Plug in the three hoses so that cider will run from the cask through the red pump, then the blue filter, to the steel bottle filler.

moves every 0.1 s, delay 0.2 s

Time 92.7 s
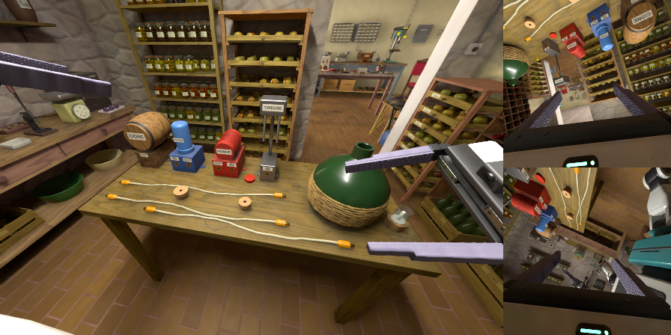C536 R541550296410537522488526404128e615581232 L421513339540535585413486547128e370559266 E518537

hold
B500500503
B500500509
B500500518
B500500528
R499500500 L499500500 B500500537
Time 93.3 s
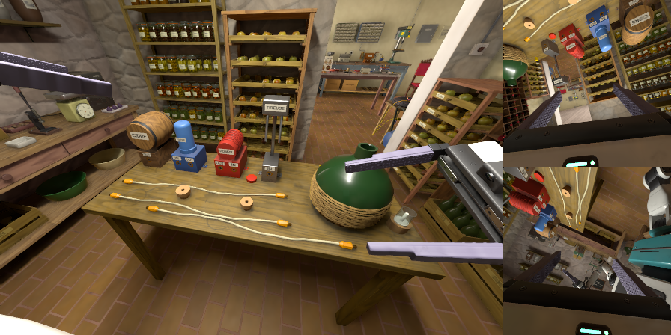C536 R541550296410537522488526404128e615581232 L421513339540535585413486547128e370559266 E518537

B500500545
L499500499 B500500552
B500500559
B500500565
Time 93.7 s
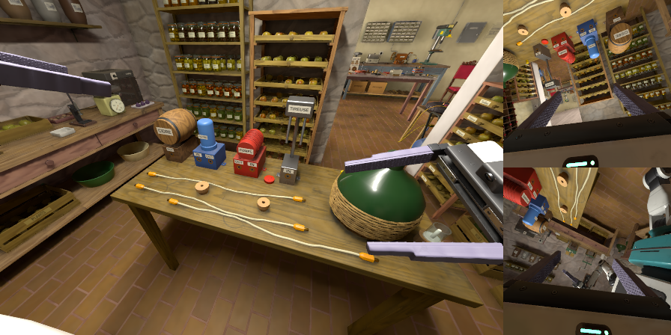C536 R541550296410537522488526404128e615581229 L421513339540535585413486547128e371559268 E518537

B500500570
R499500501 L499500500 B500500573
B500500576
R500500500 B500500579
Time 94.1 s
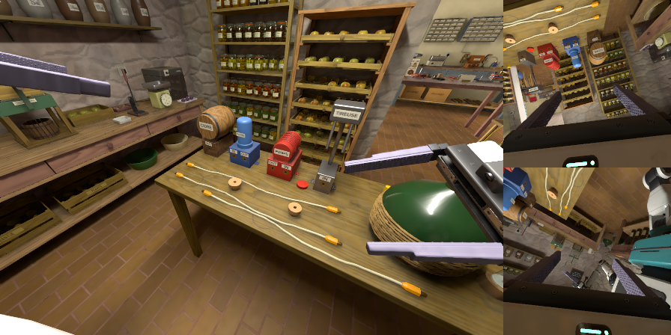C536 R541550296410537522488526404128e615581228 L421513339540535585413486547128e371559269 E518537

B500500580
B500500579
B500500577
B500500575
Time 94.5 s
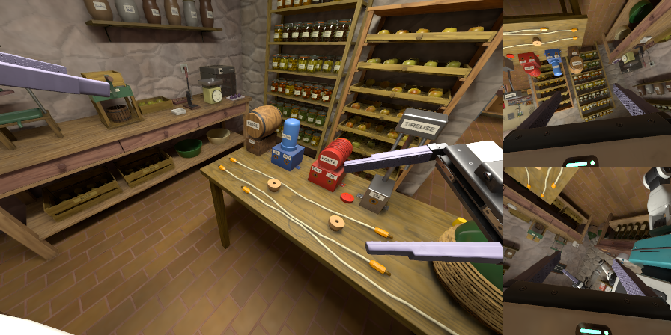C536 R541550296410537522488526404128e615581228 L420513339540535585413486547128e372560269 E518537

B500500572
B500500567
B500500561
B500500555
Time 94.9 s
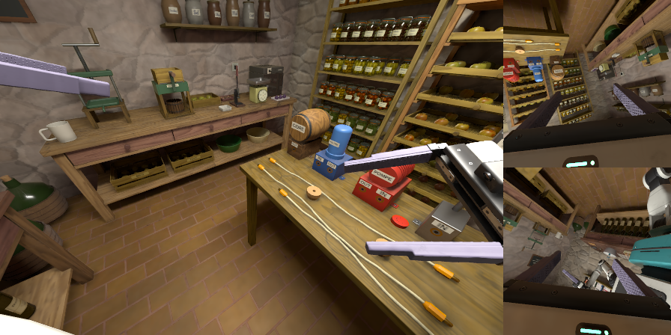C536 R541550296410537522488526404128e615581229 L420513339540535585413486547128e371560269 E518537

L501500500 B500500548
B500500540
R501500500 B500500531
L501500501 B500500523
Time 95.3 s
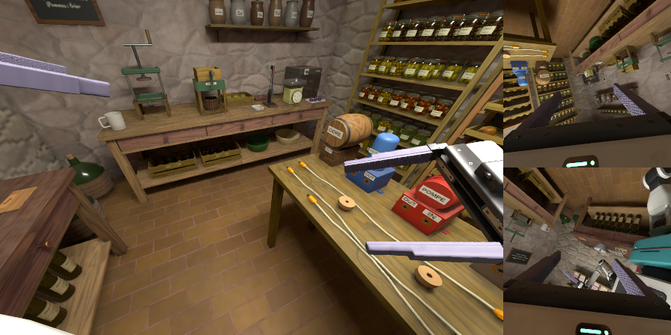C536 R541550296410537522488526404128e615581230 L421513339540535585413486547128e371560267 E518537

B500500514
R501500499 L501500501 B501500505
B508500500
B519500499
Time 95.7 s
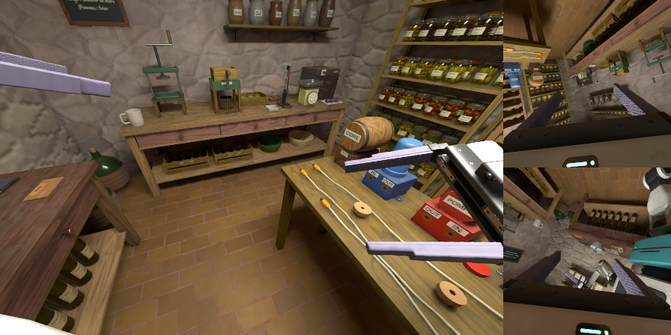C536 R541550296410537522488526404128e615581232 L421513339540535585413486547128e370559266 E518537

B532500500
B543500500
B552500500
B558500500
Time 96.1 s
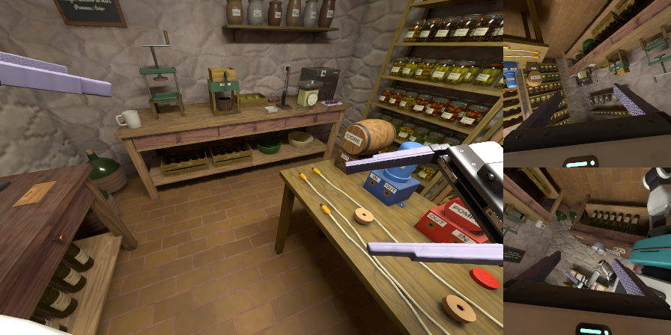C536 R541550296410537522487527404128e615581232 L421513339540535585413486547128e370559266 E518536

B562500500
B562500500
B559500500
B554500500
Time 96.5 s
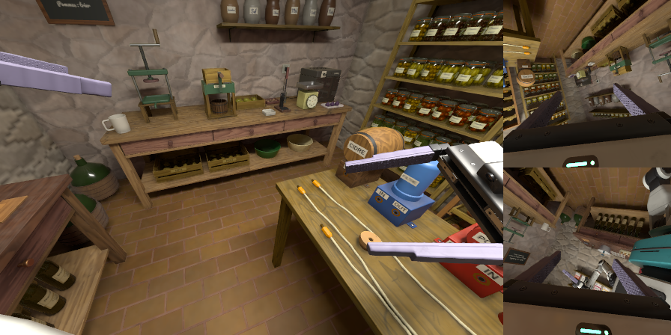C536 R541550296410537522488526404128e614581228 L421513339540535585413486547128e369559262 E518536

B547500500
B538500500
B526500500
B513500500
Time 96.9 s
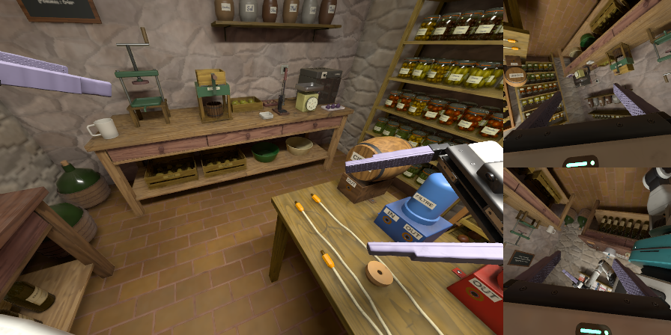C536 R541550296410537522488526404128e614581229 L421514339540535585413486547128e369559263 E518537

B503500498
B499500491
B499500481
B500500470
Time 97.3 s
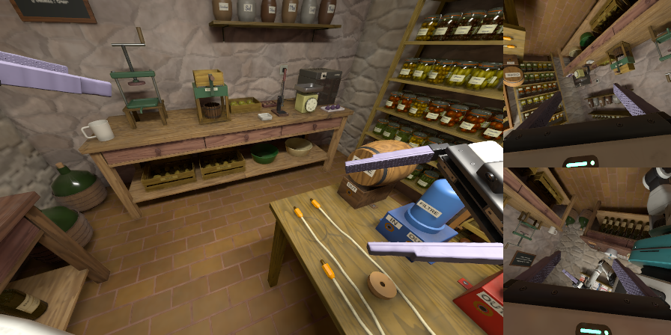C536 R541550296409537522488526404128e615581232 L421513339540535585413486547128e370559265 E518537

L501500501 B501500461
R501500500 L501500500 B501500453
L501500500 B501500445
L501500500 B500500438
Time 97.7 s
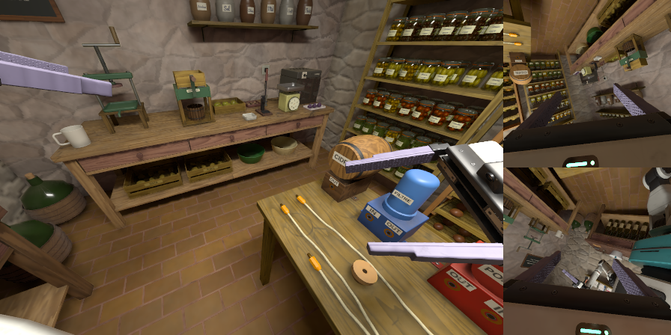C536 R541550296410537522488526404128e615581234 L421513339540535585413486547128e369559263 E518537

B500500432
R500500499 B500500428
L501500500 B500500424
B500500422
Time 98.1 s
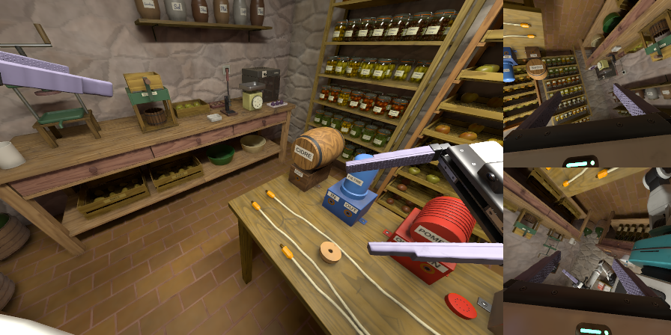C536 R541550296410537522488526404128e615581232 L421513339540535585413486547128e370559266 E518537

B500500422
R500500500 B500500424
B500500426
B500500428
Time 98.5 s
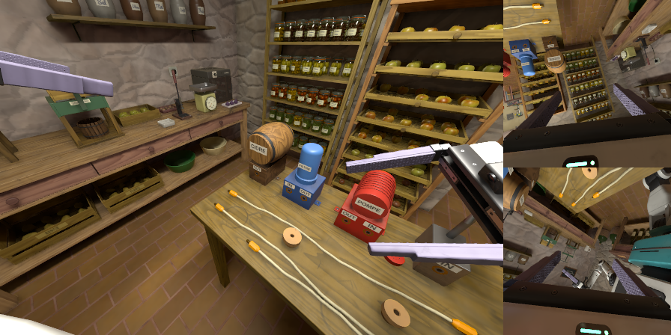C536 R541550295410537522487526404128e614581235 L422513339540535585413486547128e368559262 E518537

B500500433
B500500439
L499500500 B500500446
B500500454
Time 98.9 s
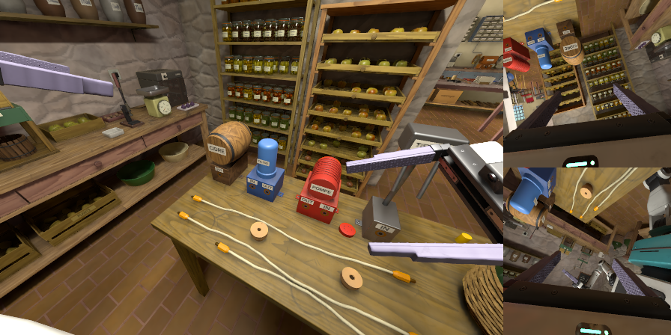C536 R541550295410537522487526404128e615581234 L421513339540535585413486547128e368559263 E518537

B500500463
R499500500 L499500499 B500500472
B500500482
R499500501 L498500499 B500500492
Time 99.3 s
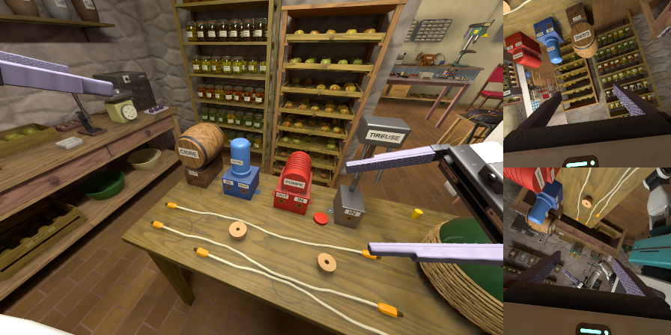C536 R541550295410537522487526404128e615581233 L421513339540535585413486547128e369559264 E518537

hold
hold
hold
hold
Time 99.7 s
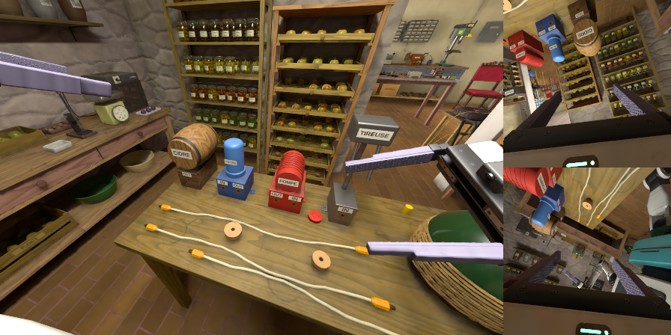C536 R541550296410537522488526404128e615581232 L421514339540535585413486547128e370559266 E518537

E494502
E474507
E447515
E429520
E432520
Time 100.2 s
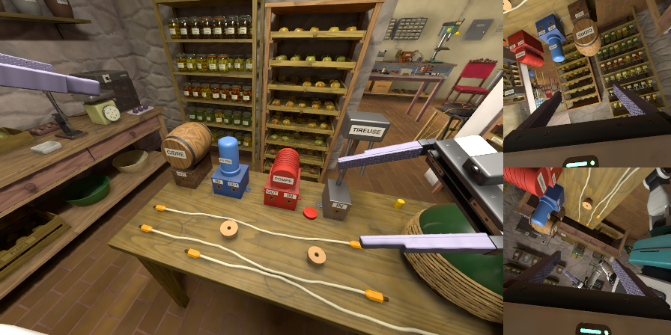C537 R539550297409537519491526404128e615580236 L417513336537535586411486544128e369559261 E516537

E455513
hold
hold
hold
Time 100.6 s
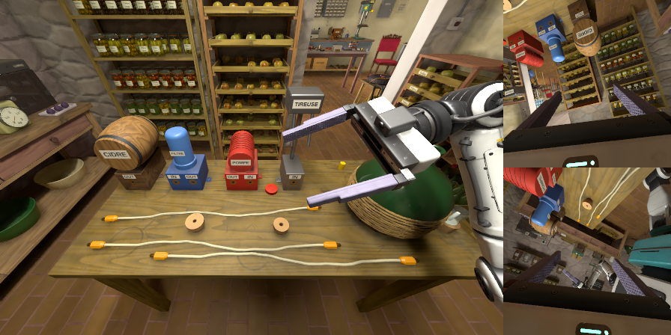C541 R518548306407537492518526405128e608579269 L390511309511535593402486517128e364557224 E499542

hold
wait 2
R504510506500501494460 L502516501496506504460
R508519512500502489460 L503533502492512507460
R508522514500503487460 L502542504491514508460
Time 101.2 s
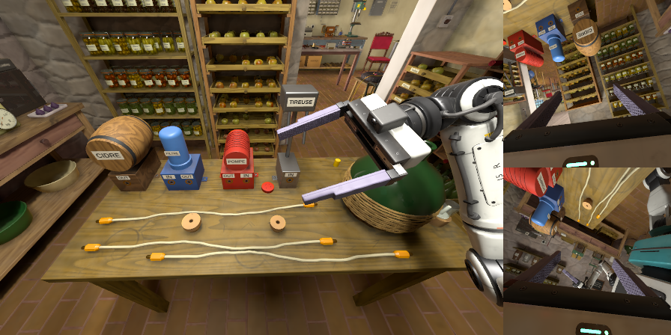C542 R516548307407537491520526406128e607579271 L388511308510535593402486515128e365557222 E499542

R508522513500503486460 L502544505491514508500
R509522513501503486460 L501547506491514507460
R509521512501503487460 L500551507491514507460
R509521512500503487465 L500553508492514507460
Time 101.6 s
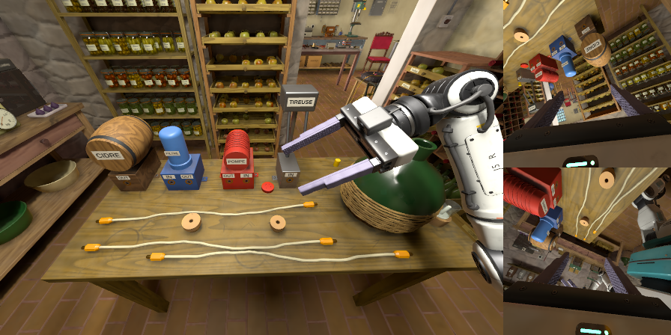C542 R520557312416553494521522405088e609574273 L390528309523548585409478536104e367564221 E499542

R510521512500503486500 L499554510493513506471
R510520512501503486500 L497553511493512505500e504508493
R509519512501503487500 L497553511494511504500e503505494
R509519512500503487500 L497552512494510503500
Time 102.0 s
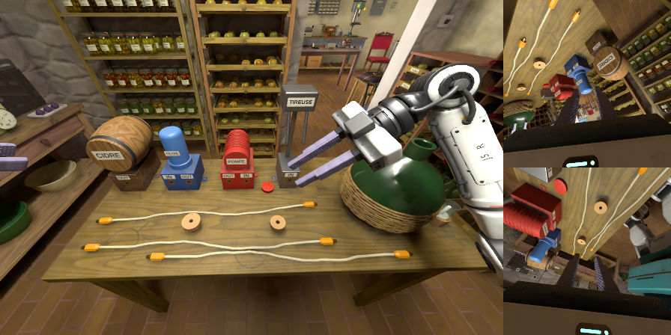C542 R523565317426567497521519404038e609569276 L390548313533559574420476555038e370571219 E499542

R509520511500503487500e498488508 L496552513494510503500
R509519511500503487500e501485507 L495552512494510505500
R509519511500503486500e498487508 L495551511493510508500
R509519511501503486500e497487508 L495546510492509510500
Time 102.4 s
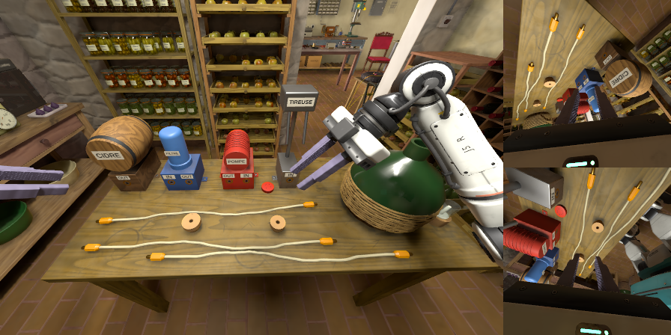C542 R527574322441581500521515403038e608565279 L388572318542567561432478570037e370572218 E499542

R509518511501503487500e499485507 L494539508491509512500
R510518511500503487500e498484508 L494531505491508514500
R510518510500502487500e495485509 L494525504491507515500
R509518510501502487500e493489509 L495521502491507515500e496482519
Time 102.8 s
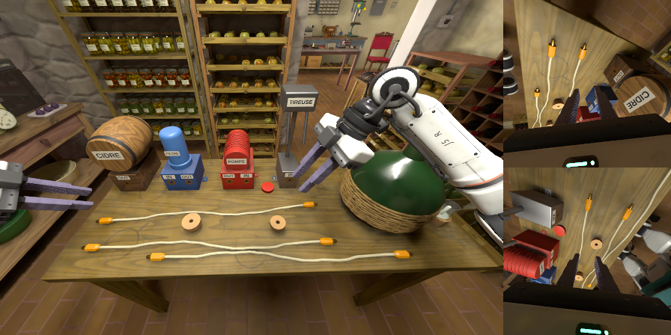C542 R532583327460592503519511402038e607559283 L386594323541579546447480582037e367564222 E499542

R509517510501503487500e492489509 L494518500492506514500e502499521
R509517510500503487500e492487509 L495516499492506514500
R509517509500503487500e490486510 L495512499492505515500
R509518509501503487500e489487510 L495509499492505516500
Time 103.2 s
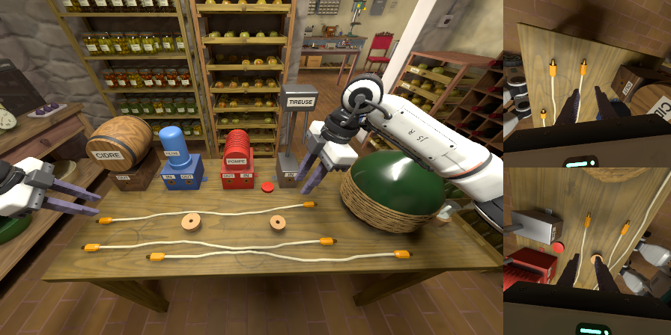C542 R536592332482598504517508402038e604553287 L383606324524593528463482591037e365556231 E499542

R509517509501503487500e488492509 L495507499492505516500
R508517508500503487500e485493510 L495506499492505516500
R508516508500502487500e483490511 L495504498492505516500
R508516507501502487500e482489511 L495502498492505516500
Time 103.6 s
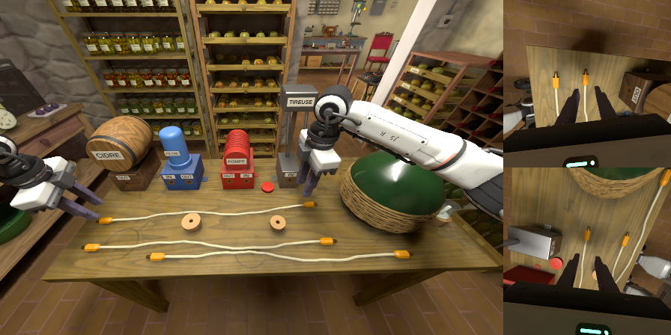C542 R540600336502600505513505401038e599548291 L381610323503599515475486596037e368561241 E499542

R507516506501503487500e482490510 L496501498492505516500e507501518
R507516505501503487500e479495510 L496500497492505516500e505494518
R505514503500502488500e479496509 L495499497493504515500e504491516
R503508501500501492500e486495506 L497499499496502509500e502492510
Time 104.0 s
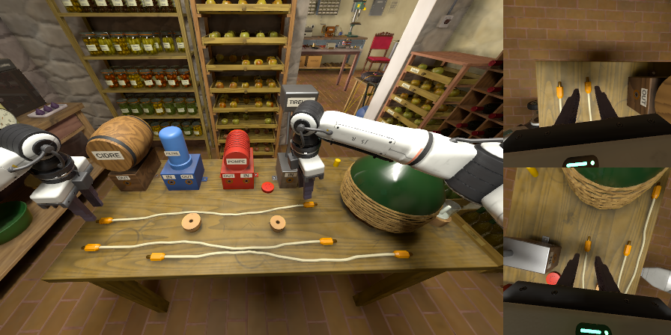C542 R544607340523597505510503401038e592543296 L379611323479598504485493599037e372563250 E499542

R501503501e494493503 L499500499498501503500
Re499496501 Le499497500
R500500499500501500500 L500500500500500500500
hold
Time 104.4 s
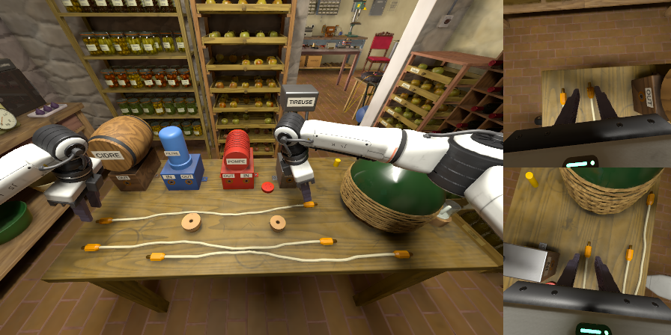C542 R545611340535594504508501400038e586541298 L377611322465594498490498599037e373560254 E499542

L501501500
R501502500 L501502501
R505511500 L504511503500501500500
R509521499 L506521506
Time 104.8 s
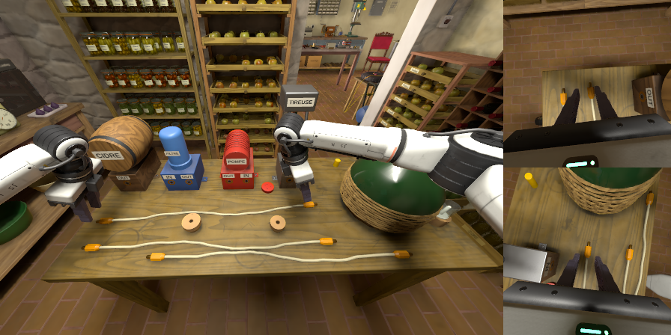C542 R545611340535593504508502400038e586541299 L377611322464593498490498599037e373559254 E499542

R510524499 L504524506500501500500
R509521500 L501522504
R508518500 L498519502
R507516501 L497516502
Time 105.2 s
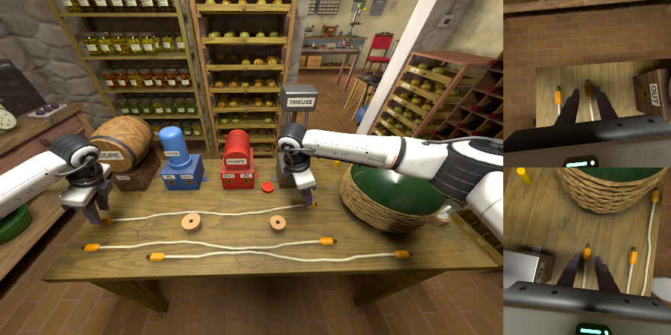C542 R549619340535594504508501400038e588545297 L379619324464593498491499600037e374562256 E499542

R505514500 L496513501
R504510500 L496510500
R502506501 L498506500
hold
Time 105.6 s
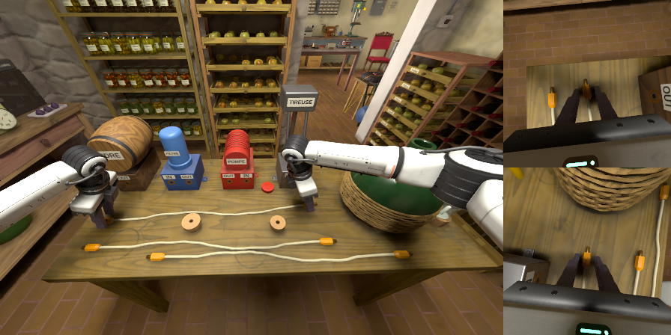C542 R552626340535593504508501400038e589548296 L378626325464593498491499600037e375564255 E499542

R500500500500499500500
R500499499500499500462 L500500500500500500462
hold
R500500500
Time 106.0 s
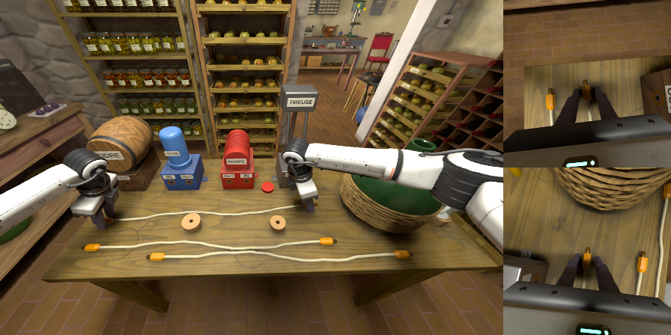C542 R552628340535594504508502400038e589549296 L377628325464593498491498600037e375564255 E499542

hold
hold
hold
R500499500 L500499500
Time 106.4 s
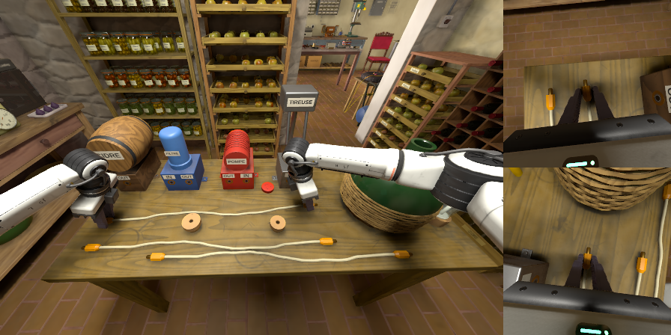C542 R552628340535594504508502400020e589548296 L377628325464593498491498600020e375564255 E499542

R499494499 L501494499
R498488499 L502488499
R498484498 L502483499
R498482498 L502482499
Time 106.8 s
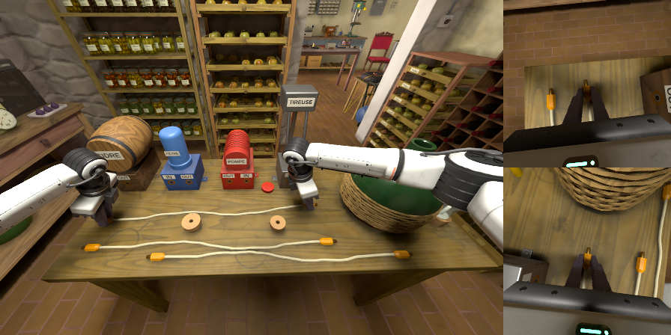C542 R552627340535594504508502400019e590548296 L377627324464593498491498600019e375564255 E499542

R498488499 L501488499
L501496499
hold
hold
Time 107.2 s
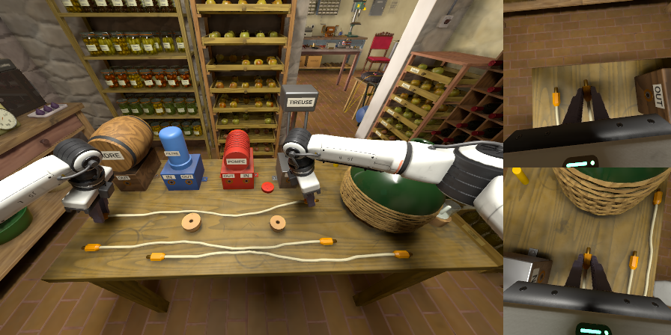C542 R551620339535594505508502400019e590545297 L378620324464593499491498600019e374562255 E499542

R500484501 L500484503
R499468501 L501468506500501500500
R498460501500499500500 L501461507e499480511
R497460502500498500500e499472501 L500461508500502500500e497474509
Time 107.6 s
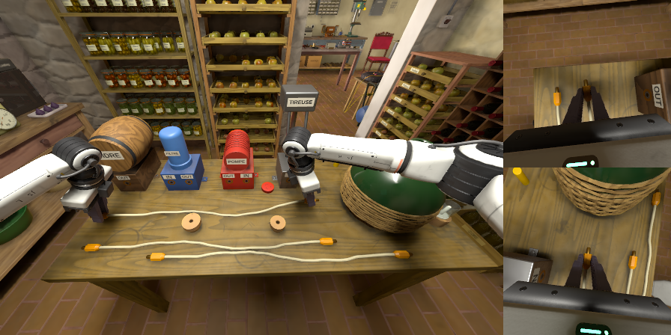C542 R551618340535593505509502400019e590544296 L378617324464593498491498600019e374561256 E499542

R495460502500498500500e497463501 L500459509500503500500e498472510
R494458502500497500500e494463499 L501458509499504500500e500470509
R491457503500494500500e492463498 L500457510499506500500e500469508
R488457504500491501500e491466497 L501457511500509501500e501469507
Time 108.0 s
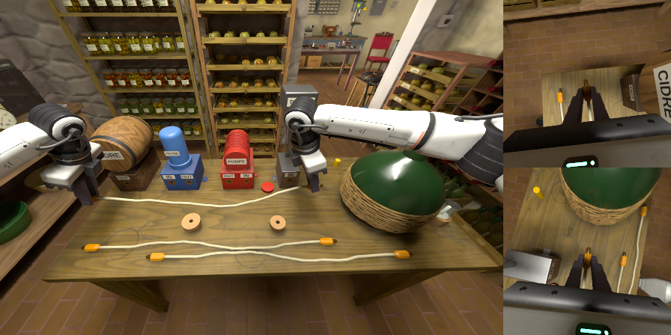C542 R550600340535594506511502401019e590531297 L379600328464593500495498600019e373551260 E499542

R483461505500488501500e488468497 L501461513500513501500e502471505
R479466506500486501500e487473497 L501466514499516501500e502474504
R477476506501484501500 L501476512499517501500e501481501
R478486505501483501500 L500485511499518501500e499489497
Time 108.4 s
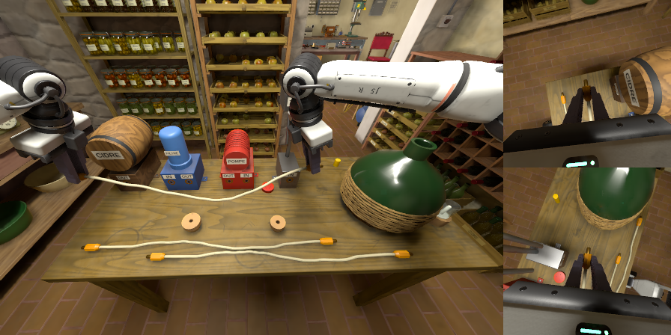C542 R545583342533594510521503402019e586516296 L379583332464593503506499600019e374537264 E499542

R478493505501483501500 L500493510499518501500
R478498505501484501500 L501498508499517501500
R478502505501484501500 L501502507499517501500
R478506504501484501500 L501506507499518500500
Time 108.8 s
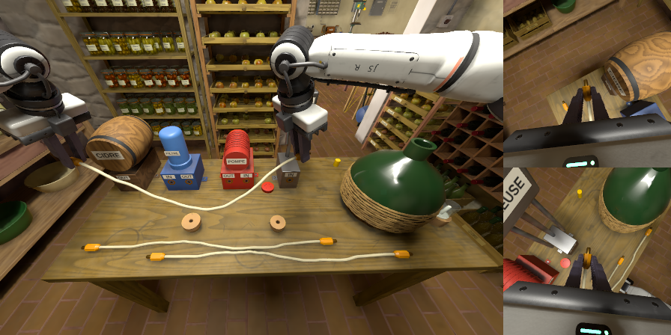C542 R534573345528594519548504412019e581511296 L379573338464593512535501594019e374532264 E499542

R478509504501484501500 L501509506499518500500
R478511503500484501500 L501510506499518501500
R479512504501483502500 L501512505499517501500
R479513504501483502500 L501513505499517501500
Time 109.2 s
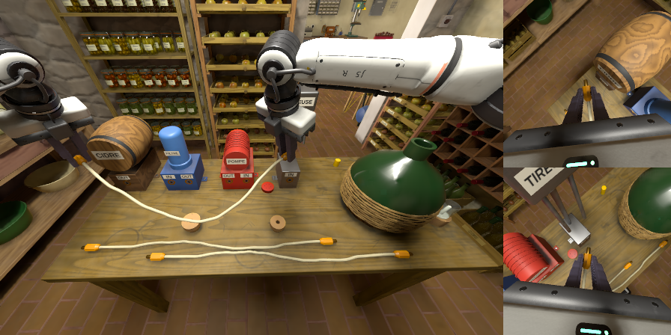C542 R526575346522594526565505425019e578513297 L379575341467593519557503582019e372533261 E499542

R479515503501484501500 L501514505499518501500
R478516503501484501500e494513505 L501516505499518501500
R478518504501484501500e495515505 L501518505499518500500
R479519504500484501500 L502519506499517500500
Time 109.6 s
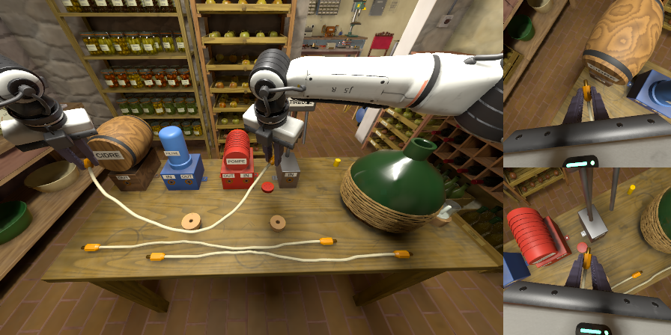C542 R515582348512594532584507446019e576516298 L380581343473592527579506561019e370535257 E499542

R480522503500483501500 L502522505499517501500
R480525503501483501500 L501526505499518501500
R480530504501484501500 L501530506499518501500
R481534504501484501500 L501534505499517501500
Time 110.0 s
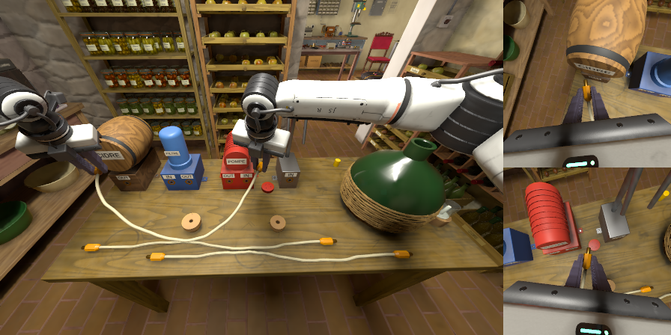C542 R507589350504594534594508466019e574523300 L381589346479593531591507541019e369537254 E499542

R485536503501486501500 L502536505500514501500
R490535502501489501500 L502535504500512500500
R493533502500492501500 L501533503500509500500
R496530502500494501500 L501530502500506500500
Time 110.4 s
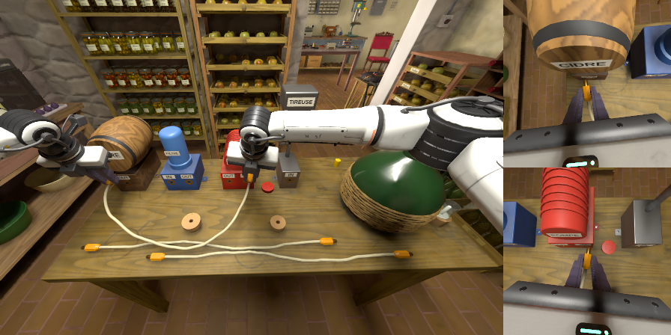C542 R498605351494593536599510493019e572531302 L381605348487593535599509513019e368541253 E499542

R498518501 L500519501500504500500
R500506500 L500506500
R501501500500499500500
L500500500
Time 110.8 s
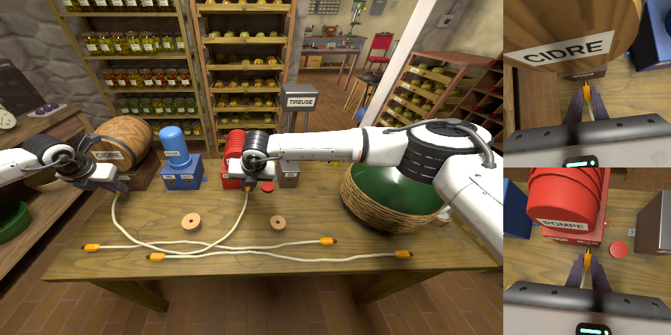C542 R495617352489593535599511502019e571538302 L382618349491593536600509503019e369545253 E499542

hold
hold
R499499501 L500499501
R497499502 L501499502
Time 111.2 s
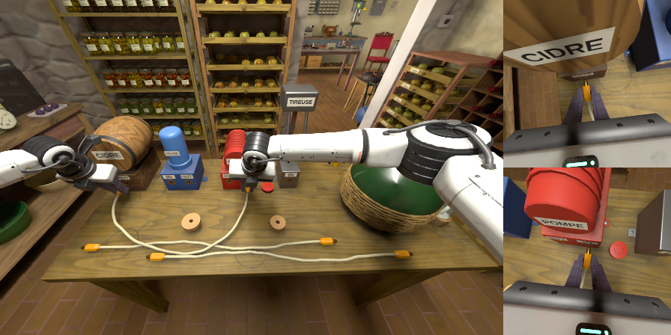C542 R495618352489593535599511503019e571538302 L381618349491593536600509502019e369545253 E499542

R498499504 L501500505
R499500507 L500500507500500501500
R499500509 L499500508
R499501509 L500500509
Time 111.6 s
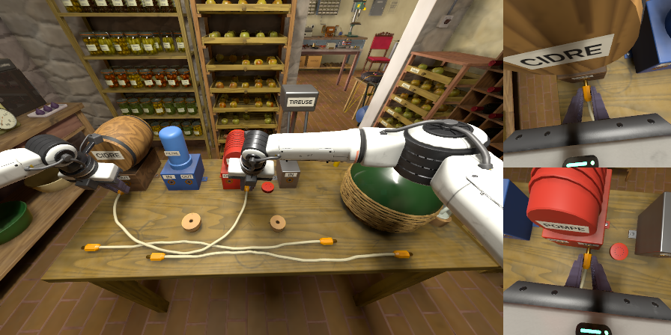C542 R495618353489593535599511503019e571538302 L382618350491593536600509502019e369545254 E499542

R500501510501500500500 L500501510
R500502511 L500502511501500500500
R500502510502500500500 L500502510502500500500
R500503512 L500503511
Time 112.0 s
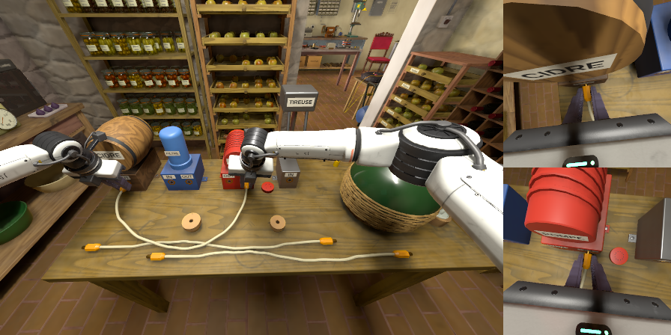C542 R494618357489593535599511503019e569539303 L381618354490593536599510503019e371546258 E499542

L500503509
R500503508
hold
hold
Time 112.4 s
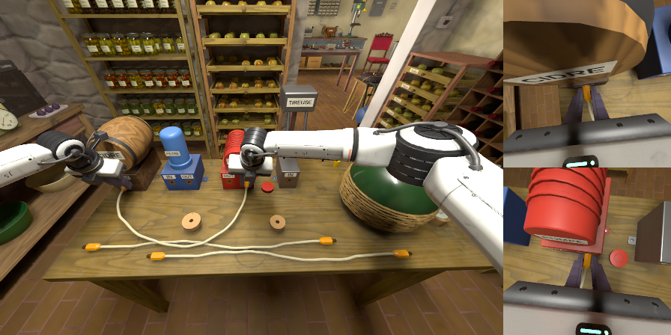C541 R494618359489593536599511503019e568539303 L381618356490593536599510503019e371546259 E499542

R500501503500500500500 L500501503
R500500499499500500500 L500500500500501500500
L500500499
R501500499
hold
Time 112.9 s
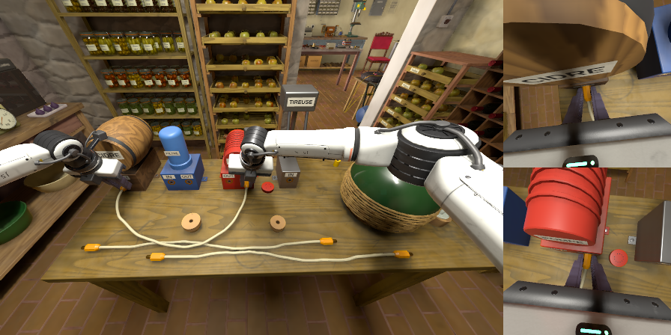C542 R495617358489593535599511503019e568539302 L381618354490593536599510502019e371546258 E499542

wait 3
L500500498
hold
hold
R500500500 L500500499
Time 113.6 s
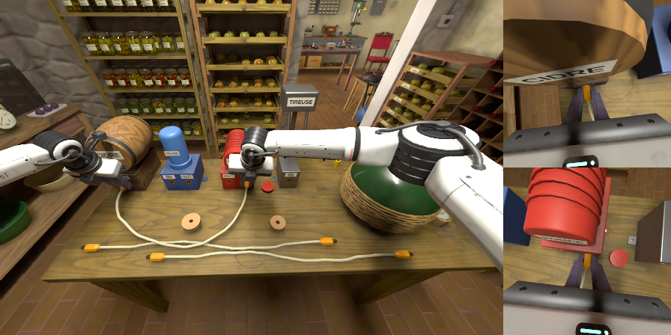C542 R495618358489593535599511503019e569539302 L381618354490593536599510502019e371546257 E499542

R500500500500500500519 L500500500499500500519
hold
hold
hold
hold
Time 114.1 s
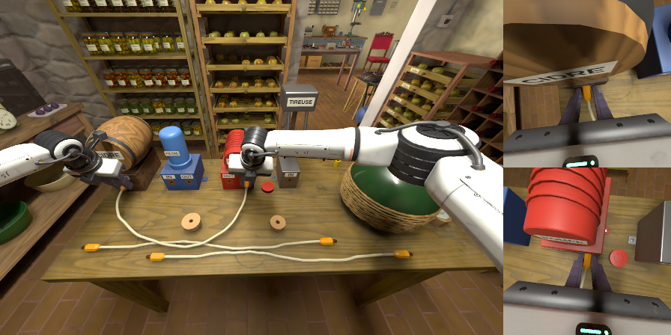C542 R494618358489593535599511503019e568539302 L381618355490593536599510502037e371546258 E499542

hold
R501499500 L500499500
R501494498 L501494497
R502488495500501500500 L503489494
R507485487500503500500 L510489492501499499500
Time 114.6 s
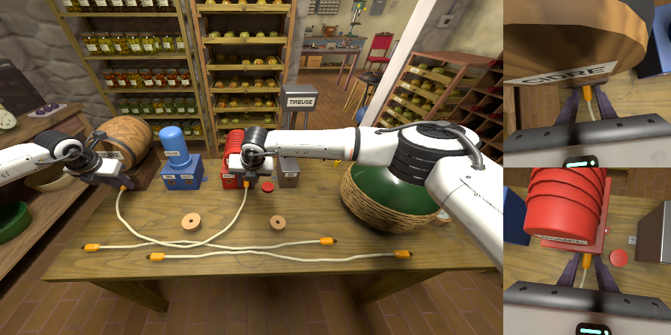C542 R495617358489593535599511503038e569539302 L381618355490593535599510502038e371546258 E499542

R512486479499506499500 L518493490500498499500
R518487474499510499500 L522496489500498499500
R522487471499513500500 L522496489500498499500
R526489471499515499500 L523496488500498499500e499495499
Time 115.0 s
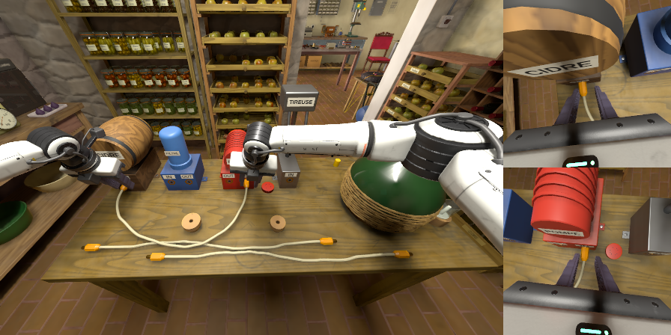C542 R498612352491593535599511498038e573535302 L386614351490593536600509504038e370544256 E499542

R528491472498517499500 L524495488500498500500
R528494474498518499500 L524496487499498499500
R527496476498519499500 L525497487499498499540
R526498478498519499500 L526496487500498499540
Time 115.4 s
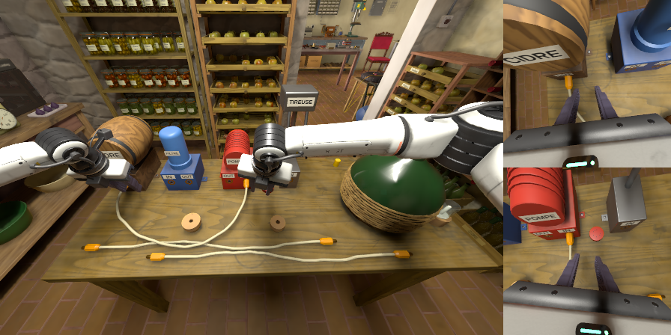C542 R507607341498593536597510479038e581530300 L395612347490593536599508506038e369543255 E499542

R525499480498518499500 L527496487500498499540
R525500481498518499500 L527496487499498499536
R525501482499518499500 L527496487499497499500
R524501483499518499500 L527496486500497498500
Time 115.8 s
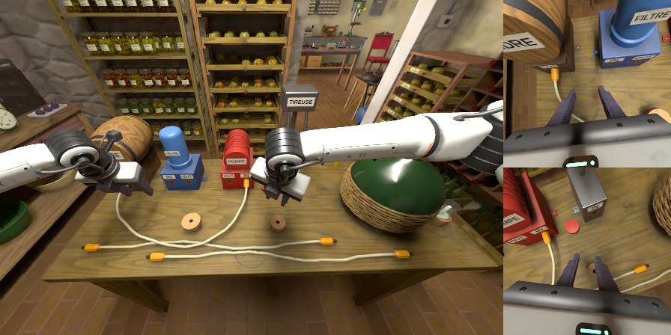C542 R520605330510594532586509449038e587529298 L408610340490593535599507510066e370543256 E499542

R524501483498518499500 L528497485500498498500
R523502483498518499500e511497495 L529497485500498499500
R523503484499518499500 L530497485500497499500
R522504484499518499500 L530497485500497499500
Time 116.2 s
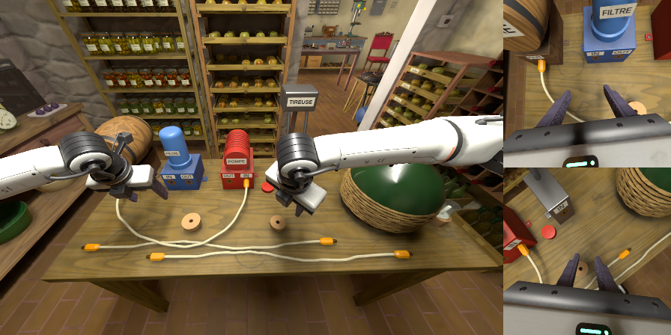C542 R531605322519595527568507427038e592529296 L420608334490593535599505514080e371543259 E499542

R522504484498518499500 L530497485499497499500
R521505485498518499500 L530498485499497498500
R521507486499518499500 L531499485500497498500
R519508487499518499500 L530501484500497498500e515500518
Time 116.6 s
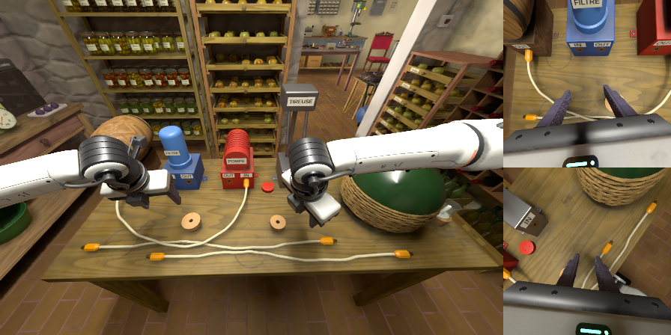C542 R541607315526595519546505411038e597529293 L433606327490593534598504519080e375544266 E499542

R518509488498518499500 L529504484499496498500
R516512491498517500500 L527508486499496498500
R513515493499516500500 L523512489500496499500
R507510496500511499500 L513509494500497499500
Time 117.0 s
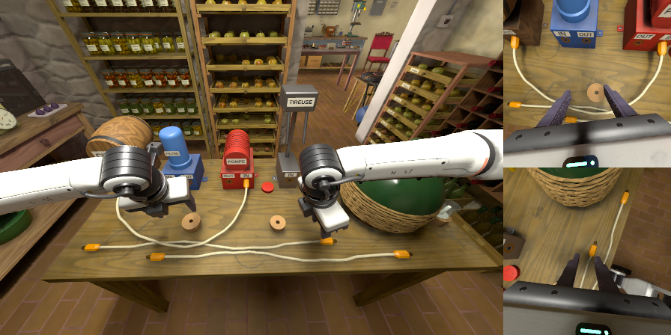C542 R550611309531595509519503402038e601532291 L447607320490594534597501524080e382545273 E499542

R502504499 L504504498
R500501500500501500500
L500501500
hold
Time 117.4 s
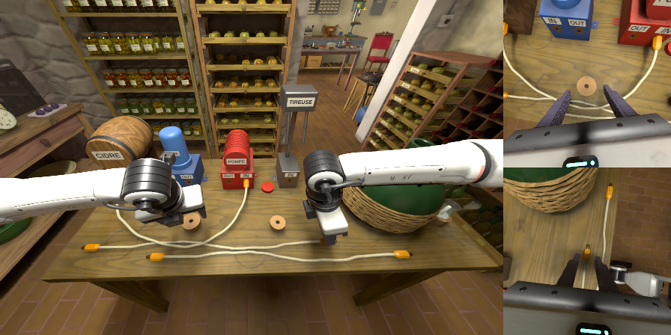C542 R553615307533595503503502400038e603534290 L453611317490594533596500529080e386548278 E499542

hold
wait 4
L500499501
hold
L500500500
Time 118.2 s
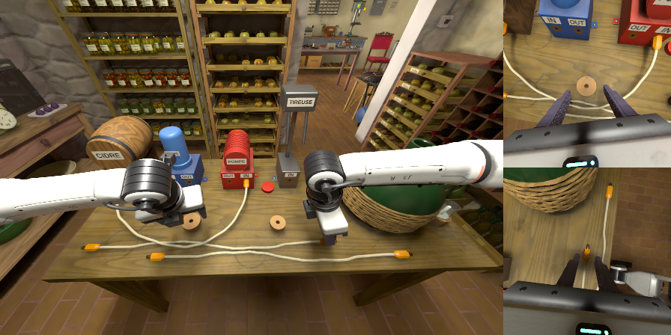C542 R553615307532595502502502400038e603534290 L453611317490594533596500528080e386548277 E499542

hold
L499506502
L497517506
L496523508
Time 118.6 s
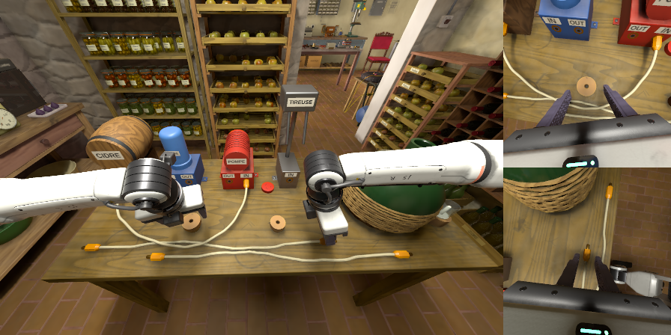C542 R553615307532595502502502400038e603534290 L453611317490594533596500528080e386548278 E499542

L497522507
L498518506
L499514505
L499509504
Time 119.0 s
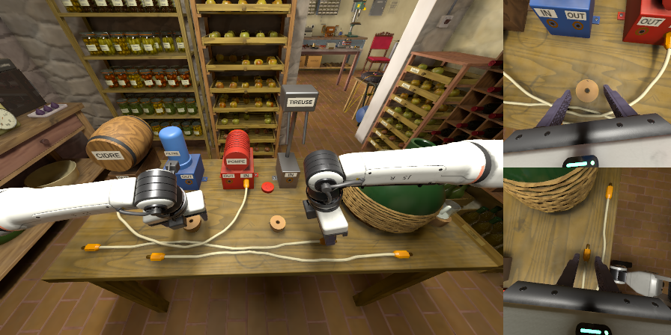C542 R553615307532595502502502400038e603534290 L451619320490594533596500528080e386552277 E499542

L500504501
hold
hold
L500500500500500500497
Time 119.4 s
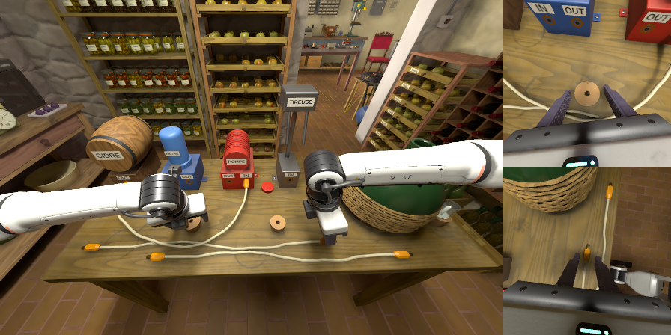C542 R553615307532595502502502400038e603534290 L451624321490594533596500528080e386554276 E499542

L500500500500500500496
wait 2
L500500500500500500497
hold
L500500500500500500497
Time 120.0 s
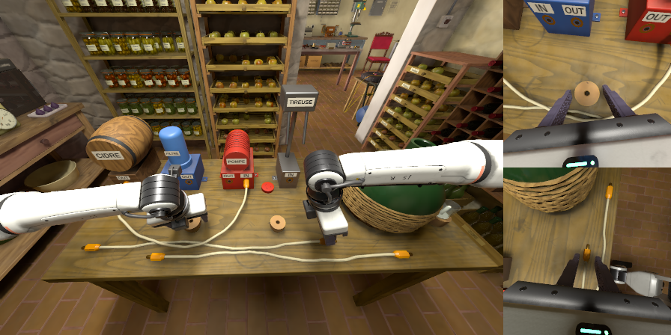C542 R553615307532595502502502400038e603534290 L451624321490594533596500528076e386554276 E499542

hold
L500500500500500500497
hold
L500500500500500500497
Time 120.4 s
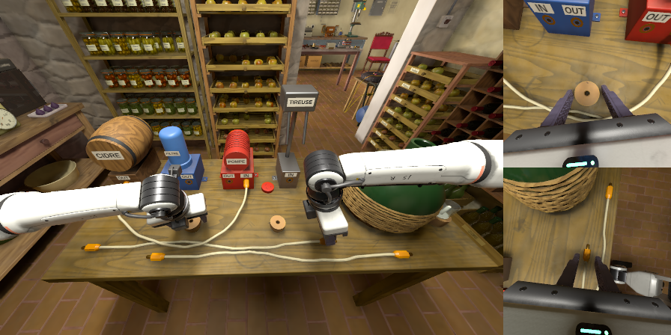C542 R553615307532595502502502400038e603534290 L451624321490594533596500528070e386554276 E499542

hold
L500500500500500500497
hold
L500500500500500500497
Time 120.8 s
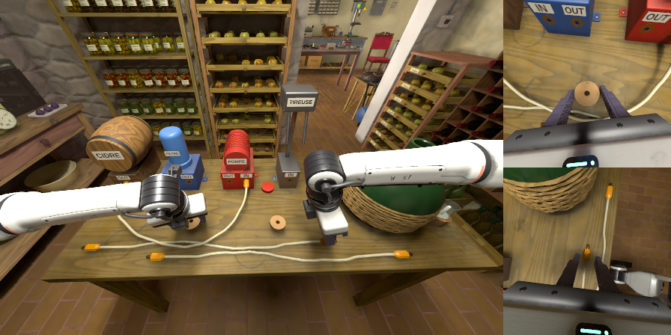C542 R553615307532595502502502400038e603534290 L451624321490594533596500528064e386554276 E499542

hold
L500500500500500500497
hold
hold
hold
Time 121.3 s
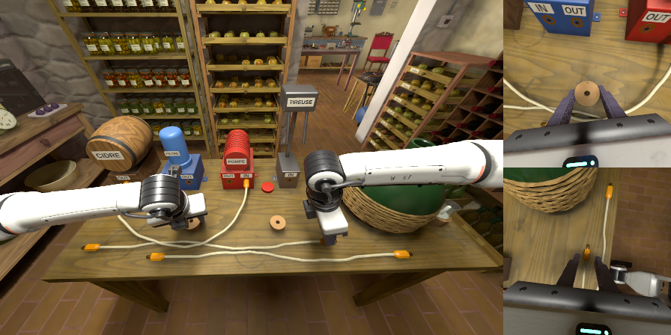C542 R553615307532595502502502400038e603534290 L451624321490594533596500528057e386554276 E499542

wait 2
L505493505
L511487510
L516492514
L517500515
L513507511
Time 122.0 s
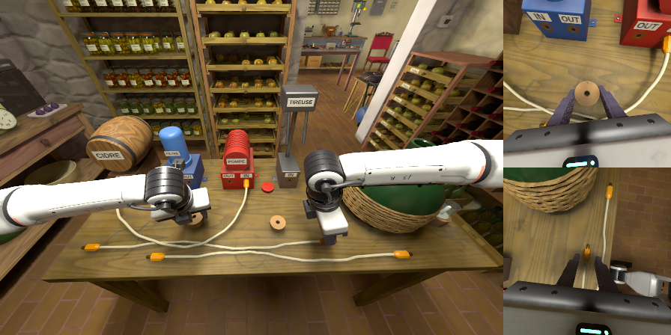C542 R553615307532595502502502400038e603534290 L454620324490594533596500528057e388553279 E499542

L507511506
L503508503
hold
hold
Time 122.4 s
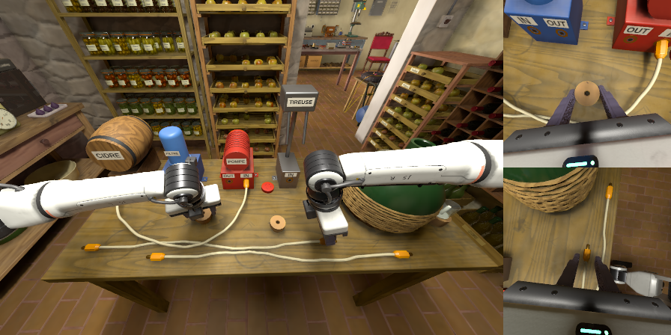C542 R553615307532595502502502400038e603534290 L459624329490594532596500528057e394554283 E499542

hold
L500500499500500500523
hold
hold
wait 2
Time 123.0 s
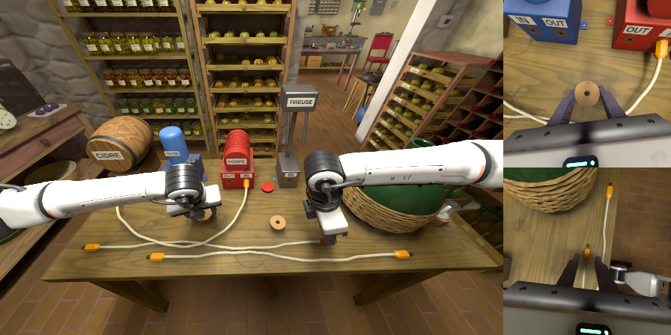C542 R553615307532595502502502400038e603534290 L459624329490594533596500528057e395555283 E499542

hold
L500497499
L500492498
L501484495
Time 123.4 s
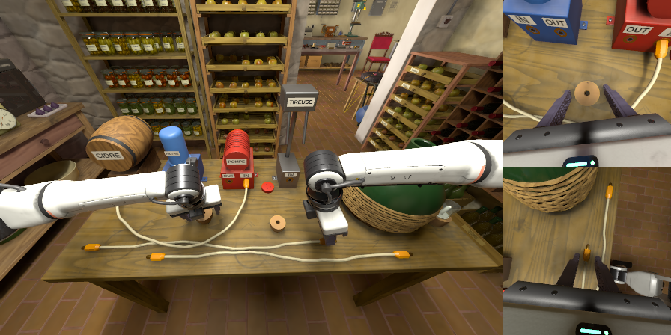C542 R553615307532595502502502400038e603534290 L459624329490594533596500528080e395555283 E499542

L503477492
L495478490500497500500
L480487490500492500500
L469494491500488500500
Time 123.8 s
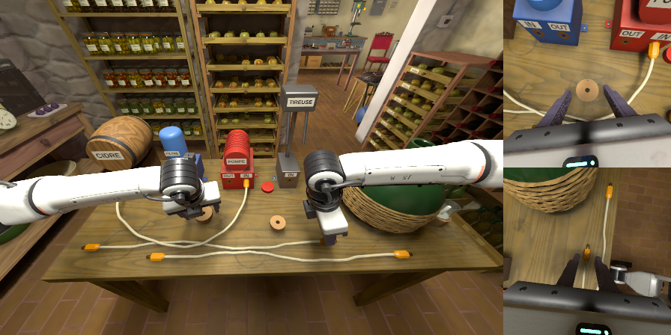C542 R553615307532595502502502400038e603534290 L460617326490594533596500528080e394552283 E499542

L465496491500486500500
L464496490500485500500
L463496489500484500500
L461497488500484500460
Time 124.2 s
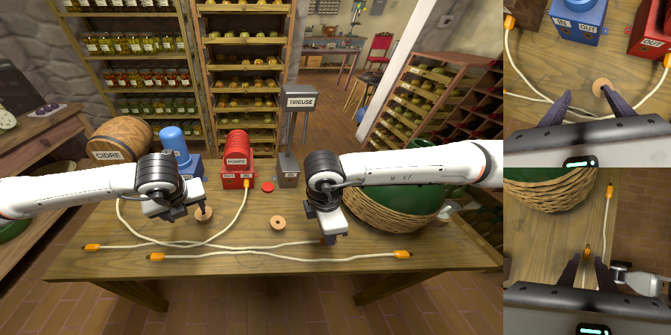C542 R553615307532595502502502400038e603534290 L448613322485594531590500544080e387550278 E499542

L460497488500483500460
L461496489500482500460
L461497488500482500500
L461498488500483500477
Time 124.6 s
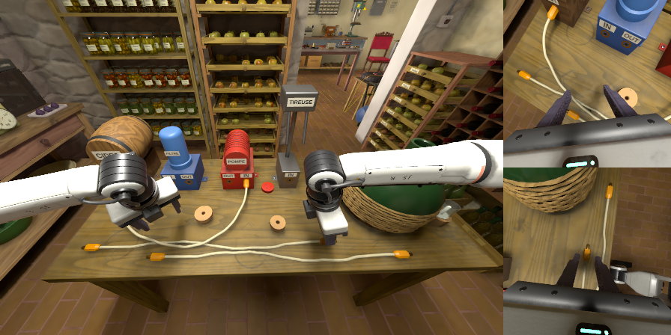C542 R553615307532595502502502400038e603534290 L431611317478594527576499565080e377548267 E499542

L462498488500483500500
L463498489500482500500
L464499489500482500500
L466500489500482500500
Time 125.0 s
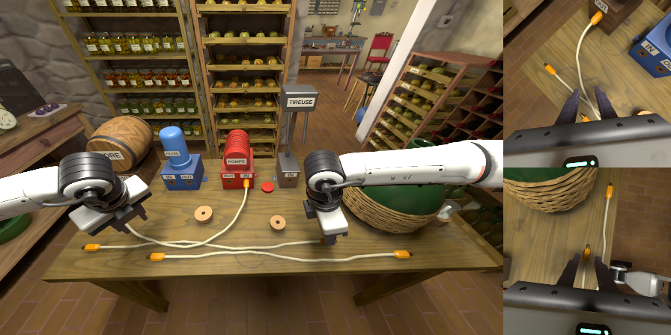C542 R553615307532595502502502400038e603534290 L414610312473594521556498583038e370545256 E499542

L467501489500482501500
L469503490499483501500
L471505491500483500500
L475507492500482500500
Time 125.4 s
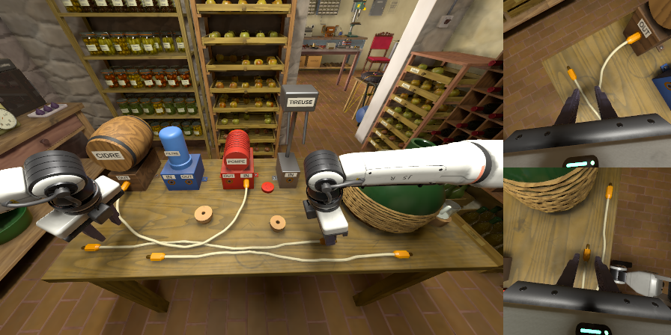C542 R553615307532595502502502400038e603534290 L398610307468594512531498595038e366543246 E499542

L481510492500482500500
L488510495500486500500
L495506498500493500500
hold
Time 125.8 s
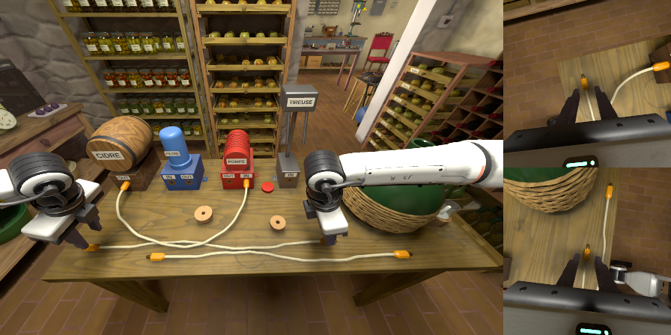C542 R553615307532595502502502400038e603534290 L387613303466594503504498600038e365543242 E499542

L500501500
hold
hold
hold
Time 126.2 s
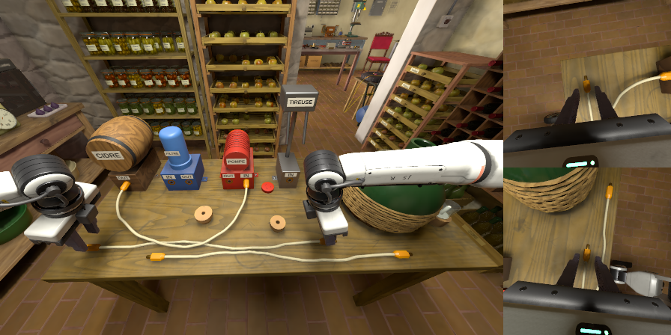C542 R553615307532595502502502400038e603534290 L386615302466594501498498600038e365543242 E499542

R503512500 L496512500
R505523501 L493523500
R506524501 L492524500
R505519500 L494520500
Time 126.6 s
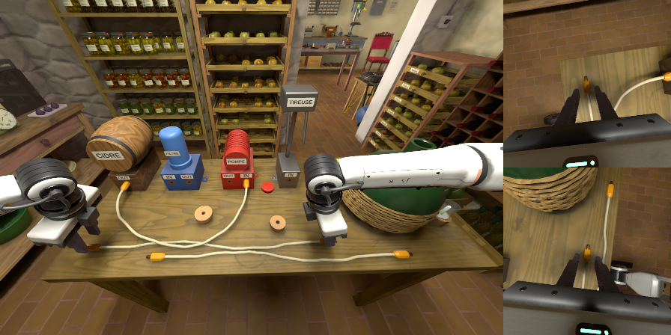C542 R554619307532595502502502400038e604535290 L385619302466594500498499600038e365544242 E499542

R505516500 L495515500
R504512500 L496512500501501500500
R503507500 L497507500
R501502500 L499502500500500500500
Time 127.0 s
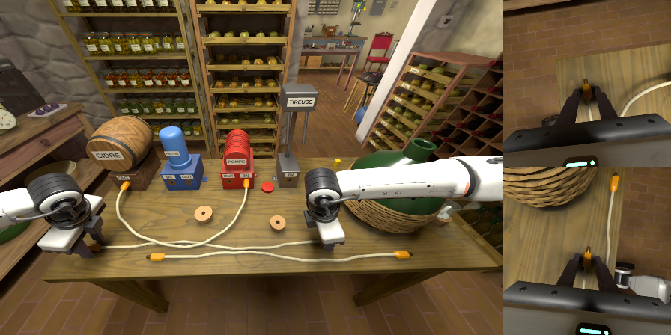C542 R557627307532595502502502400038e604540289 L382627302466594501498498600038e365545241 E499542

hold
R500500500500500500462 L500500500500500500462
hold
hold
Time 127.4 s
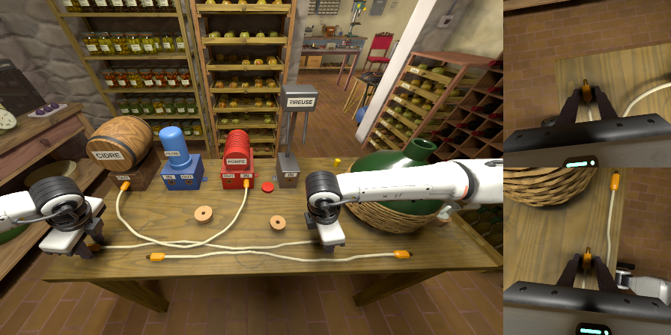C542 R557628307532595502502502400038e605541289 L382628302466594501498498600038e365546241 E499542

hold
hold
hold
R499499500 L500499500
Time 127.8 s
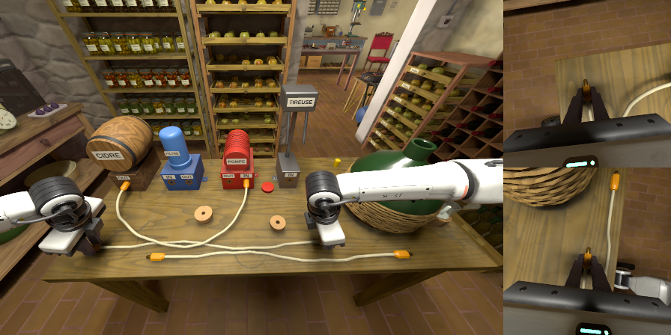C542 R557628307532595502502502400019e605541289 L382628302466594501499498600019e365546241 E499542

R499494500 L501494500
R498488499 L502488499
R498483498 L503483498
R498482498 L503482498
R498488499 L502489500
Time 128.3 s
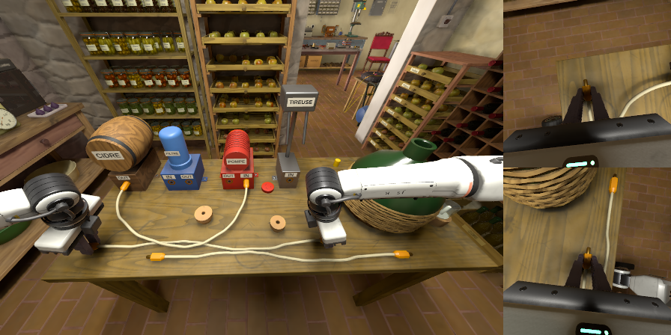C542 R556624307532595502503502400019e605540289 L382624302466594501498498600019e364545240 E499542

L500497500
hold
hold
R499483501500494500500 L502482501500506500500
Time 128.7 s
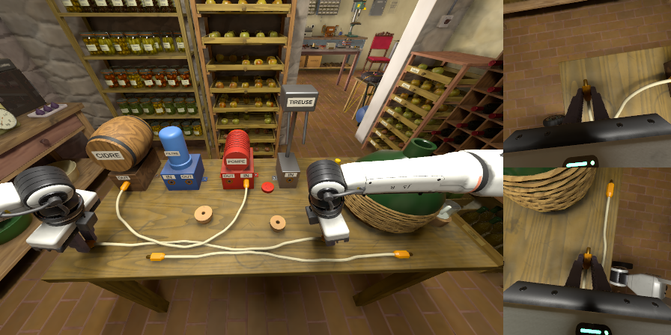C542 R556620306532595502502502400019e605537289 L383620302466594501498498600019e364544239 E499542

R498466504500488500500 L506465504500512500500
R497461506500485500500e502477497 L511460506500515500500
R495465509500483500500e502479497 L516464509499517500500
R494470512500482500500e501483497 L520471512499518500500e503494511
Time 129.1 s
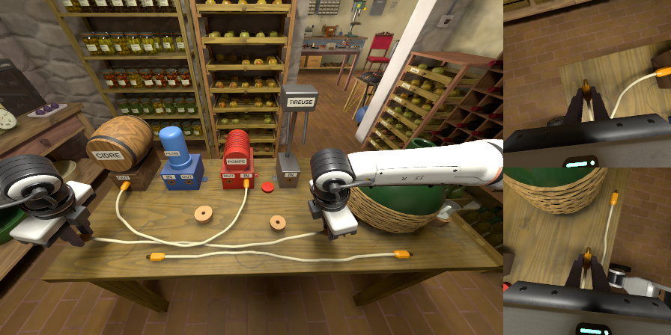C542 R555611308532595507514502401019e606534288 L385611303467594506511498599019e364542238 E499542

R494477513500481500500 L523477515500518500500
R493482515500481500500 L526482516500518500500
R492487516500482500500 L528487517500519500500
R492491517500482501500 L530490518500519500500
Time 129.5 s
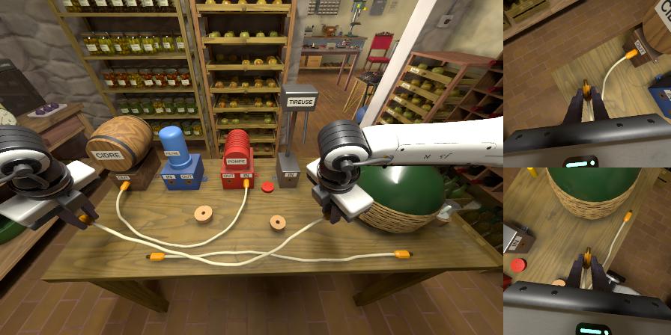C542 R553598313529595515542502409019e606526287 L394598309469594514537498593019e364540242 E499542

R492493518500482501500 L532493519500518500500
R492496519501482500500 L533497520500518500500
R491499519501481500500 L534499520500518500500
R491502519500481500500 L534501520500518499500
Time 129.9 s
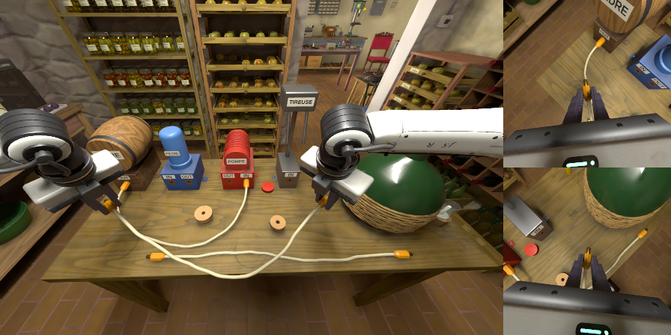C542 R549594321523595522565502424019e606524286 L408594317474594522562499578019e368540252 E499542

R491504519500482501500 L535503521500518499500
R490505520501482501500 L534506521500519500500
R491506520501481500500 L533507521500519500500e515502521
R491509520500481500500 L531509522501518500500e513501518
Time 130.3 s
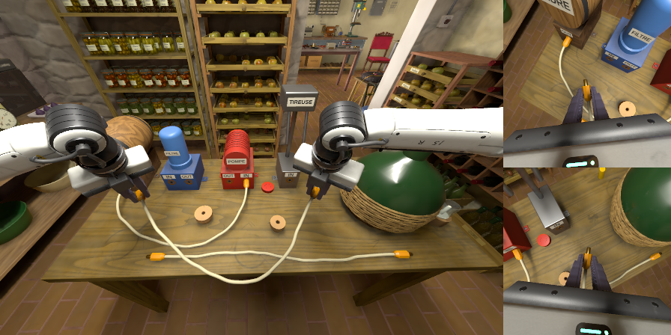C542 R545595329515595528584503446019e606525287 L423595326481594528582499558019e374542263 E499542

R491512521500481501500 L530511522501518500500
R491516523501482501500e498506502 L527515523500519499500
R492519524501482500500e496508504 L522520524500518499500
R492525523500483500500e495512505 L515526524500517500500
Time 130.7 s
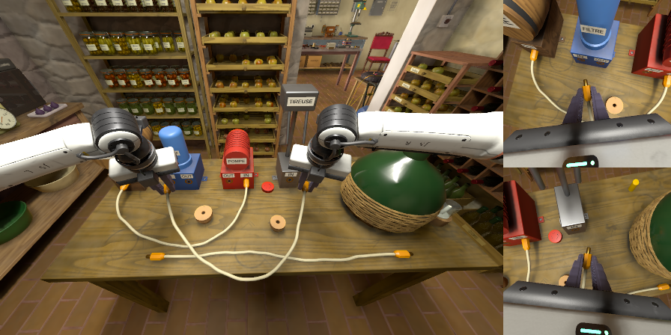C542 R541600339506595532596503472019e606528287 L437599336490594533595499532019e380543272 E499542

R493530522500485501500 L508531523500515500500
R496530519501488501500 L499531520501511500500
R498527514501492500500 L494527515501508500500
R499517508501496500500 L494516507
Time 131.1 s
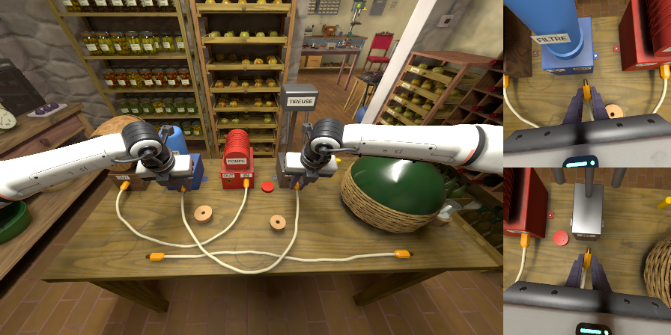C542 R538610348499595532600503494019e603532290 L442610345497594533599500510019e385547276 E499542

R499506503500498500500 L497506502500501500500
hold
L500500500
hold
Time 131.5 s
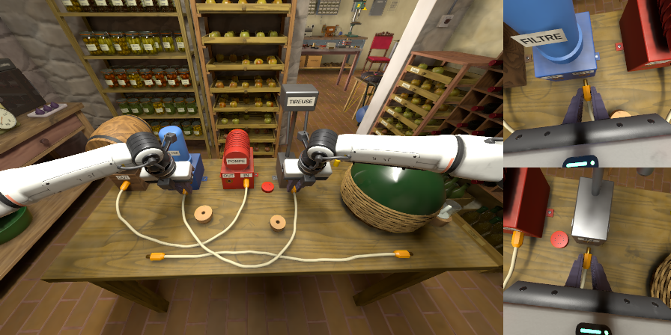C542 R537618352496594532600503503019e602537291 L440618349500594534600500503019e385550276 E499542

hold
R499499503 L499499503
R497499507 L499499506
R497499508 L499500507
R499499508 L499500507
R500500508 L500500508
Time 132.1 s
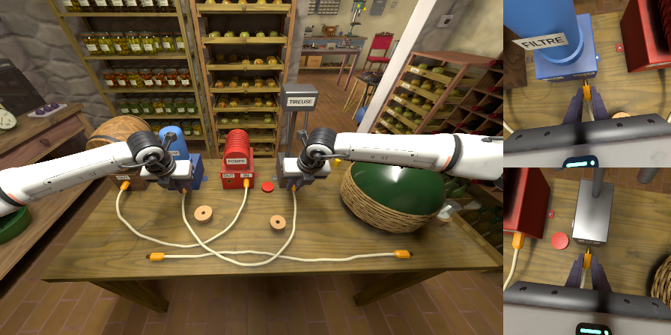C542 R537618353496595532600504502019e601537291 L440617350500594534600500503019e385550276 E499542

R500501509 L500500509
R500500510501500500500 L499500510
R500501511 L499501510501500500500
R500502510502500500500 L499502509502500500500
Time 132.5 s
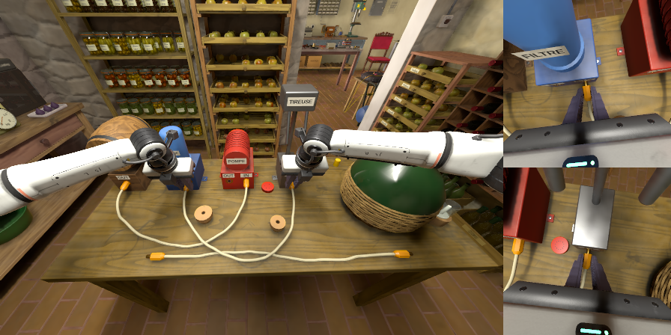C542 R536618356496595532600503503019e599537293 L440618354500594533600499503019e387550278 E499542

R500502511 L499502511
R500502511 L499502510502500500500
hold
hold
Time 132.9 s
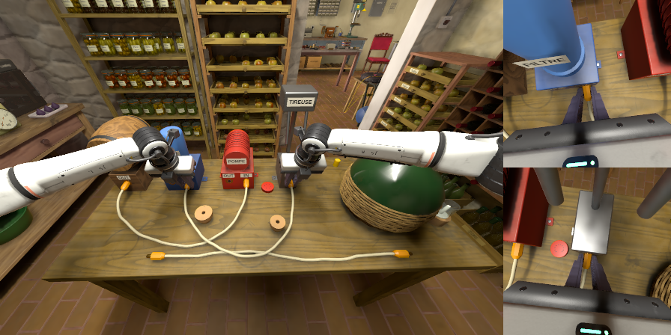C541 R536618359496594533600503502019e598538294 L440618356500594534600499503019e388551280 E499542

R500503510502500500500 L499503510
R500504512503500500500 L499504512502500500500
R500504513
R500504511 L499504511
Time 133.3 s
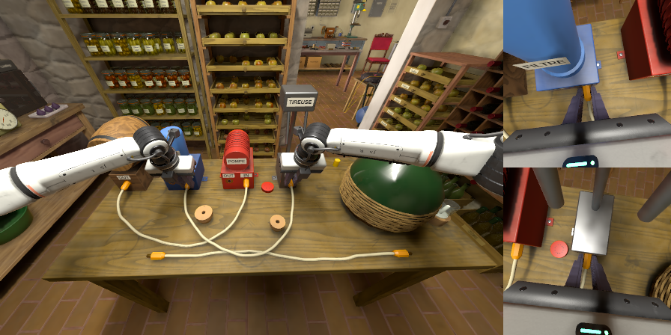C541 R536618360496595532600503503019e597538295 L440618357500594534600500502019e388551281 E499542

R500501505501501501500 L500501505501499500500
R500499499499501501500 L500499499500499500500
R500499498 L500499498
R500499498500500500500 L500499498
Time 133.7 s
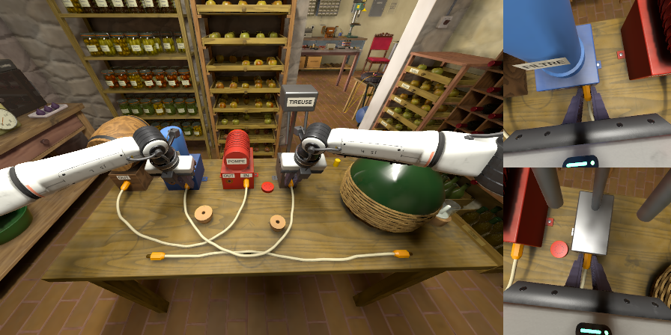C541 R536618359496595532600503503019e598538294 L440618357500594534600500502019e388550280 E499542

hold
L500499498499500500500
hold
L500499498
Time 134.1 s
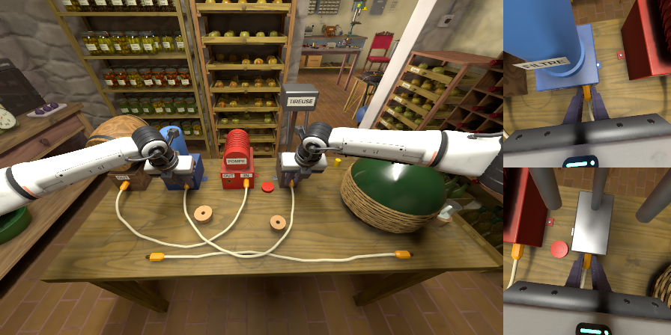C542 R536618358496595532600504502019e598537293 L440618356500594534600500502019e388550278 E499542

hold
R500499499 L500499499
R500500500500500500519 L500500501500500500519
R500500501
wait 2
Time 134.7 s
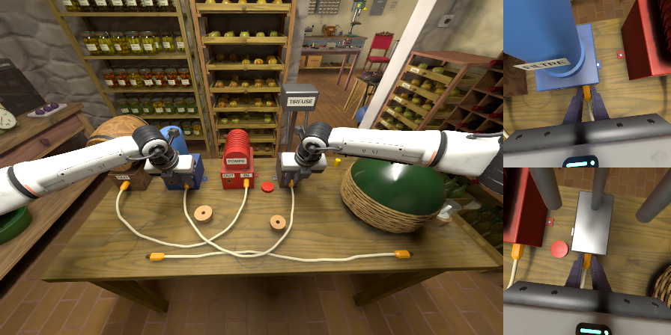C542 R536618359496595532600504502019e598537293 L440618356500594533600500502019e388550279 E499542

R500499499 L500499499
R501494497 L500494497
R502487495 L500488494
R504482490500502500500 L500486487500497500500
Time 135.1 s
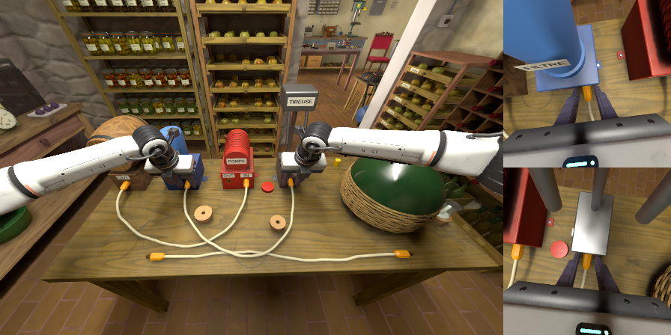C542 R536618359496595532600504502038e598537293 L440618356500594533600500502038e388550279 E499542

R507479486500504500500 L500487481500494500500
R510477482500505500500 L500488475500492500500
R513476480500506500500 L500488472500490500500
R515477476500508501500 L500489471500487499500
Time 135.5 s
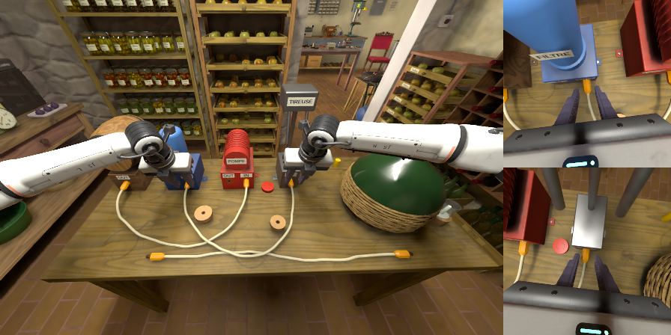C542 R538610355497595532600504500038e602534291 L440612351498594534600500507038e386548277 E499542

R518477474500511501500 L499490471499486499500
R521478472500513501500 L499492472499485500500
R524480470500515501500 L499495474499485500500
R525484469500517501500e520492479 L500497477500485500500
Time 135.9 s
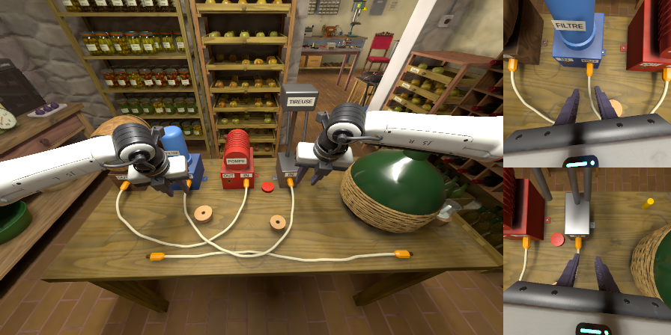C542 R544601346499594533599505489038e610529284 L440608339494594533597499522038e382547274 E499542

R525487470500518502500e517492479 L500498478500485500500
R525491472500518502500 L500499479499485500500
R525494474500518501500 L500500480499485499500
R524496476500518501500 L500500481499485499500
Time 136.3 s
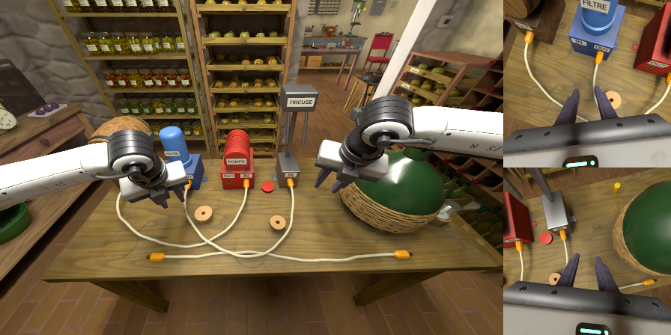C542 R556592331505594534592508463038e619526275 L440605327485594531588498547038e382547273 E499542

R523497476500518501500 L500500481499484500500
R522499477500517501500 L501501482500485500500
R522501478500517502500 L500502482500485500500e503497504
R523502478500518502500 L499502482500485500500e502491504
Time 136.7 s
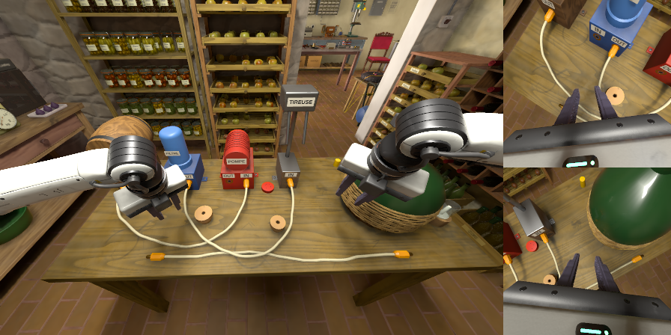C542 R566590320512594532578511439038e626527265 L439605318479594526575498566038e383548275 E499542

R523502478500518501500 L500502483499485500500e503490505
R523504478501517501500 L500503484499485499500e503490504
R524506479501517501500 L499503484500485499500e503490503
R524508480500518501500 L499503483500485500500e501489503
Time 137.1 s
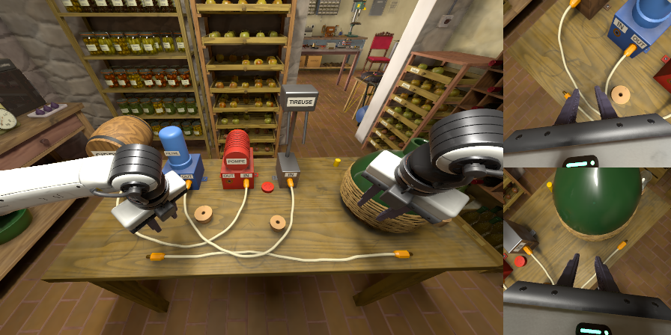C542 R576590310518594529559513420038e631529256 L439606310474594520558498582038e385545277 E499542

R525511481500518501500 L499504484499485500500e503489504
R526515482500518502500 L499505486499485500500e501490503
R527518483500517502500 L499506487500484499500e502491502
R528524486501517501500 L498508487500484499500e501493502
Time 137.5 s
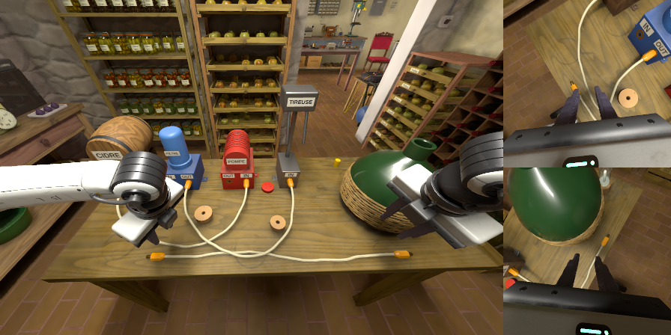C542 R587594301523594524535515408038e635533244 L439608303470595514537498593038e386540278 E499542

R527530490501516501500e502508485 L497509489500485500500e501499501
R524533496500512501500 L496511491500485500500e500504499
R519531500501508501500 L496513494499486500500
R511520500501505500500 L497509496499491500500
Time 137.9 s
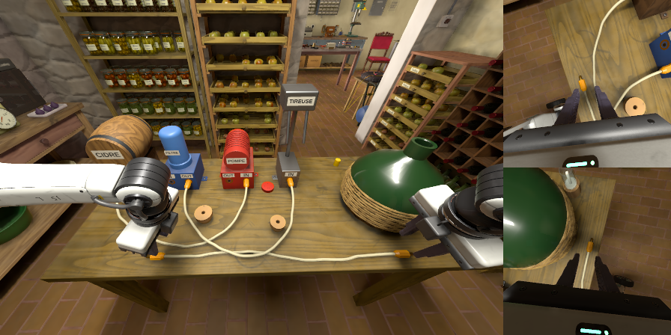C542 R598602295526594519512517402038e637537232 L438610298469595507516498599038e386537279 E499542

R504508501500502500500 L499504498
hold
hold
hold
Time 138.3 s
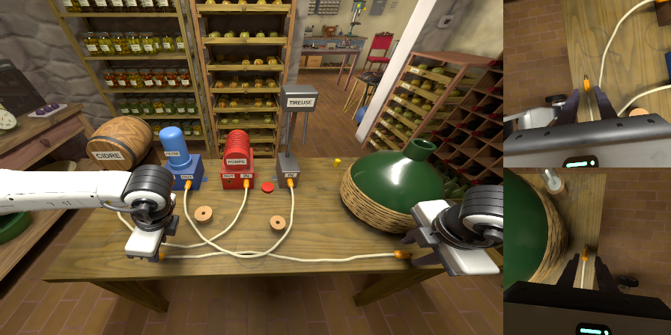C542 R605614295528595517500517401038e637538230 L437615296468595501500499600038e386540278 E499542

hold
R501512502 L496512500
R503523504 L492523500
R504524504 L491524501
R504519504 L492520501
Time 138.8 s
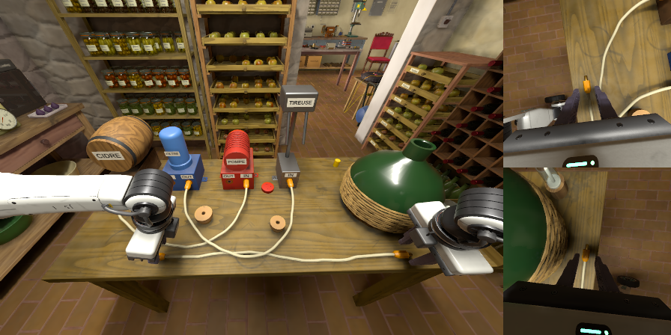C542 R605618295527595516501517401038e637538230 L436619296468595501500499600038e386541278 E499542

R504516503 L495516500
R504512502 L496512500
R503507501 L498507500
L499502500
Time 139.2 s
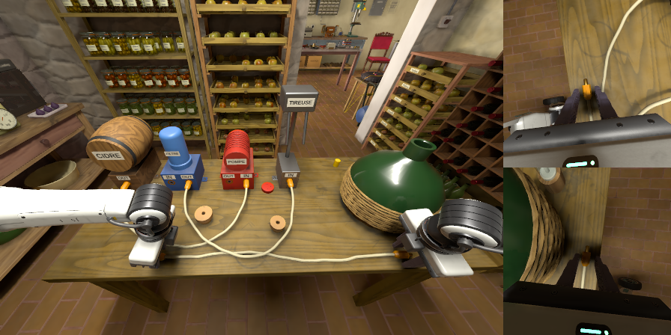C542 R607626297528595516501517401038e637539233 L433627296468595501500499600038e384545276 E499542

hold
R500500500500500500462 L500500500500500500462
hold
hold
hold
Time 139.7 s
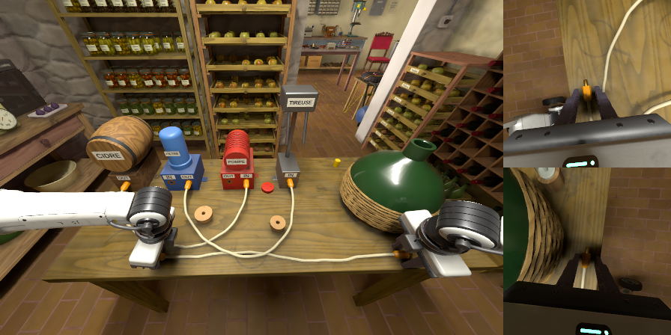C542 R608627297527595516501517401038e637539234 L432628296468595501500499600038e384546275 E499542

hold
hold
R500499500 L500499500
R499494499 L501494499
R498488499 L502488499
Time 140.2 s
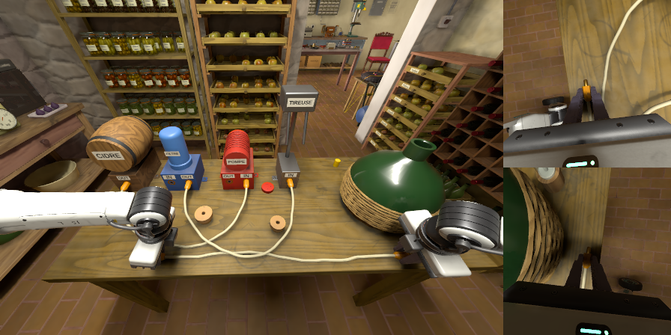C542 R608627297528595516501517401020e637539234 L432628296468595501500499600019e384546275 E499542

R497484498 L502483499
R497483498 L503482498
R499488499 L502489499
hold
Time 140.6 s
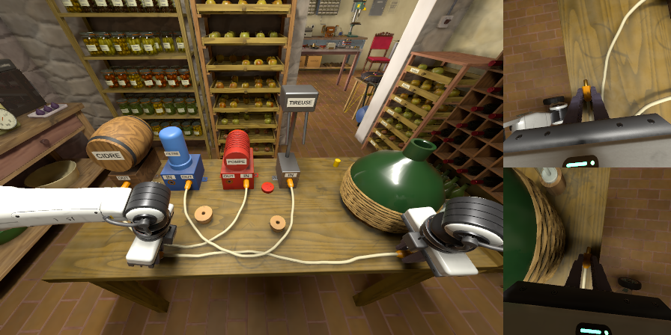C542 R607623297527595517501517401020e637539232 L433623295468595501500498600019e383544275 E499542

R500500500 L500500500
hold
R499498500500499500500 L500497500500501499500
R496484499500494500500 L500483499500506499500
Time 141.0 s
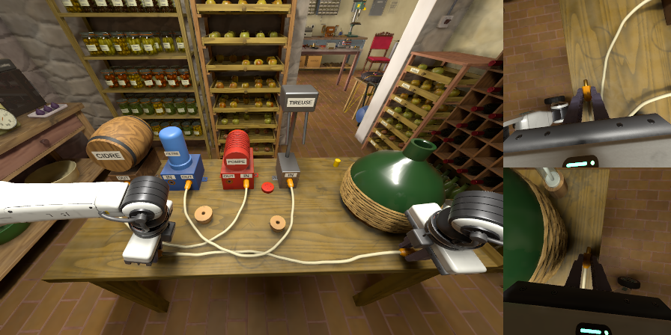C542 R607620296528595517501517401020e637538231 L433621295468595501500499600019e383543276 E499542

R491468498500490500500 L500468498500511500500
R484462499500487500500 L500463499500513501500
R477464503499484500500 L499464502499514501500
R469467507499483500500 L498467507499516501500
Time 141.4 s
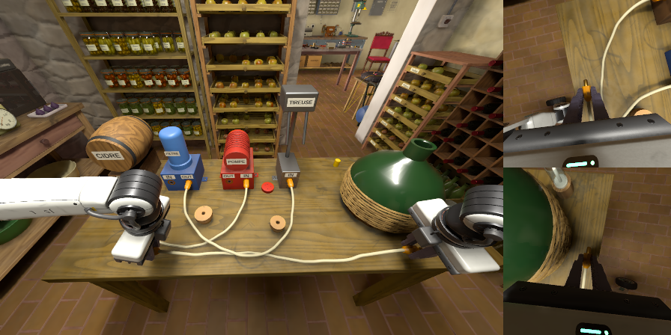C542 R604612296526595519509517402020e638538229 L433613295469595505509498600019e382539274 E499542

R462470510500483500500 L497470510500517501500
R457475512500483499500 L497475512500516500500e495484492
R454479514499484500500e489482547 L497479514499516500500e495487492
R452482515499484500500 L496482516499516501500
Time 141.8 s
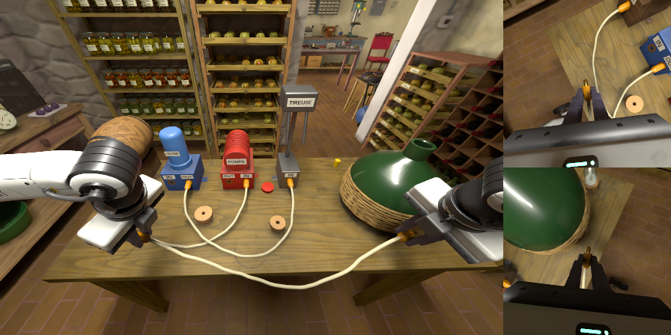C542 R591597299521595525533517407020e637536236 L433598297470595512533499595019e380532272 E499542

R451484517500484500500 L496484516500515501500
R450488517500484501500 L496487516500515500500
R449490517500484501500 L496489517500515500500
R448491518500485501500e468483541 L496491518500514500500
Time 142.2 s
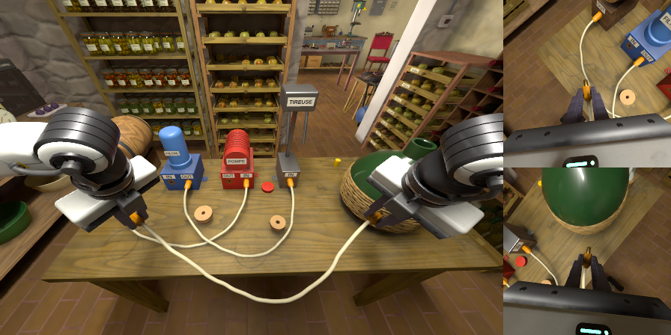C542 R570588305516595528556515418020e629527259 L431589304473595518554500584019e378528269 E499542

R449492518500486500500 L496492518500514500500
R449493518500485500500 L495493518500514500500
R449495518500485501500 L495495519500514500500
R449496519500486501500 L496497519500514501500
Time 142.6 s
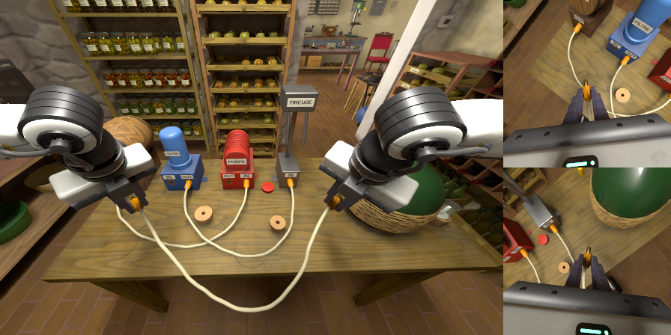C542 R547585313509595531573515433020e615520278 L429586312477595523572500570019e376527266 E499542

R449498520500486501500 L496498519500514501500
R449501520500485500500e461496521 L496501520500514500500
R450503520500485500500 L496504520500514500500
R452506521500486501500 L496507521500514500500
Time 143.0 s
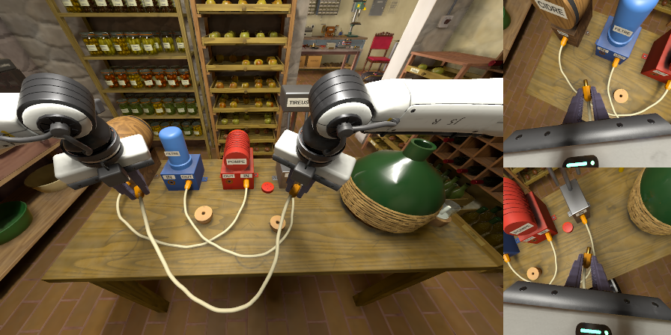C542 R525583321502595531586514451020e598518291 L427584320482595527585501552019e375528264 E499542

R454510522500486501500 L496509522500514500500
R457514522501486501500 L497514521500513500500
R460518522501487501500 L497518521500512500500
R465523522501489500500 L498522521500511500500
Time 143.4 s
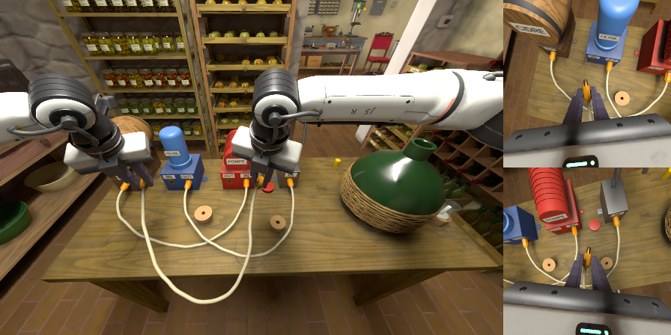C542 R503585330496595530595513471020e580519298 L425586330488595530595501533019e374530264 E499542

R470527521500490500500 L498526520500510500500
R476529520500491501500 L498529518500509500500
R482531518501492501500 L499530517501508500500e504508506
R488531516501493500500 L500530515501506500500
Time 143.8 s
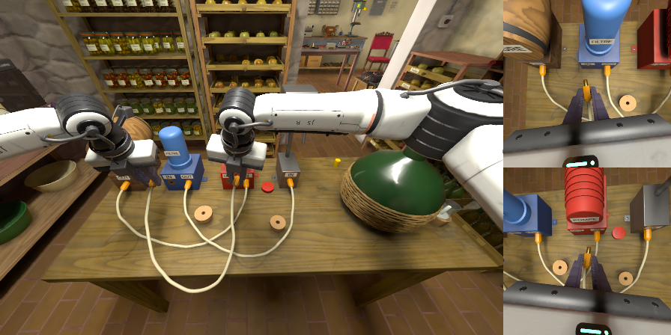C542 R486595340491595528598513489020e565526302 L424596339493595531599502516019e375534265 E499542

R491531514500495500500 L499530514500505500500
R495531513500496500500 L499530512500504500500
R498527511501497500500 L500527510500503500500
R499516506 L500516505
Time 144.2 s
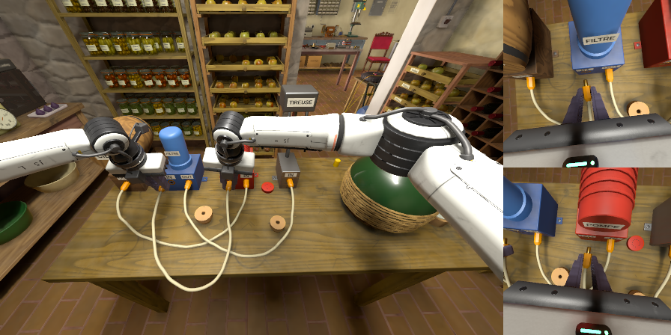C542 R480609347487595527599513499020e558535303 L424610346497595531600502506019e377538268 E499542

R500506502 L500506502
L500500501501500500500
hold
R500500500
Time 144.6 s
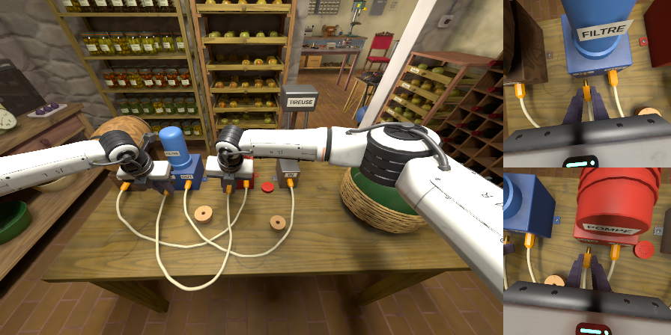C542 R479617350487595527599513502020e556540303 L424618349497595531600502503019e379541270 E499542

R500500500
R500500501
R499500503499500500500 L500500502
R498499506 L500500506
R498499508 L500500507
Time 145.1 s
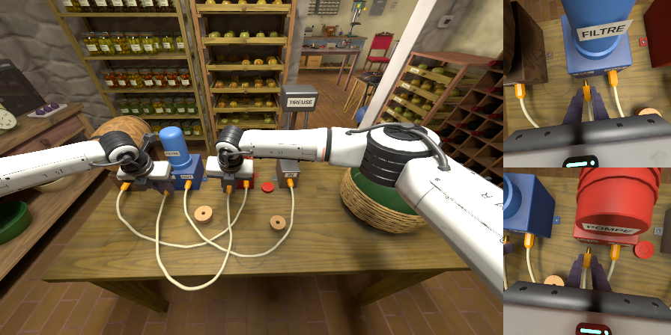C542 R479617350487595528599513502020e556540303 L424618349497595532600502503019e378541270 E499542

R499500508 L500500508
R500501508 L500500508
R500501509 L500501509
R501501510501500500500 L500501509
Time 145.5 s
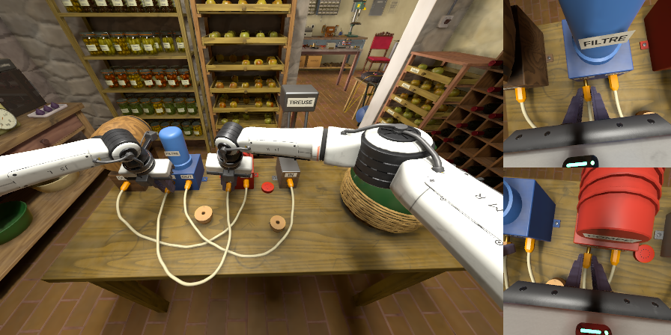C542 R478617353487596526599513502020e554540303 L423618351497595532600502503019e380542272 E499542

R501501511 L500501510501500500500
R501502510502500500500 L500502509
R501503511 L500502511502500500500
R501503511 L500503510
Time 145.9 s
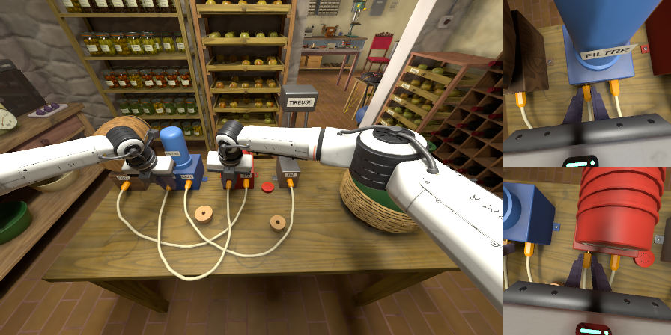C542 R478617356486596526599513503020e552541303 L423618355497595531600502503019e382542274 E499542

hold
hold
R501501504 L500503510502500500500
R501500502500501500500 L500504512
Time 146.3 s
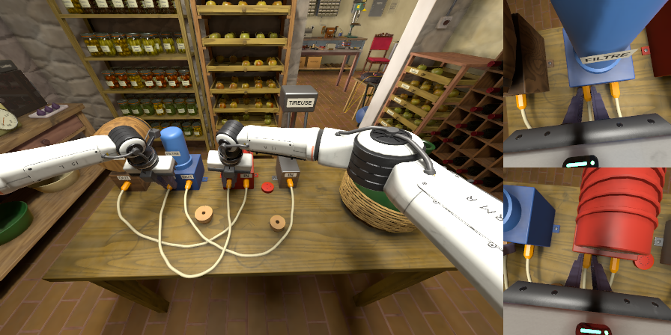C541 R478617358486595527599513503020e552542303 L423618357497595532600502503019e382542275 E499542

L500504513503500500500
R500500501 L500504512
R500499500 L500502505501500499500
R501499499499500500500 L500499499500500499500
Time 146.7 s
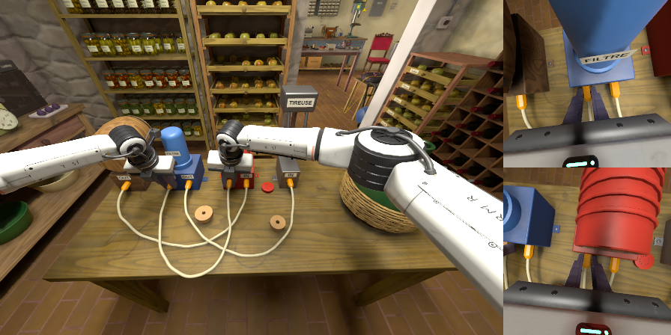C541 R478617358486595527599513503020e552542303 L423618357497595532600503502019e382542275 E499542

R501499499 L500499498500500500500
hold
hold
R501500500 L501499500
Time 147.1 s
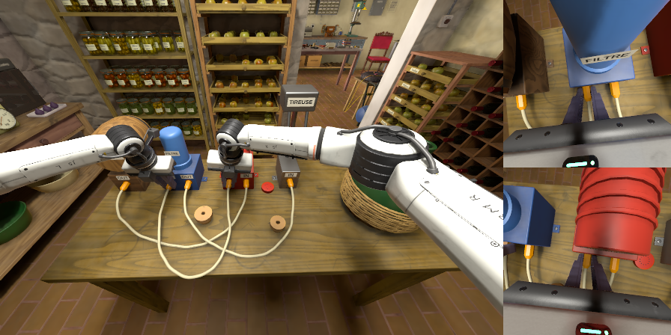C542 R478617357486595526599514503020e553541302 L423618355497595532600502502019e382542274 E499542

R501500501500501500519 L500500501500500500519
hold
hold
hold
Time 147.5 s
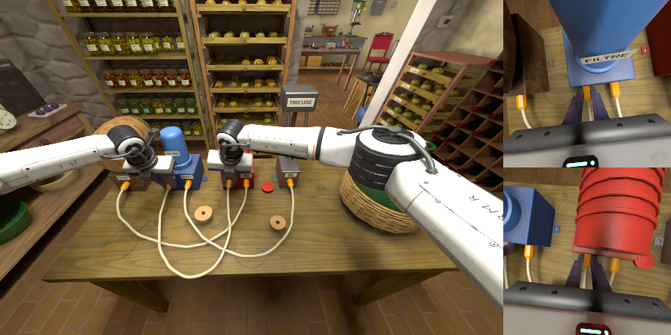C542 R478617357486595526599514502020e552541303 L423618356497595532600502502019e382542274 E499542

hold
L500500500
R499499500 L500499500
R500494498 L500494498
R502487496 L500487495
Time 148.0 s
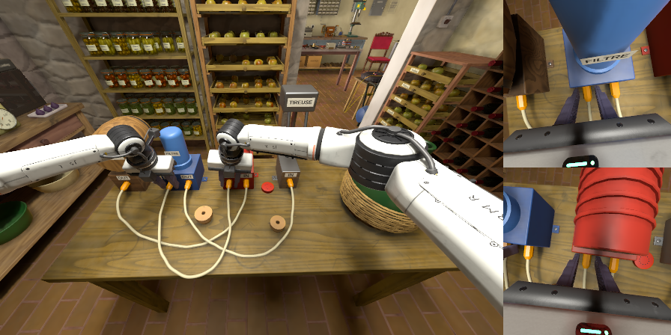C542 R478617357486595526599514502039e552541303 L423618356497595532600502502038e382542274 E499542

R504480493 L500480492
R505475489 L499475489
R507472485 L496473485
R509472481 L494472481
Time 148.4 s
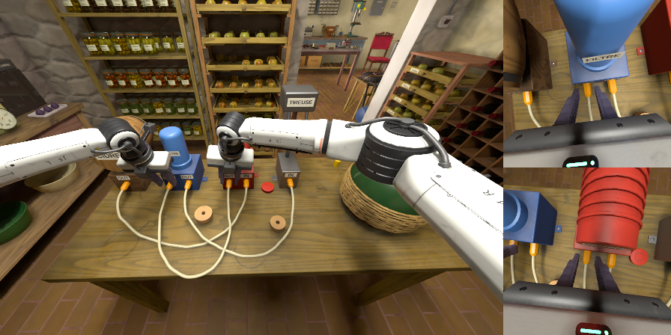C542 R479610355486595527599514502039e554538303 L423611353497595532600502502038e380540273 E499542

R510473479 L491472478
R510474477 L489474476
R511477476 L488478476e487489478
R510481478 L489481479
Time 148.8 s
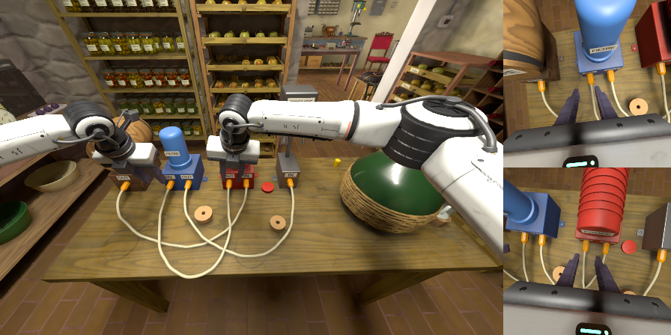C542 R483598346486595527599514502039e562530303 L420599344497595532600502502038e375536266 E499542

R506490487 L493489487
L498497496
R500501500
hold
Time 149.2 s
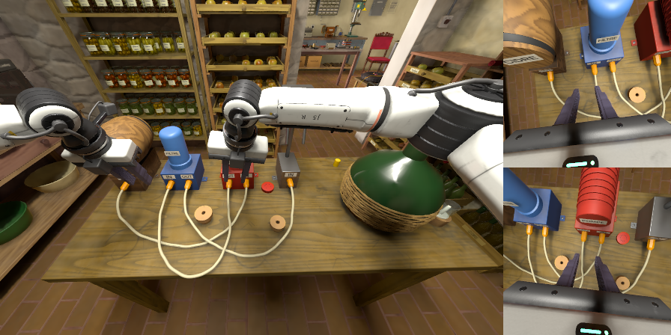C542 R487591339486595527599514502039e569525302 L416592337497595532600502502038e370532258 E499542

hold
hold
hold
hold
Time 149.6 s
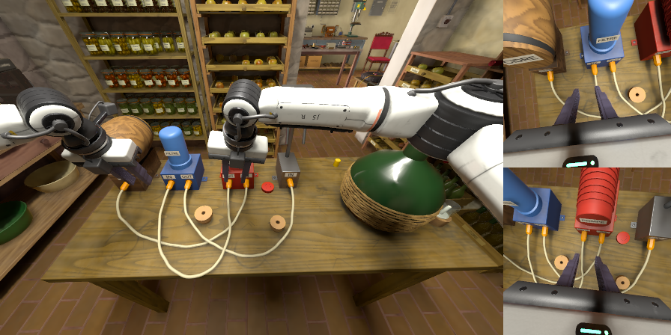C542 R487591339486595526599514502039e569525302 L416592337497595532600502502038e370532258 E499542

hold
hold
hold
hold
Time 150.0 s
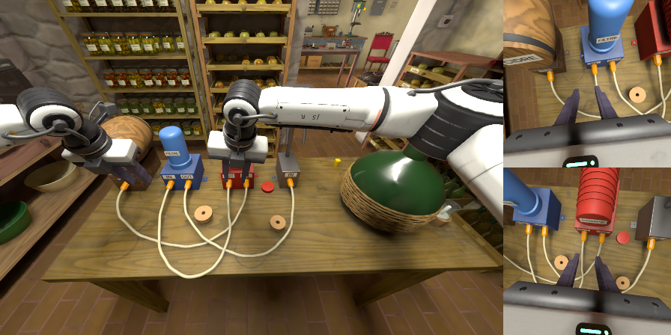C542 R487591339486595526599514502039e569525302 L416592337497595532600502502038e371532258 E499542

done
